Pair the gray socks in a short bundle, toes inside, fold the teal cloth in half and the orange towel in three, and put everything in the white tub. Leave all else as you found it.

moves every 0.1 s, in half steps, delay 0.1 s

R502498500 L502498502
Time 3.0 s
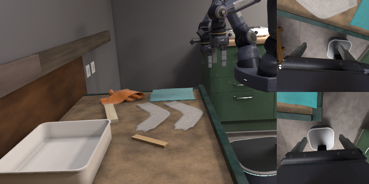C515 R598587702500600500493500600110e638480749 L587565590500600500493500600110e659482609

B502503499
B508511495
R500500500 B516521489
L499502496 B524532484
B530540481
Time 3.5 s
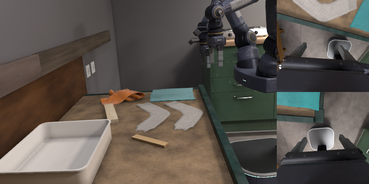C515 R593587697500600500495500600110e634480742 L579564585500600500495500600110e652482602

B534546478
B537549476
B539551475
B539552475
B536548476
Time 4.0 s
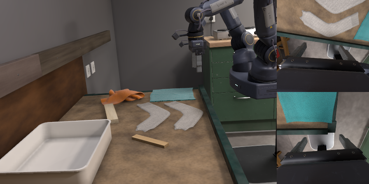C515 R575587678500600500504500600110e621480720 L551565568500600500504500600110e625482579

B532542479
R505498505 B527536482
B520527487
B512516492
hold
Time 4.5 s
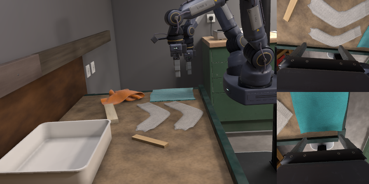C515 R563587667500600500510500600110e611480707 L533565558500600500510500600110e608482566

hold
hold
hold
hold
hold
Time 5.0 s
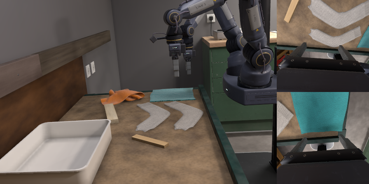C515 R563587667500600500510500599110e611480707 L533565559500600500510500599110e607482566

hold
R476506487500494502494 L487514495500504500494
R447516471499486504482 L469534490500510500484
R423526458499482506500 L454552484500514500500
R408528450498478508471 L446560483500518500481
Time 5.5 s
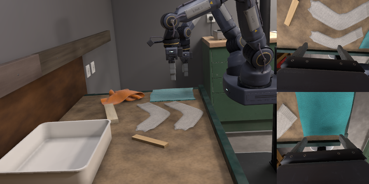C515 R553590662498600500502500600110e602484702 L527571557500600500516500599094e600485565

R403528447498476508500 L442562482500518500500
R399530444498474510473 L441564480500518502490
R396532442498474510500 L439566479500518502500
R396530442498474510489 L439566479500520502489
R398530442498474510500 L441564480500520502500
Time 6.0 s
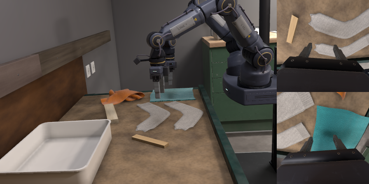C515 R526599647492600497479501598058e583499691 L511589551500600500533499594062e582499562

R398530442498474510488 L443564480500520502489
R399530444498476510500 L443564480498518500500
R403528447496476509494 L442562482498516500494
R420524455496480507500 L452552486500514502500
R436518464499484506500 L464540488500512502500
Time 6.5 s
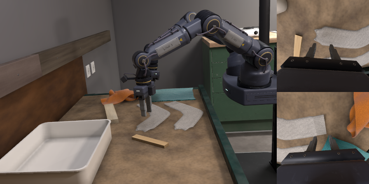C515 R501607633486599493459501591040e570521679 L496605546501600500547500588045e567518561

R462508478499490506500 L481522494500508502500
L494506499
hold
hold
hold
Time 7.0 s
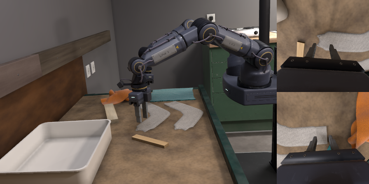C515 R496608630484598492455500589040e568526676 L493608545500600500550500586045e565522561

hold
L502496502
R505496503 L503494505
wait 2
L502498500
hold
R502508500 L502508500
R500526500500500498500 L504526503
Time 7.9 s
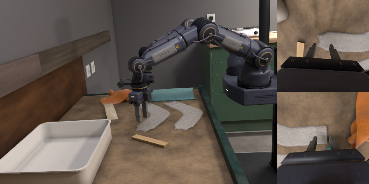C515 R496608630484598492455500589040e568526676 L493608545500600500550500586045e565522561

R500542500 L504540503
R500546502 L504546503
R502538502500500500496 L502538502500500500496
R502526502 L504526503
R504514501500500502485 L504512503500500500483
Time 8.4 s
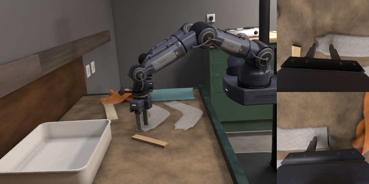C515 R496618630486599492455500589040e566533675 L493618546500600500550500586045e563527560

R504504499 L505504505
R505504495500500500474 L507504507500500500490
R506504493 L506504509500500502490
R507504493502500500493 L510504512500500500490
R510504490500500500493 L511504517500500500490
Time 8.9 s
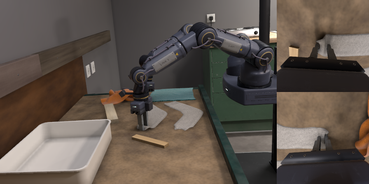C515 R496619629485598492455500589007e566532674 L494619547500600500550500586033e564525560

R510504490 L509504514498500500490
R511504488 L510504512498500500491
R508504491 L510504512500500500491
L507504507500500500491
R504504499 L505504505500500500490
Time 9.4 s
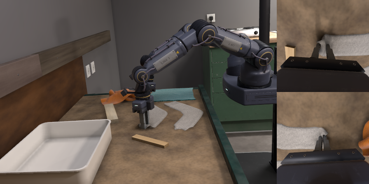C515 R497619626484598492455500589005e567532673 L496619550500600500550500586013e564523561

L502504500500500500495
hold
hold
L504504503498500500495
hold
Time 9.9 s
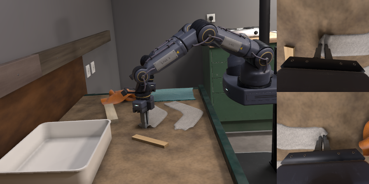C515 R497619626484598492455500589005e567532673 L496619550500600501550500586003e564523561

hold
hold
hold
hold
R506474499 L505474503
R511440496 L509440504
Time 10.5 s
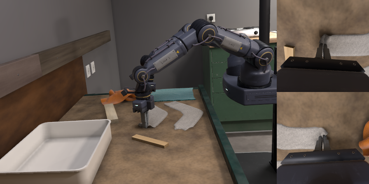C515 R498618626485599492455500589005e567531673 L496619550500600500550500587003e565522562

R517406495500500500495 L516406503
R527400495 L528398504
R546410495500498500500 L549410500
R566430497e534428525 L572430497500498500500
R589456496500498500500 L597456494
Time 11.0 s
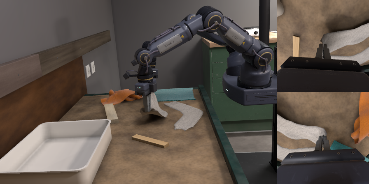C515 R505597625485599492454500589003e574513677 L504597550500600500550500587003e577504561

R605476497500496500500 L612474491500498500500
R615484497 L625484489500496498500
R615486497500496498500 L627486488
R615488497500496498500 L625488489500498498500
R609490498 L617490489500498500500
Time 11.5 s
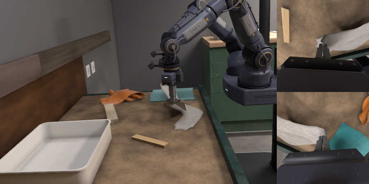C515 R532591623485598492452500588003e588495682 L534591547500600500548500588003e600488559

R597490498500496500500 L606490493
R576492499 L585490495500498498500
R543496501 L546494497
L516498499
L502500500500500500500
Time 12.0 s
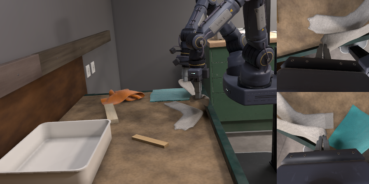C515 R551589623485598492450500587003e596489683 L554590545500600500547500588003e613482561

hold
hold
hold
hold
hold
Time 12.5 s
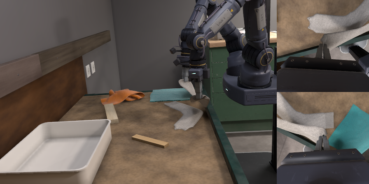C515 R551589623485599492450500587003e596489683 L554590545500600500547500588003e614482561

L502498502
hold
hold
hold
hold
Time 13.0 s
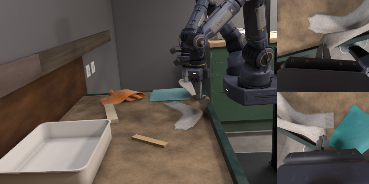C515 R551589623485599492450500587003e596489683 L554590545500600500547500588003e614482561

R500502502 L500502502
R489518502 L489518502
R477538501 L475538501
R463558501 L461556500
R455566499 L455564501
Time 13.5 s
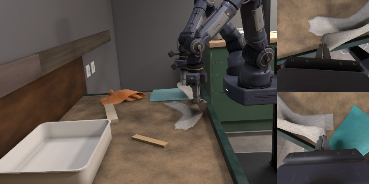C515 R546596622485599492450500587003e591493680 L549597545500600500547500588003e606486559

R455566501 L455566501
R459560502498498502500 L459560500
R465558503 L465556501
R473550501 L473548503
R482540500 L481540502
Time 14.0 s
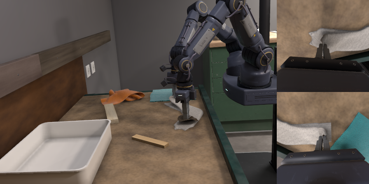C515 R536613622485598491449500586003e581504676 L538613545500600500547500588003e590496556

R485530501500500500514 L486530499500500502513
R490514508 L491514494
R493502513500500500530 L494500489500500500530
R494496517 L495496487
R492496517500500500532 L493496486500500500534
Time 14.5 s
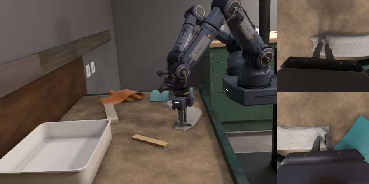C515 R533617624486599491449500586032e579507676 L535617543500600500547500588031e586500555

R492496517 L493496486
R495492515 L495490487
R498478510e501492516 L497476493
R498464510500498502500e504486521 L500462498
R494468531502488500500 L502468502
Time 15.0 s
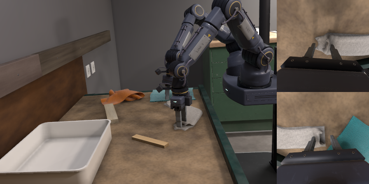C515 R531613627485598491449500586050e579506680 L534613540500600500547500588050e588499554

R485484560505476497497 L504484503500500500503
R476492587505466495500 L503494505
R469492608505458495500 L503492505500500500505
R469490618507452495496 L503490505
R469492618507452493496 L503490505502500498503
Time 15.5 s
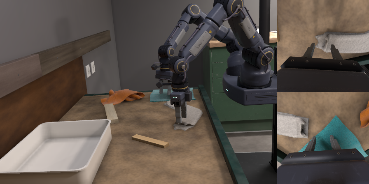C515 R525610650492599492425499566045e577506699 L534610541500600500547500588055e589497555

R467490622509450494500 L503492505
R469492622509450494500 L503492505
R470490616507452495500 L503490505
R470490614507454495497 L504490503502500498503
R473492601507460495500 L504492503
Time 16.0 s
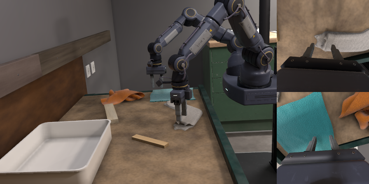C515 R516608681499600497404500528040e577511717 L535608542501600502547497588060e590497555

R480494578505468497500 L504494503
R489496545502482498500
R498498518
hold
hold
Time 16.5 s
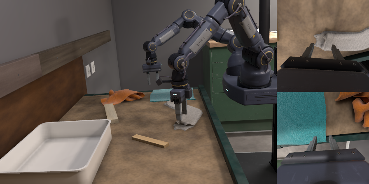C515 R513607692501600499401502513040e577514721 L535608542502600503547497588060e590496555

L502518502
L502536500
L502544500
L502540500500498500494
L502532500
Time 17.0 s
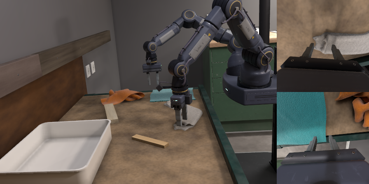C515 R513607692501600499401501513040e577514721 L535616542502600503546497589060e586501553

L502522500500500502477
L504510503
L507502507500500500474
L508504512
L509504514500500498490
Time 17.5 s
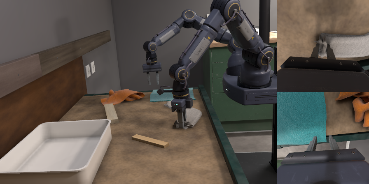C515 R513607692501600499401501513040e577514721 L535619543502600503546497589020e585501553

L512504519500500500490
L512504519498500502493
L512504521495500503495
L512504519495500503500
L509504514
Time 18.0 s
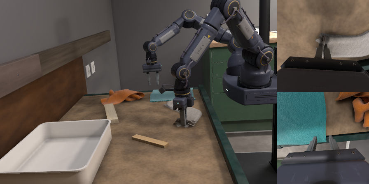C515 R513607692501600499401501513040e577514721 L537618547500600501546499589005e586499556

L507504507498500500500
L505504503498500500490
hold
L504504503
hold
L506490509500498498500
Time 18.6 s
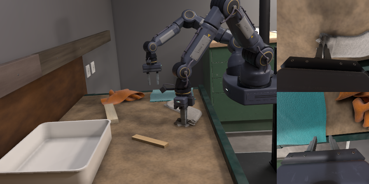C515 R513607692501600499401501513040e577514721 L538618548499600500546501589004e586498557

L509468518500492498500
R502498500 L510448531500484500500
L513436544500480500500
L517442555500476500500
L521456566500476500500
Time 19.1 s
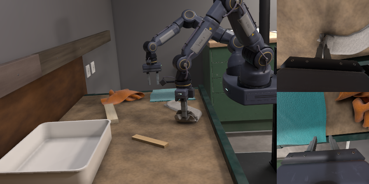C515 R513607692501600499401501513040e577514721 L540608555500600500535500594004e594490562

L522476572500476500500
L523496576500474500500
L521518574500472500500
L519540565500474500500
L515552554502476500500
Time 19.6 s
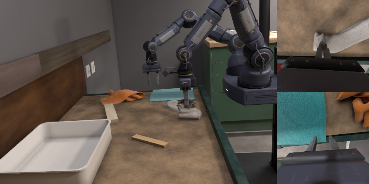C515 R513607692501600499401501513040e577514721 L545606574500600499512501599004e593487571

L512552539500480500518
L508538528500486500500
L505516526500494500540
L503500525502498500534
L501496525500500500540
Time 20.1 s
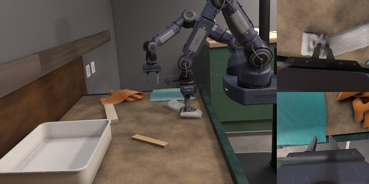C515 R513607692501600499401501513040e577514721 L547616583500600500500500600032e586489576

L501496525500500500528
L501496525
L502472519
L502438509
L494434519500494500500
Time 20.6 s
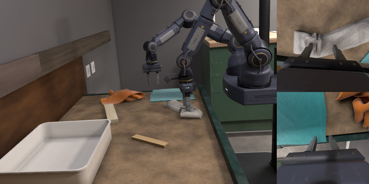C515 R513607692501600499401501513040e577514721 L547612589500600500500500600068e591486578

L485462542500482500493e509492516
L471490570498470500500e477506540
L463500590496460499488
L460502602496456499500
L461506600498456500500
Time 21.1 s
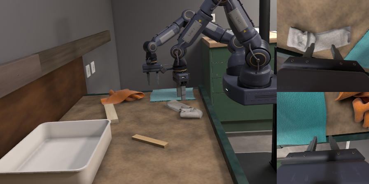C515 R513607692501600499401501513040e577514721 L540605605501600498476502597056e587487590

L465512591498460500500
L470516576498468502500
L482512549500478502500
L493504523
L499500504
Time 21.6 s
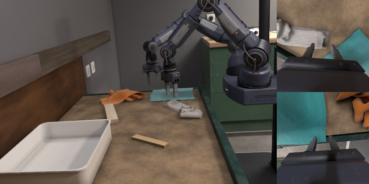C515 R513607692501600499401501513040e577514721 L533608624502600496449504586056e581492604

hold
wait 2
L502498498
L503498496
hold
L500500498
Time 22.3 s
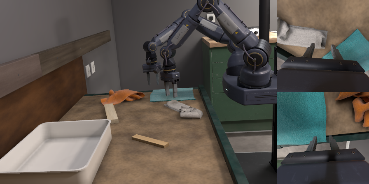C515 R513607692501600499401501513040e577514721 L533608624501600497449503586056e581492603

hold
hold
L506516493
L509534486
L509542486500500498500
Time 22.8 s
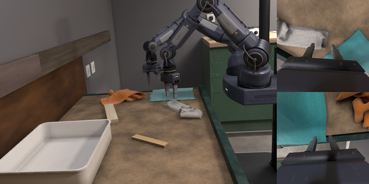C515 R513607692501600499401501513040e577514721 L533612622501600497450503586056e579493604

L508538489500502498495
L505532495
L505522497500500500479
L503510496
L506502493500500500466
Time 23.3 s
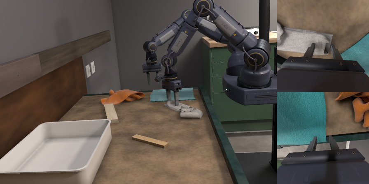C515 R513607692501600499401501513040e577514721 L535619620502600497450504586039e576496604

L508504491498500500500
L509504486498500500490
L511504484500500500490
L512504482504500503493
L512504482505500503495
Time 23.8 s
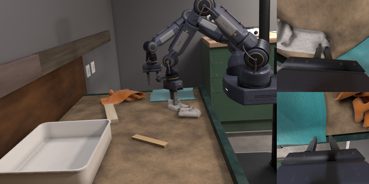C515 R513607692501600499401501513040e577514721 L536619618502600497450504587007e577495603

L512502482507500504500
hold
L507504493
hold
hold
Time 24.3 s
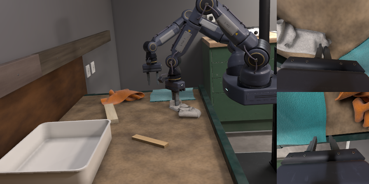C515 R513607692501600499401501513040e577514721 L537618615500600500450500587005e578494599

hold
L506480489506504501500
L509458477512510502500
L509440465516516503500
L511436457518520504500
L513440446519522506500
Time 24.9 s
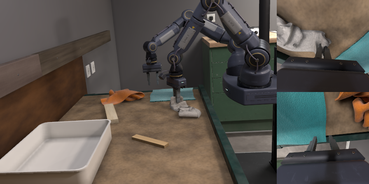C515 R513607692501600499401501513040e577514721 L539610610498600508458492590005e586488585

L517452436519522506500
L519466430520522504500
L519480428520522504500
L518496424521522506500
L519512426521522506500
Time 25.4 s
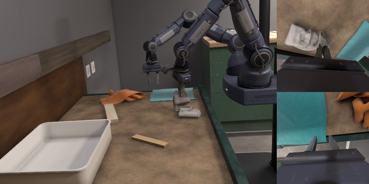C515 R513607692501600499401501513040e577514721 L543600592497596526477474594005e598487564

L518528432521524506500
L516542440521524506500
L514548454520522504500
L509546465516518503517
L506528473509510504500
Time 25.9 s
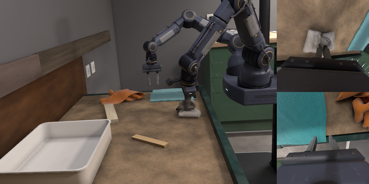C515 R513607692501600499401501513040e577514721 L547610577500589545497455589005e595496550

L503508476504504503539
L503496478
L503496478498500500540
L501496476498500500540
L503490478500500500533
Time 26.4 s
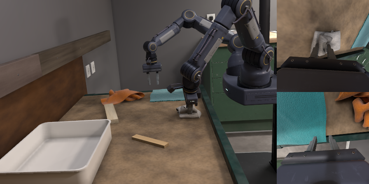C515 R513607692501600499401501513040e577514721 L547612570500588547500453588040e595498548

L502458488
L498430500500502502500
L488446528495516505500
L476480556493532507495
L465502581490548510500
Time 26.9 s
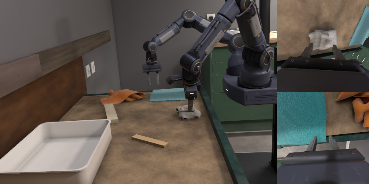C515 R513607692501600500401501513040e577514721 L545602571502589545508455589066e598493552

L458504595489556514491
L454504603489560516500
L454504605487562516489
L451504608487564516500
L451502608487564516495
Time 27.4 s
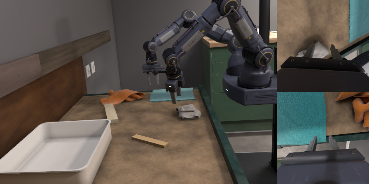C515 R513607692501600500401501513040e577514721 L533603597511594531557468575053e583498563

L449502606487564516500
L449502606486564518496
L450504602487562516500
L449504606487564516496
L449508606489562516500
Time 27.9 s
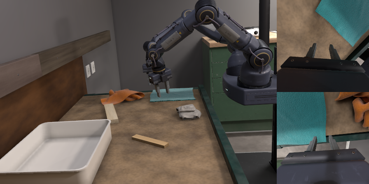C515 R513607692501600499401501513040e577514721 L520604625511599512593486533040e568506584

L453512599489558516500
L458516585489552514500
L467516569491542512500
L482512539496524507500
hold
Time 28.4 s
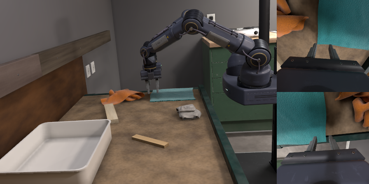C515 R513607692501600499401501513040e577514721 L509608647502600500599498488040e561515601

hold
hold
R504520499 L500514498
R509540498 L500532498
R509550498502498500500 L502544498
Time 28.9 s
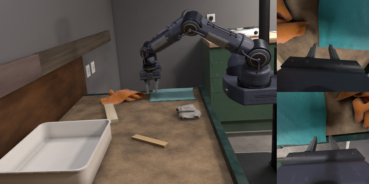C515 R513610692501600499401501513040e576515721 L508610648502600500599498487040e560517602

R508544500502498500496 L502540498500498502496
R506534499 L502532498
R504522501500500500485 L502520498500500500485
R504510499 L504510499
R506504499500500500490 L506504499500500500479
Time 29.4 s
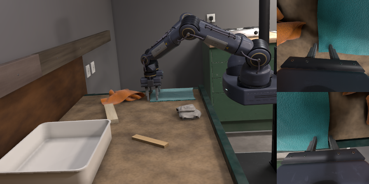C515 R515619692501600500401501513035e574518721 L509619648502600500599498487027e559520603

R509504498500502500490 L509504498
R513506499500500500490 L511504498500500500493
R517504497500500502490 L515504497500500500493
R517504497500500502490 L517504497500500502500
R517504497502500502490 L517504497
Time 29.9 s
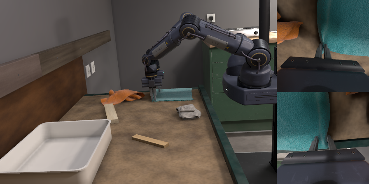C515 R517619691501600500401501513026e575516722 L510619647501600500599499487006e559518602

R513504499502500502491e503500507 L515504497502500502500
R511504498500500500490 L511504498502500500490
R508504500500500500490 L509504498500500500500
hold
R500506500500500502495
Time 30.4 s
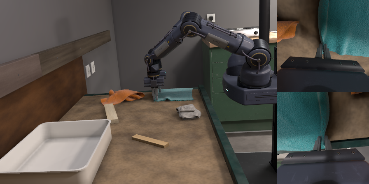C515 R519619691500600500401500513010e576516722 L512619647500600500599500487004e560517602

R500506500500500500495
R502504500500500500495
hold
hold
hold
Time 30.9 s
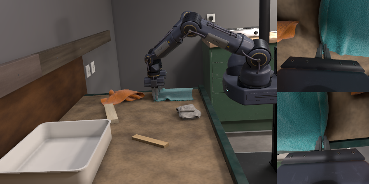C515 R519619691500600500401500513005e576516723 L513619647500600500599500487004e560517602

hold
R502506502500500500490
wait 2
R512478500 L515478497
R525450499 L527450495
R542430494 L542426496
R553426491 L554424495
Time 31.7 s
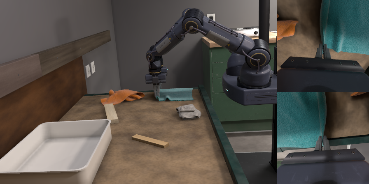C515 R523610691500600500401500513004e581509724 L517610647500600500599500488004e564510599

R568432489 L567432491
R577446491 L576448489
R584468489 L584466489
R590486488 L590486488
R590510488 L590510488
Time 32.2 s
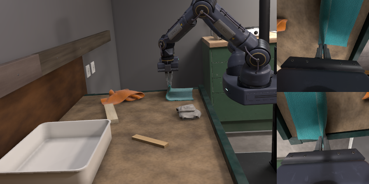C515 R544599688499600500401499513004e596495725 L537599644499600500599501488004e577495593

R586530491 L586530489
R575552491 L576550489e504498503
R565564491 L565564491
R548566494 L548568494
R538560496500500500513 L538562496500500500513
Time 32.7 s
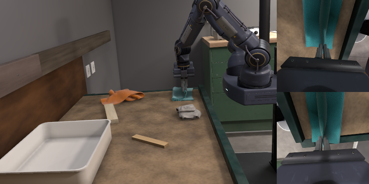C515 R562612686500600500401500513004e596494724 L556612642500600500599500487004e578494595

R527536497 L525536497
R521512496500500500529 L521510498500500500529
R519498498 L521498498
R517496497502500500525 L519496498500500500535
R519496498 L517496495
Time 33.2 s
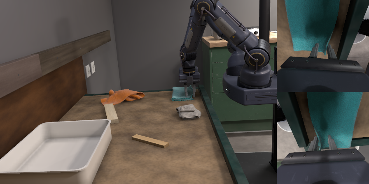C515 R567617685500600500401500513047e594494721 L561616641500600500599500488043e578494598

R517490497500500500500 L517490495
R511458498 L511460498
R504428499 L502428500
R493424494500506500500 L484422501504494503500
R477434491500514502500 L463434501507488504500
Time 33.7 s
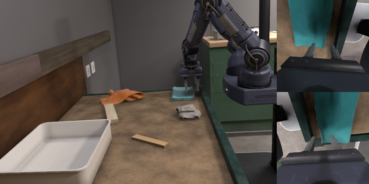C515 R569605685499600500401499515050e604488723 L562604641499600501599501489050e585488592

R459446490498524502500 L436448503511480506500
R448454485497532504497 L415456505512474509500
R438470483497538504500 L399470506514466511500
R430484481497542505500 L387484505518462512503
R426494481495544505500 L378496505520460512500
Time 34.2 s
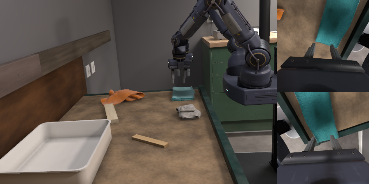C515 R554595681497600499410498543047e603488721 L539595642490599512598508516050e584489587

R424498480497544505496 L376498505520460514500
R422500480497546505500e455524479 L372498506520460514500
R422498480497548505500e456524477 L372498506520460514500
R424498480497546505500 L374500505520460514500
R424498480496546507497 L374498507521458515500
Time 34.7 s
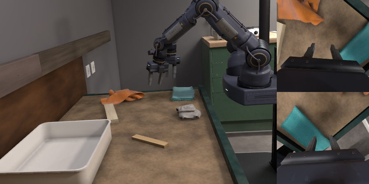C515 R534595676492600498436496576043e592493715 L505595644472594522585513551053e574498590

R426500481496546507500 L376498505520458514500
R422498480497546505500 L372496504520458514500
R422498480495546505500 L372498506520460514500
R424498482495546505496 L372500504520460514503
R428502483497544505500 L381504504520460514500
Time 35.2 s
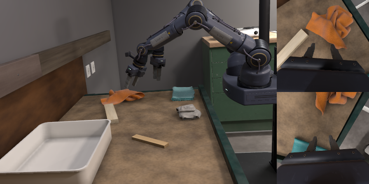C515 R513595671487599499473497596036e582500705 L472595645454585524559509580053e563512598

R430508481497542505500 L383512504520460514500
R438520485497538505500 L395530503516466513500
R446528487497534505500 L409546504514470511500
R457532489499526504500 L432554504512476509500
R469530492499518504500 L450552504509482508500
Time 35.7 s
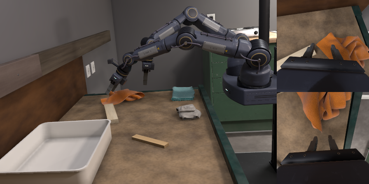C515 R497601667483599502505499600036e573511695 L446604645439577520532501595056e553538609

R486520497500510502500 L475532503
hold
L502496500
hold
hold
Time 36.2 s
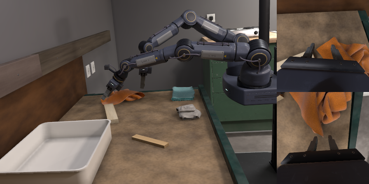C515 R495603667483598502510499600036e572514694 L442608646437576518528500596056e552547611

hold
hold
L506498501
hold
hold
L504498499
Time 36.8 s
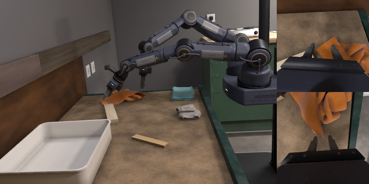C515 R495603667483598502510499600036e572514694 L442608646437576518528500596056e552546611

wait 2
R500518500 L504514501
R498538500 L504532501
R498548502498500500500 L502538500502500500500
R498540502 L502528500
R502536500 L504522501
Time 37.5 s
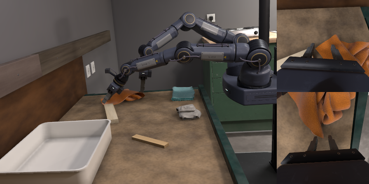C515 R494611667483599501510500600036e569518693 L442614646437575519528500596056e552551612

R502528498500500502496 L504514501500500500494
R502524500 L504510501
R502520500500500500486 L504508501500500500490
R500510500 L504508501500500500490
R500502500500500500487 L505506503500500500490
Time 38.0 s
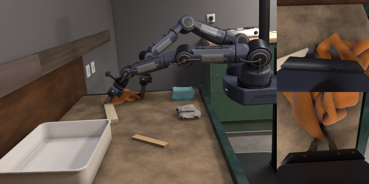C515 R495618667483598501510500600022e568521693 L442617646437575519528500596041e552554612

R498498502 L507506506500500500490
R496498501500500500494 L509506508498500498490
R496498501500500500494 L510506510498500498490
R496498499 L510506510500500498490
R496498499 L510506510500500500490
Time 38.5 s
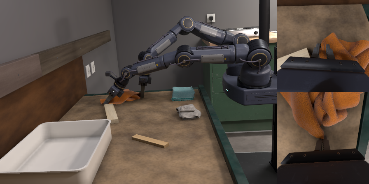C515 R493618667483599501510500600003e567522692 L442617648436575519528500596016e552554613

L509506508500500500492
R500498502 L509506504498500498495
L508506502
hold
hold
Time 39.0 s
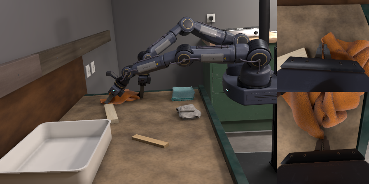C515 R493618667483599501510500600003e567523692 L442617649436575519528500596005e552554614

hold
L506506499500500498490
hold
L506506499
hold
R502496500 L508502500
R504476499 L512484500
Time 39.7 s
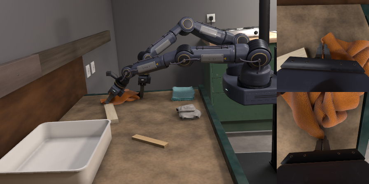C515 R493618667483598501510500600003e567523692 L442617649437575519528500596004e552553614

R509452498 L518458500
R514428501502500502500 L527428497
R519416506501500504500 L536410493
R525408519501500506500 L548404487499498496500
R530408531500500508500e546434536 L557402483499496494500
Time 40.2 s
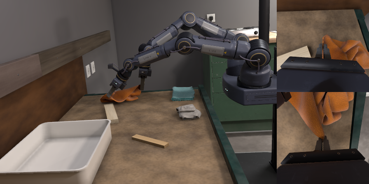C515 R495603668481598502510500600003e574510695 L448602648437575519528500596004e556529610

R535404540500500510500e555430542 L566398477497494493500
R536404544501500513500e561432541 L571398474497492493500
R536406544501500513500 L571400474498492491500
R534406542501500513500 L570400476500492492500
R533406537502500511500 L573400480500492492500
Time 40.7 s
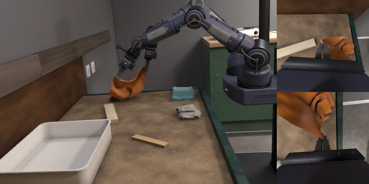C515 R504578678470595502510501600003e591492706 L465576642441579514522499598004e571502605

R530408531502500511500 L579400486497494493500
R528410524502500511500 L582404488497494493500
R524412521502500511500 L581406492499494494500
R524412521500500510500 L583408495499494494500
R524410521500500510500 L585404495497492493500
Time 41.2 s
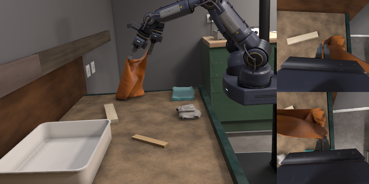C515 R511554686461592504510500600003e607482711 L486551639444582511517499599004e590485599

R525410519502500511500 L585404495497492493500
R525410517502500511500 L583406495497494493500
R527412518502500511500 L583408495499494494500
R531416519500500508500 L582412497499494494500
R543424517501502506500 L582418501499496496500
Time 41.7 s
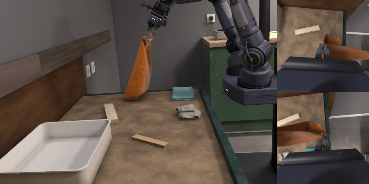C515 R518531691452588505509500600003e621478715 L508527638448585507511499599004e607477592

R554432515501502504500 L581428504498496498500
R567442514 L580438508
R571452511 L576448510
R563468509 L563464509
R545486507 L545482507
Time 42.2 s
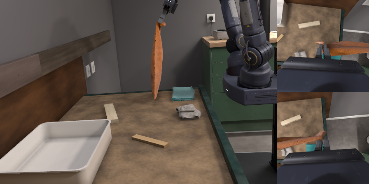C515 R533515695450586505510500599003e636476720 L528511639449586505510500600004e617474586

R515508507 L513508507
R485528505 L482528507
R452540506 L452538504
R433540507 L433540507
R423536507 L423536507500500500500
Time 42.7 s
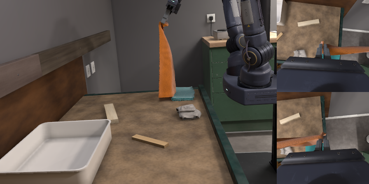C515 R530521697450587505510500599003e631477719 L525516641450586505509500600004e613475590

R421536508 L421536506
R421540506 L421540506
R423548507500500502500 L421548506
R427558507 L427558505
R429568508499500504500 L429568506501500504500
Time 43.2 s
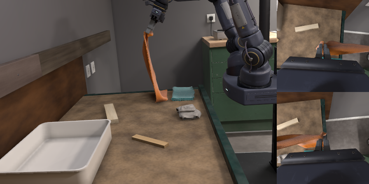C515 R509532699451587505510500599003e613481715 L504527643450587505510500600004e598480600

R431574506 L431576506
R434576505501500504500 L433576507
R434576505 L433576507499500504500
R434576505501500504500 L434576505
R433576507 L434576505501498504500
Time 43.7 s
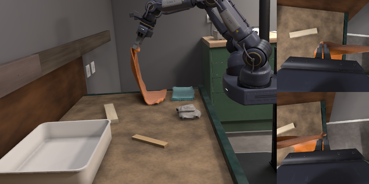C515 R490553700449586505510500599003e595490712 L485548645448585505510500599004e584490607

R433578507499500504500 L433578507
R431578506 L433578507
R433576507501500504500 L434578505499500504500
R436578505501500504500 L434578505501500506500
R440576504501500506500 L440576504501500506500
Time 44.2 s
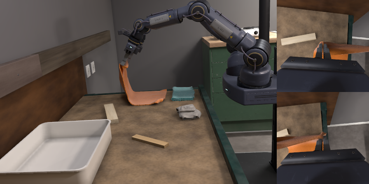C515 R472574702447584505510500599003e578507709 L467569647446584505510500600004e568507613

R448576504500500508500 L448576506501500506500
R454574505502500511500 L454574505500500508500
R465562503502500509500 L465562503502500511500
R473550501500500508500 L475548501502498509500
R485528501 L488528500
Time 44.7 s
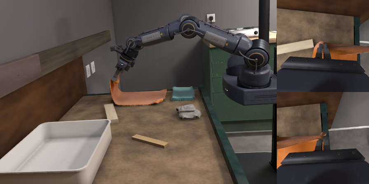C515 R459593703441581506510500599003e568522707 L454588648441581506510500600004e560523617

L496508499500500502500
L502498498
hold
hold
hold
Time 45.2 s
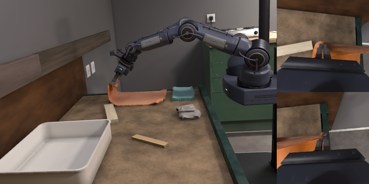C515 R458595704440580506510500599003e568523707 L453590648440580506510500600004e560524617

R503498496
L500498498
hold
L502498498
hold
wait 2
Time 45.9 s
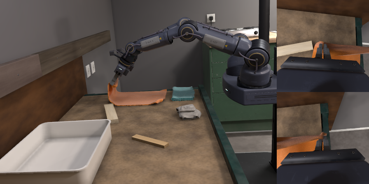C515 R458595703440580506510500599003e568523707 L453590648440580506510500600004e559525617

R514508491498506489500 L500512492498506489500
R528518481498512479500 L504524482496512479500
R542522476498510481500 L527528477498510481500
R557516483500506490500 L555520483498506491500
R568516489e521454506 L575522485
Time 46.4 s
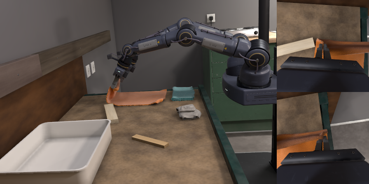C515 R466600699450586508516500599003e568521704 L457596645450586508516500599004e558524613

R569526490 L581534482
R557536489 L571544482500500498500
R549540490 L559550482
R538542494 L544554483
R527540495 L531550486
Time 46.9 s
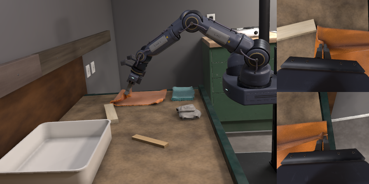C515 R480609697450586509517500599003e573513703 L474607640450586508517500599004e564513611

R519536498 L518544491
R512530500500500500510 L512538492500500500510
R505516503 L506524491
R504506509500500500523 L503508486500500500523
R505498515 L501498486
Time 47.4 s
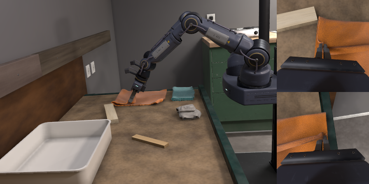C515 R482615697450586508517500599008e572514701 L476615638450586509517500599008e563515611

R505496515500500500532 L499496484498500500532
R503494513 L499494487
R504494511 L499494487
R502476509 L500476490
R504450503 L503450496
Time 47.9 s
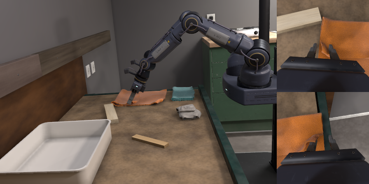C515 R483614701450586508517500599040e573513704 L476614635451587508517500599040e563514608

R513448497503490496500 L512450502498510498500
R527474487506476491500 L527474506493526494500e504486462
R540498484509462488500 L540498504488540491500
R549502480510450484500 L549500508484550489500
R555500479511446484500 L555500509484554489500
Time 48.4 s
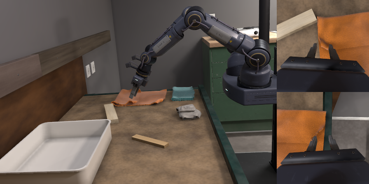C515 R490608698457590502491494599040e578508712 L483608636459590513542506591040e565509600

R560500478512442482500 L560500508482558488497
R562500476512440480500 L562500507482560486500
R561500480512440480500 L560500506482558486500
R564500478514440482500 L562502507482558486500
R563500480514442482497 L560500506480560488500
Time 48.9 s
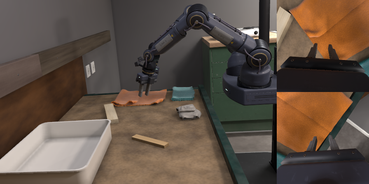C515 R506608692474596494440489579040e581507721 L499608638477596515583511555037e566508591

R563500480512442482500 L560498506480560488500
R561500482512442480500 L560500506482558486500
R561500482514440480500 L560500504482558486500
R561500482514442482500 L557500502482556486500
R552500484510450484500 L551498502484550489500
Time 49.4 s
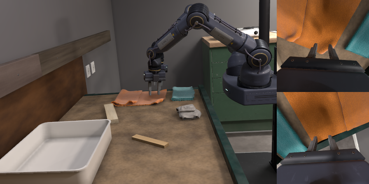C515 R522608687493600497407495537037e583506723 L514608639495600506600505504037e566507591

R544498487509460486500 L542498503488542491500
R528500492506474491500 L526500501491526494500
R513498497 L512500500496510497500
R504498501500498500500
hold
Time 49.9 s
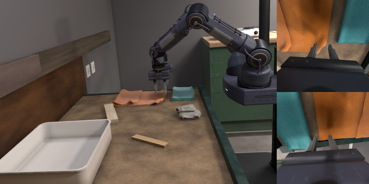C515 R528608686500600500401500517037e582506722 L520608640500600500599500483037e566507592

R502500498 L502498498500500500500
R502512498 L502512500
R505530497 L502530502
R507542497 L502542502
R507542497500500500496 L502542500500500500496
R504536499 L504534501
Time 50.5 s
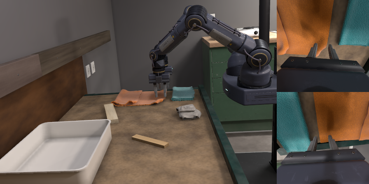C515 R529615685500600500401500517037e580509721 L520615640500600500599500483037e563511594

R502524500500500500486e487520505 L504524501500500500485
R500514500 L500512500
R500506500500500500490 L498506502500500500490
R498506502500500500490 L496506499500500500490
R496506501500500498491 L494504501500500500490
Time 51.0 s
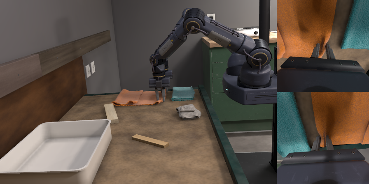C515 R528619685499600500401499517013e578512722 L519619640500600500599500483022e562513595

R493506503500500498494 L489504502500500500490
R491506502500500498495 L489504502500500498490
R491506502 L490504500500500498490
R489506502 L494506501500500498492
R493506503 L496504501500500500494
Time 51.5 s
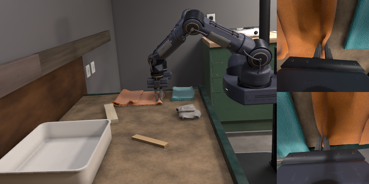C515 R526619686500600500401500516005e577513721 L517619641500600500599500483011e561515595

L498504500500500500492
L500506498500500500492
L502506498500500500494
hold
hold
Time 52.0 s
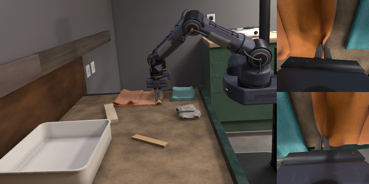C515 R525619686500600500401500516005e577514721 L516619641499600500599501483007e561515595

hold
hold
hold
R491480504501502504500 L494480501500500502500
R478452506500502508500 L483452503501500506500
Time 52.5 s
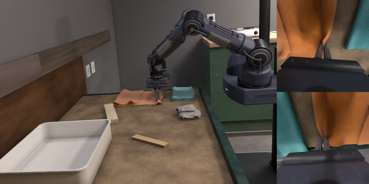C515 R524618686499600500401499517005e577513721 L515618641499600500599501483005e561514595

R468428506501500513500 L471430504501500513490
R462420506503500515500 L460422506503500515500
R449424508503500517500 L449426508503500515500
R439432510503500517500 L441434510503500517500
R428442512503500517500 L431444510503500517500
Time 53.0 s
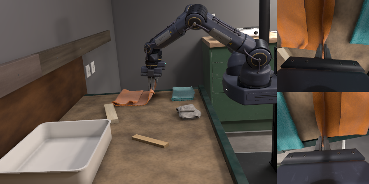C515 R512599688487599502402486517004e582506721 L503599643486599502598514483004e565508595

R421452514504500519500 L424454511502500519500
R413468515504500519500 L418468514504500519500
R411484514504500519500 L413484515504500519500
R413504515502500519500 L414504513502500519500
R415518515502500521500 L416518513502500521500
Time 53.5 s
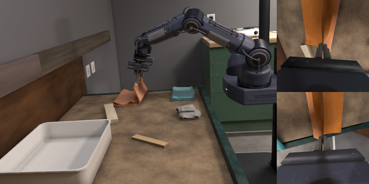C515 R490593692471596505406471516004e576512717 L482593646472596505594529483004e561515601

R419534514504500521500 L422532512504500521500
R426548511504500519500 L428546512504500519500
R437560509504500519500 L439558510504500519500
R449568510502500519500 L449566508504500519500
R460566506503500517500 L460564506503500517500
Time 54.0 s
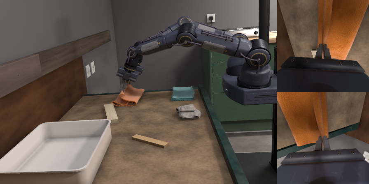C515 R471606695456590507412456515004e568526712 L464606650457590508588544485004e555531607

R471558504501500513511 L471558504501500515511
R479530502502500509500 L479528504
R485506505501500504526 L485502503501500504526
R487486503 L485486501
R489486504500500500533 L487488503502500502540
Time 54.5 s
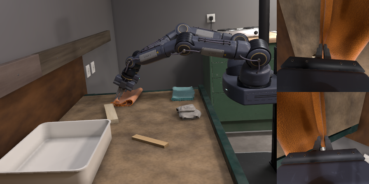C515 R465613696451587508415450515021e565533710 L458613650451587508586549485011e553539610

R487488501 L487488503500500502528
R488482500 L489480502500500500500
R494454501 L494452501
R504428499500502500500e509476506 L504428499502498500500
R533442497495514497500e520456514 L535444497505486497500
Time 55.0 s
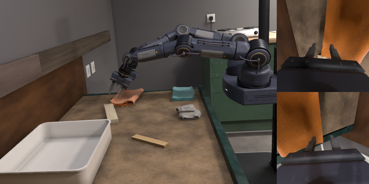C515 R462603697451587509415450515046e565532710 L454603651451587509585550486046e554539612

R566482497489528494500 L569482494506470489500e514430474
R597502498484542490500 L598502490510456484500e522420472
R617506498482552486500 L617504487514448480500e531414480
R629504496479558483500 L630504484515442479500
R634504495479560483500 L634506483515440477500
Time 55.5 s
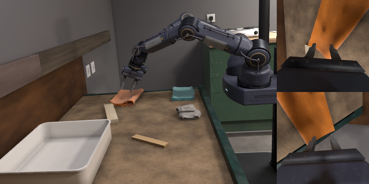C515 R487602696463592512424463553046e574513714 L479602649461592501590537524046e561517606

R635506497479560483500 L636506485515438477500
R634506495479558483500 L633506487517440477500
R634506493477560483500 L635506487517438477500
R630504492477560483500 L633504489515440477500
R633506491477560483500 L635504491515440477500
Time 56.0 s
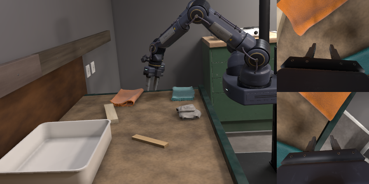C515 R521604695483598508460486590046e588498716 L514603645481598499567514572046e572500603

R630506492479558483500 L633506491515440477500
R630508492479558483500 L631510490515440477500
R620510492479554485500 L622512491515444479500
R602514492482546486500 L602514492512454482500
R583516495486536489500 L583514495509462486500
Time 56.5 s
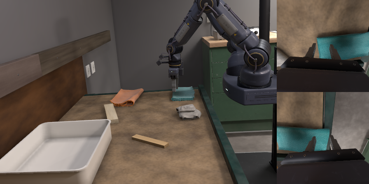C515 R552606693496600495507506600046e601489721 L545606643498600506525495597046e582490599

R547510498491520494500 L547510498506478491500
R518504500496508497500
R502500498 L502500498
hold
R500500498 L502502498
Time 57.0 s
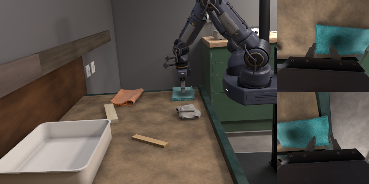C515 R558608693499600491517509598046e602488722 L551608642502600509515491599046e583489598

R500516498 L501518496
R500534500 L500536490
R502542500e467524501 L498542489
R502538500500500500494 L500540492502502500494
R502532500 L501532496
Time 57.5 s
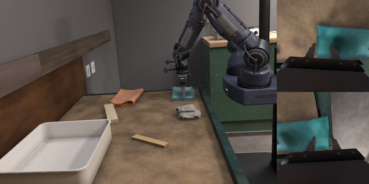C515 R558616693499600491517509598046e596492721 L551616641502600509515491598046e579493600

R500522498500500500482 L502522498500500500482
R501510496 L502510502
R501504494500500502490 L503504505500500500490
R501504494498500502490 L503504505502500500490
R500502490498500500490 L504504509502500500490
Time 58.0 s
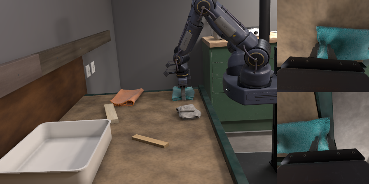C515 R558618691498599489516511598019e594494721 L551618642502599511516489598028e577495601

R500502492504500499490 L503502513498500500490
R499502485511500498491 L505502515492500500490
R501502486515500497495 L503502515485500503490
R501502486517500497495 L504502511481500504490
R500502490513500499495 L503502507487500501490
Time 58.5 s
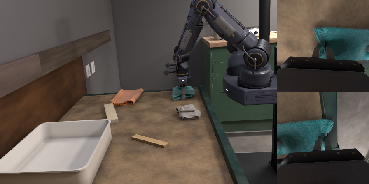C515 R557618688499600498517502599010e592493713 L552618645500600503516497599023e579495609

L504504503494500501490
L502504498498500500493
L502504498498500500495
L502504498500500500493
L502504498500500500493
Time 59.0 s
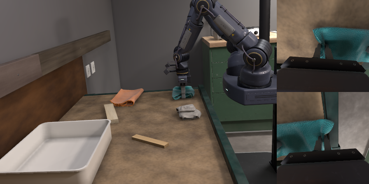C515 R557618688500600500517500599008e592493711 L552618646500600501516500599007e579495611

hold
hold
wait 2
R498472500 L498474500e507490485
R490442500 L492442500e519476469
R476422499502500502500 L473420501499500504500
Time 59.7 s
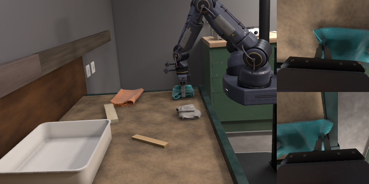C515 R556613688500600500516500599007e595490713 L551613645500600501515499599007e581492608

R457420499501500506500 L455420499500500508500
R431432500501500513500 L427434499501502513500
R410452500503502517500 L404454499503502517500
R394466500504502521500 L386466499504502521500
R387474501503502523500 L380472500504504521500
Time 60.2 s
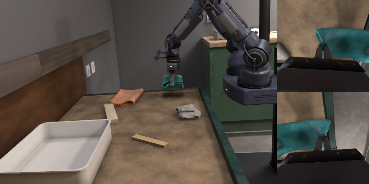C515 R536597688488599502517500598007e598488713 L530597645488599502517500599007e583490603

R387480501504502521500 L381478502504504521500
R387486501505502517500 L382486500502502519500
R389496502504500511500 L385496501501502513500
R392504500502500509500 L389504502503500507500
R394512500 L394512500501500504500
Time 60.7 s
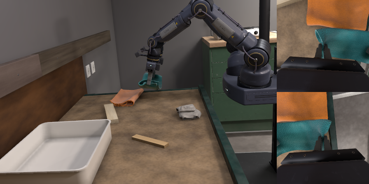C515 R507595688476597505518500598007e585498708 L499595646476597505519500598007e572501605

R392516500500500502500 L392516500
R398520501 L398520501
R404524501 L403524502
R422534500 L422532502
R443544500 L443544500
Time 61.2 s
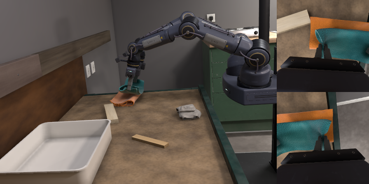C515 R481602688476597505518500598007e568520702 L473602646476597505519500598007e557526612

R467550501 L465550499
R484550499 L482550498
R494544499 L494542501
R498532500500500502509 L500532500500500502510
R503516507 L501516494
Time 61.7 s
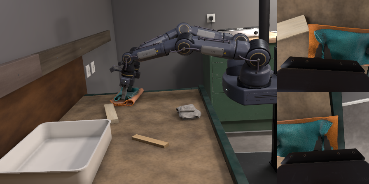C515 R476614689475597505518500598007e564532700 L467614646475597505519500598007e554540615

R505504513500500500525 L501504486500500500526
R505496517 L500496482
R505496515500500500523 L498496481500500500540
R505496515 L499496484
R505492515 L501494484
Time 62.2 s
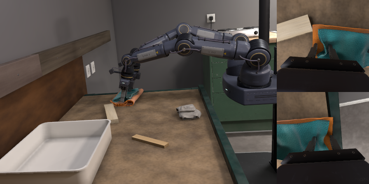C515 R476614693475597504518500598049e564531702 L467614642475597505519500598049e554540613

R504478511 L502478490
R503464505500500502506e503490513 L501462494502500500506
R504470501489500502500e507492526 L503468496513500499500
R503482505479500504505 L503484496523500497505
R503492507473500505500 L502492492527500495500
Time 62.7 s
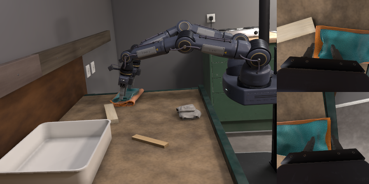C515 R477608694473596497518508598060e566528708 L466608641476596513519492598060e553536608

R503492505473500505500 L501492494527500495500
R503494505481500504500 L501492494519500498500
R502496500
hold
hold
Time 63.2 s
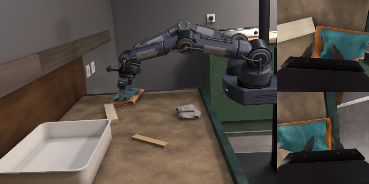C515 R477607695471594484517521596060e568527715 L466607640478594525519478596060e553536602

hold
hold
R504514501500502500500 L504516501498500498500
R504530501 L506532499
R504536503 L506538499
R502532500502500500494 L504532499500498500494
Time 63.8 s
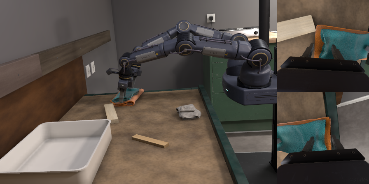C515 R477612695471594485518521596060e567530715 L466613640479595525518479596060e552539602

R502528498 L504528501
R502522498500500500478 L502522500500500500477
R503512496498500502500 L504512503502500500500
R502504492496500501463 L505504507504500499465
R500504490492500500500 L505504507506500499500
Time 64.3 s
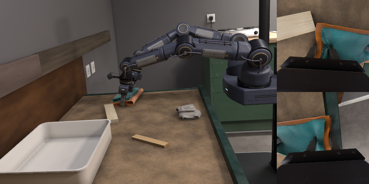C515 R477616694470594483518523596029e566532715 L467616641479594527518477596028e552542602

R500506490492500500471 L506506509507500497472
R500504488504500499500 L505504513498500500500
R499506485519500496500 L507508514481500502500
R498506479537500491500 L508508520464500505500
R500506480543500490500 L508506520456500507500
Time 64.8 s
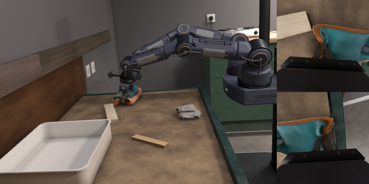C515 R476616690472595491519514597014e565532708 L467615645477596519518485597014e552541608

R501506484532500492500 L507508516466500505500
L507508507
hold
R506508499502500498500
hold
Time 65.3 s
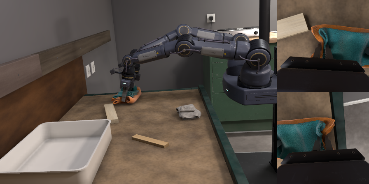C515 R475615689474596504519501598014e564533700 L467615646474597505518500598013e554542615

hold
hold
R504480499 L506480501
R507450497 L508452500
R513422495 L513422495
R522408492502498502500 L525406489500498502500
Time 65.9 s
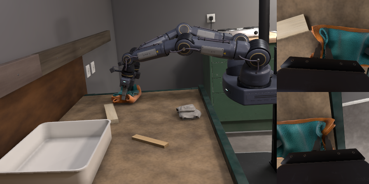C515 R476609688475597505519500598014e565528700 L468610647475597505518500598013e555536615

R535402487501496504500 L539400479499498504500
R549408481501494504500 L555408471499496504500
R558416475503494505500 L567416465499494506500e551390451
R564420475503494505500 L572420460499492506500e562396449
R565424473501492504500 L574424460499494506500
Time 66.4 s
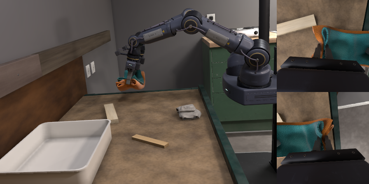C515 R487586684470595505515500599014e578505702 L480586640471596504515500599013e567506603

R563428474501492504500 L571426462499494504500
R553440478501494504500 L562440468499494504500
R542452482501496504500e537466510 L548452473499494504500
R524472491502496502500 L528472483
R509490498
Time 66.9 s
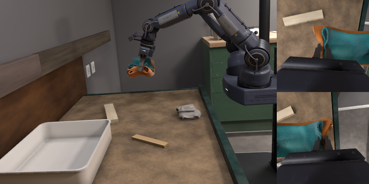C515 R500570678466594504511500599014e590492704 L496570632466594504510500599013e582490595

hold
hold
R504498501
B500504500
B500516500
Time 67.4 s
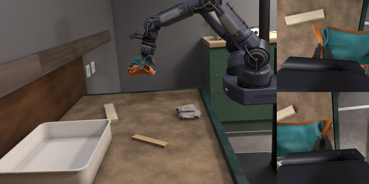C515 R501570678466594504511500599014e590492704 L496570631467594503510500599013e582490594

B500530500
B501535500
B501527500
B500512500
hold
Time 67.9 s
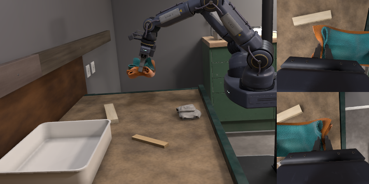C515 R499570663466594504511499599014e589492691 L494570617467594504510499599013e580490581

L504496509 B500499500
B500501500
B500503500
B500504500
B500504500
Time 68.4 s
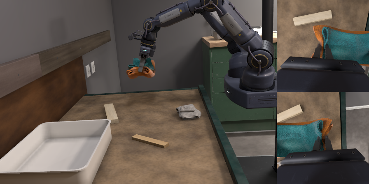C515 R499570664466594504511500599014e589492690 L494570618467594503510500599013e580490581

B500504500
B500505500
B500506500
B500506500
B500506500
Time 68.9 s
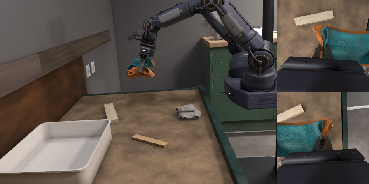C515 R499570661466594504511500599014e588492688 L494570615467594503510500599013e580490578

B500507500
B500508500
B500508500
B500508500
B501509500
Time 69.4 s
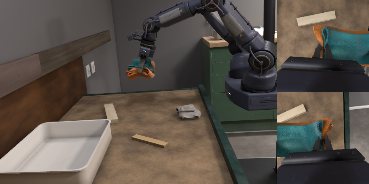C515 R498570658466594504511500599014e588492684 L494570611467594503510500599013e580490574

B501510500
B500510500
B500510500
B500510500
B500510500
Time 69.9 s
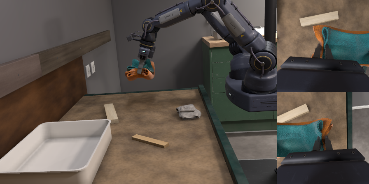C515 R498570653466594504511500599014e587492679 L493570606467594504510500599013e579490569

B500511500
B500511500
B500511500
B500511500
B500512500
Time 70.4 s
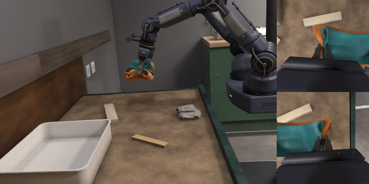C515 R497570647466594504511500599014e587492673 L492570601467594503510500599013e578490563

B500512500
B500511500
B500511500
B500511500
B501511500
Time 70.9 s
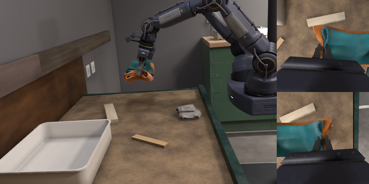C515 R496570641466594504511500599014e586492667 L492570595467594503510500599013e578490557

B501511500
B500511500
B500511500
B500510500
B500510500
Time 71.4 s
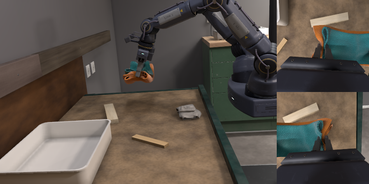C515 R496570635466594504511500599014e585492661 L491570589467594504510500599013e577490552

B500509500
B500509500
B500509500
B500509500
B500508500
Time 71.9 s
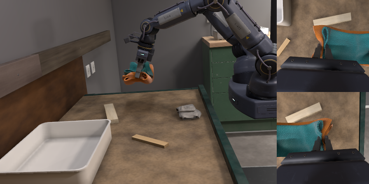C515 R495570630466594504511500599014e585492656 L491570584467594503510500599013e576490547

B500507500
B500507500
B500507500
B500506500
B500505500
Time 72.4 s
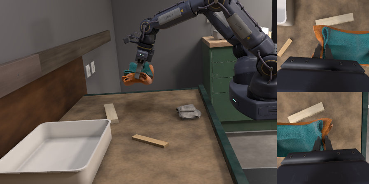C515 R495570626466594504511500599014e585492653 L490570580467594503510500599013e576490543

B500504500
B500504500
B500504500
hold
B500502500
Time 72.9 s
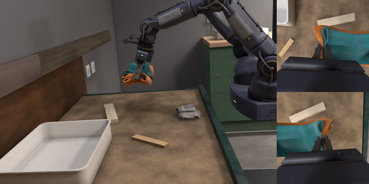C515 R495570624466594504511500599014e584492651 L490570578467594503510500599013e576490541

hold
hold
B500502500
B501508500
B501517500
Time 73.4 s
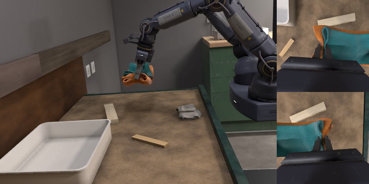C515 R495570624466594504511500599014e584492649 L490570577467594503510500599013e576490540

B500527500
B500536500
B500544500
B501551500
B501558500
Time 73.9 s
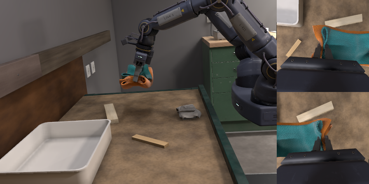C515 R493570606466594503511500599014e582492630 L488570560467594503510500599013e573490520

B501562500
B501567500
B501570500
B501572500
B501570500
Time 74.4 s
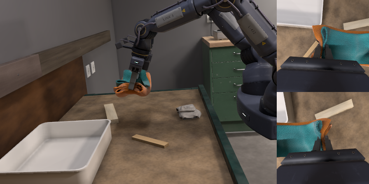C515 R488570571466594504511500599014e578492595 L484570525467594504510500599013e569490485

B501572500
B500569500
B500565501
B501560501
B501553500
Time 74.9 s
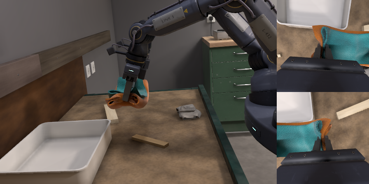C515 R485570536466594504511500599014e574492560 L480570489467594504510500599013e566490450

B501546499
B500538500
B500530500
B500521500
B500510500
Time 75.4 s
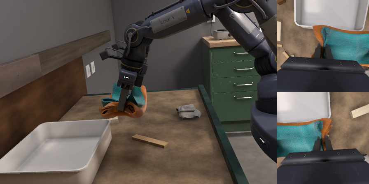C515 R482570515466594504511500599014e572492541 L478570469467594504510500599013e564490432

hold
hold
hold
hold
hold
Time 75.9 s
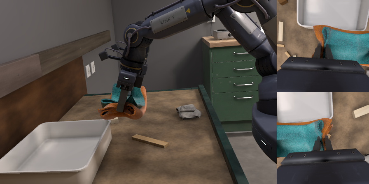C515 R482570514466594504511500599014e572492541 L477570468467594503510500599013e563490431

hold
R502498500500500500500 L502498500500500500500
hold
hold
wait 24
R471506494501498506500 L469506494499500506500
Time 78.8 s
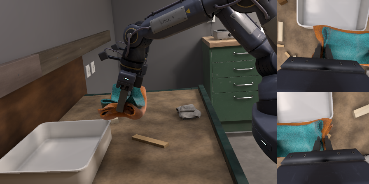C515 R482570514466594504511500599014e572492541 L477570468467594504511500599013e563490431

R435514489502500511500 L433514486500500512500
R404522482503500515500 L400522479501500516500
R390524479504500519500 L386524478502500519500
R386526478504500521500 L382528476502500521500
R390532479502500519500 L386532478502500521500
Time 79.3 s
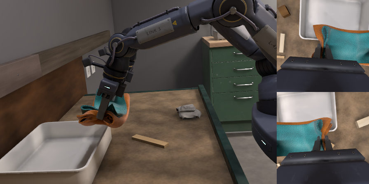C515 R461575510456590505512500599014e558507531 L456575464457590506512500599013e550503433

R407548485503500517500 L405546484501500516500
R432566492501500513500 L430562492500500512500
R458578497 L458578497500500508500
R471588500 L473588503
R479590502 L479590504
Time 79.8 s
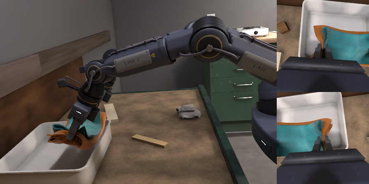C515 R442591507448585506513500599014e546529524 L436591461448585507513500599013e539522435

R479584502 L480584506
R482572498 L484572507
R486560497 L489558506
R492546498 L493544507
R496532499502500502510 L495532503500498502510
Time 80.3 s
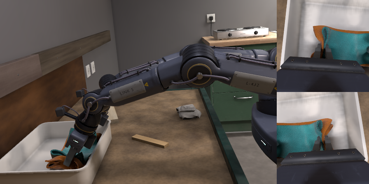C515 R436611507448585506513500599014e543548520 L431611462448585507513500599013e534537439

R501516506500500502508 L499516494500500500508
R507506516500500500529 L499506484500500500530
R507504524 L499502477
R507500524500498500540 L501500476498498500540
R509498526 L501498476498500500539
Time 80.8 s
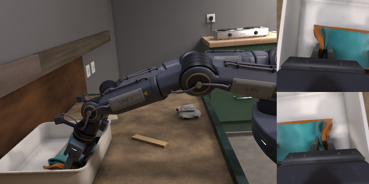C515 R436613510447585507513500599031e542547523 L430613459447585507513499599032e533539437

R510494522 L503496478
R507480514 L503480486
R505458505 L505458497
R512426500 L510424500
R521402498 L521402498
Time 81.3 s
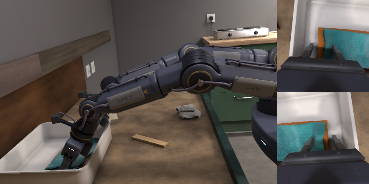C515 R437608514447585506512500599064e544538526 L430608456448585507513500599064e535533434

R527388497 L525390497
R529398500500500498500 L525398497
R538428514499498496500 L524426493500500498500
R552460533498496491500e529440549 L525456489499498496500
R571478551496492489500 L530474486499498494500
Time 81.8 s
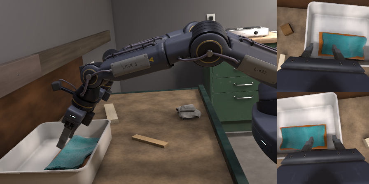C515 R444585515449586505511500599064e551518533 L435585454448585507512500599064e541517431

R585484561497490487500 L536476483499500494500
R596490569495488485500 L540478476499500494500
R602496570493486482500 L542484476500500492500
R602500570495486483500 L541488478500500492500
R603500572495488483500 L542488476498500491500
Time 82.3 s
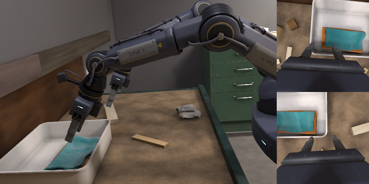C515 R468582532460591497501504600064e566502553 L445580449454588506512500599064e547508426

R601500572495488485500 L542486476498498491500
R601500572493488482500 L542486476500498492500
R601500572493488482500 L542486476500500492500
R601500572493486482497 L542486476500500492500
R603500572495486483500 L544486476500500492500
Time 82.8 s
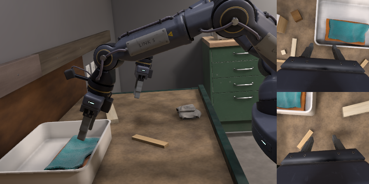C515 R494582550474596489491509599064e583494568 L455577443460592505511500599064e553501422

R601500572495488483500 L542486476500498492500
R601498572495488483500 L542486476498498491500e519484479
R603498572493486482500 L542486476498500491500
R602500570495486485500 L542486476500500492500
R598504569495488485500 L540488476500500492500
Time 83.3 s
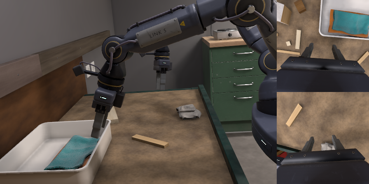C515 R520582569490598481481516597061e598490575 L466573437467594503511500599064e559495416

R593516566495490485500 L537488477500498492500
R580534557497490487500 L533488480500498492500
R569558549497492487500e506518528 L528490483499500494500
R557574538498494489500 L523490486499500496500
R541574527499494494500 L518494491
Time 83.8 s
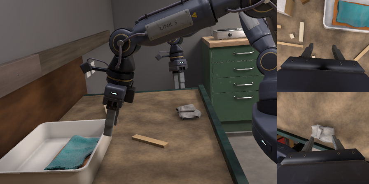C515 R542592585503597477475523594061e603492581 L474570431473596503510500600064e564492413

R530564521499496496500 L514494493500500498500
R518538512 L507496493
R507512504
hold
hold
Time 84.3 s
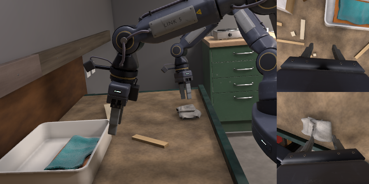C515 R547603588506597477473524593061e601496584 L476570430474597503510500600064e565491413

hold
hold
hold
R500498498
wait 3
R500518500500498500500
R500538500
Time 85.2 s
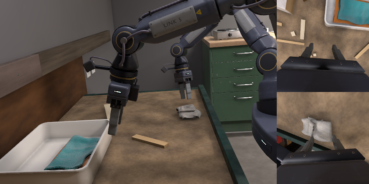C515 R547604588507597477473524593061e601496585 L476570430474597503510500600064e565491413

R500548500
R502544498
R502536498
R502530500500500500493
R502524500
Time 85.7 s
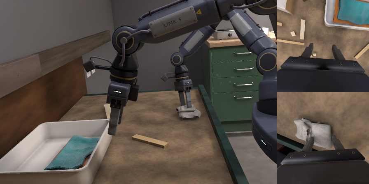C515 R547615588507597476472525593061e596502588 L476570430474597503510500600064e565491413

R502518498500500500476
R503510495498500500500
R504504489494500499460
R505502485490500498500
R505500485490500498490
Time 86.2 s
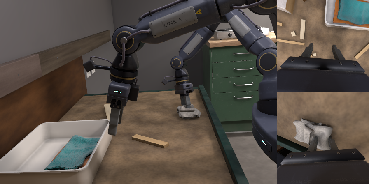C515 R547617586508596473472528592022e595504590 L476570430474597503510500600064e565491413

R508500483502500500490
R508500479520500504490
R511498478541500510490 L502498498
R508496481548500514490
R505498487534500511493
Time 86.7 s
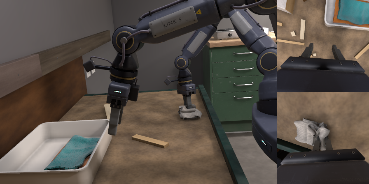C515 R549616582502600494471506596013e595495581 L476570430474597503510500600064e565491413

R504502493513500505493
R502502498502500500493
R502502500
hold
hold
hold
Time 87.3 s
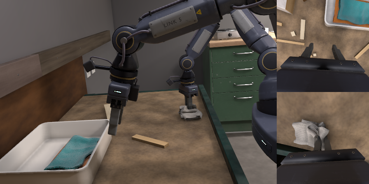C515 R548616581500600500471500596009e594494578 L476570430474597503510500600064e565491413

R504480491
R502454482
R497432475
R494420470500500502500
R483412464499500506500
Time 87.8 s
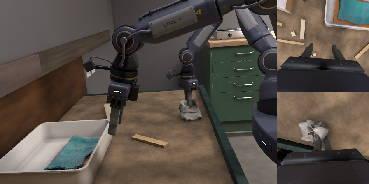C515 R548604577500600500471500596009e601488573 L476570430474597503510500600064e565491413

R467408463498500512500
R445406460494500517500
R431408459494500521500
R421412455493500525500
R418420452493500525500
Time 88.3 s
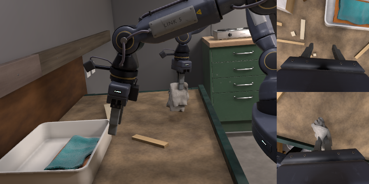C515 R533580566484599495472500596009e610482567 L476570430474597503510500600064e565491413

R411438447493500523500
R406460440494500519500
R400480432494500517500
R399492428495500515500
R397498426497500516500
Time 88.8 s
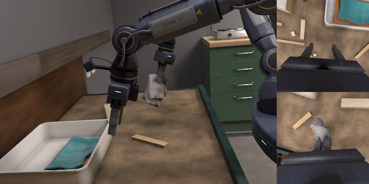C515 R507571550468594490472500596009e598485566 L476570430474597503510500600064e565491413

R399498426497500514500e419532485
R397498426497500516500
R395498425495500515500
R399496426495500515500
R397496426497500516500
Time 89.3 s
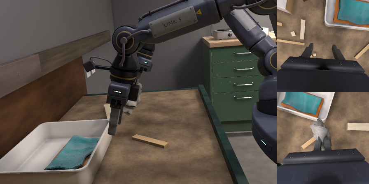C515 R480570530456589487472501596009e577494559 L476570430474597503510500600064e565491413

R399496428497500516500
R395496425497500516500
R397498428497500516500
R400498428497500514500
R408502424497500514500
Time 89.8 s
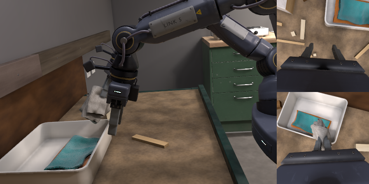C515 R452570511446583484472500596009e558509544 L476570430474597503510500600064e565491413

R422510421498500512500
R444524413498500510500
R466538409
R483550417
R491558433
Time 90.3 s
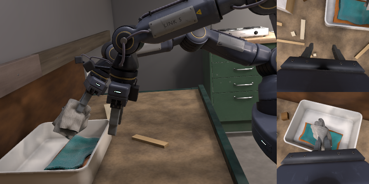C515 R438578488442579483472500596009e547527524 L476570430474597503510500600064e565491413

R497562465
R501566494
R505562526
R508558540
R506548548
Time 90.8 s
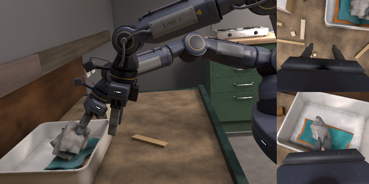C515 R438595487441579483472500596009e545533524 L476570430474597503510500600064e565491413

R508546549
R508540549
R509536547
R506528538
R506522532500500500513
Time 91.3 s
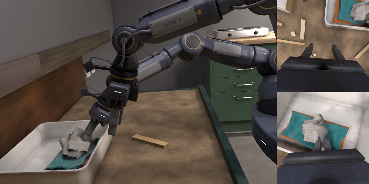C515 R439605499441579483472500596009e545533532 L476570430474597503510500600064e565491413

R501510525
R499502526500500500534
R497498524
R496496522500500500540
R496496522500500500527
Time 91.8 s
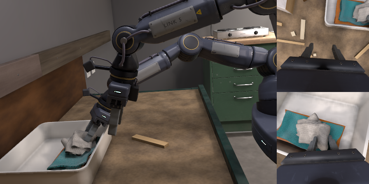C515 R438607505441579483472500596052e545535536 L476570430474597503510500600064e565491413

R496492520
R499468514
R505442505500502498500
R524432503502506490500
R548438504504508480500e516452501
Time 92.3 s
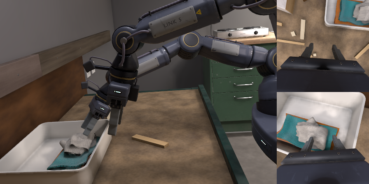C515 R439597508443581484474500597065e546529538 L476570430474597503510500600064e565491413

R567438504506512473500
R576432506507514467500
R583424505507516465500
R582426507505516464500
R574432505505514466500
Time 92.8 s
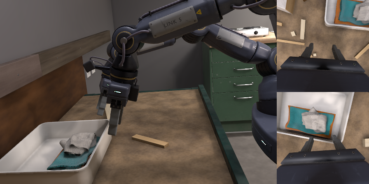C515 R458580509467594495486501599065e553515536 L476570430474597503510500600064e565491413

R562444505506512473500
R538466502504508482500
hold
hold
hold
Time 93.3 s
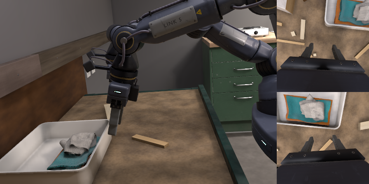C515 R466572510479598498492500600065e554512533 L476570430474597503510500600064e565491413

hold
hold
R504498503
hold
R504500503
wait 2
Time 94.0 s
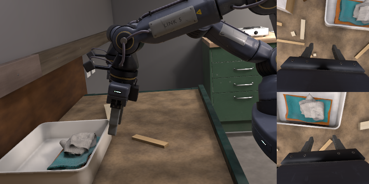C515 R467572510479598498492500600065e554512534 L476570430474597503510500600064e565491413

hold
hold
hold
hold
hold
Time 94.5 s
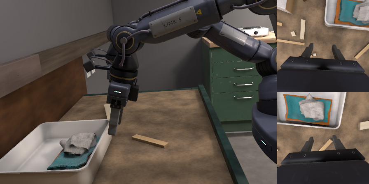C515 R467572510479598498492500600065e554512534 L476570430474597503510500600064e565491413

hold
hold
hold
hold
hold
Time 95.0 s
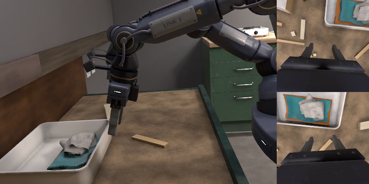C515 R467572510479598498492500600065e554512534 L476570430474597503510500600064e565491413

done
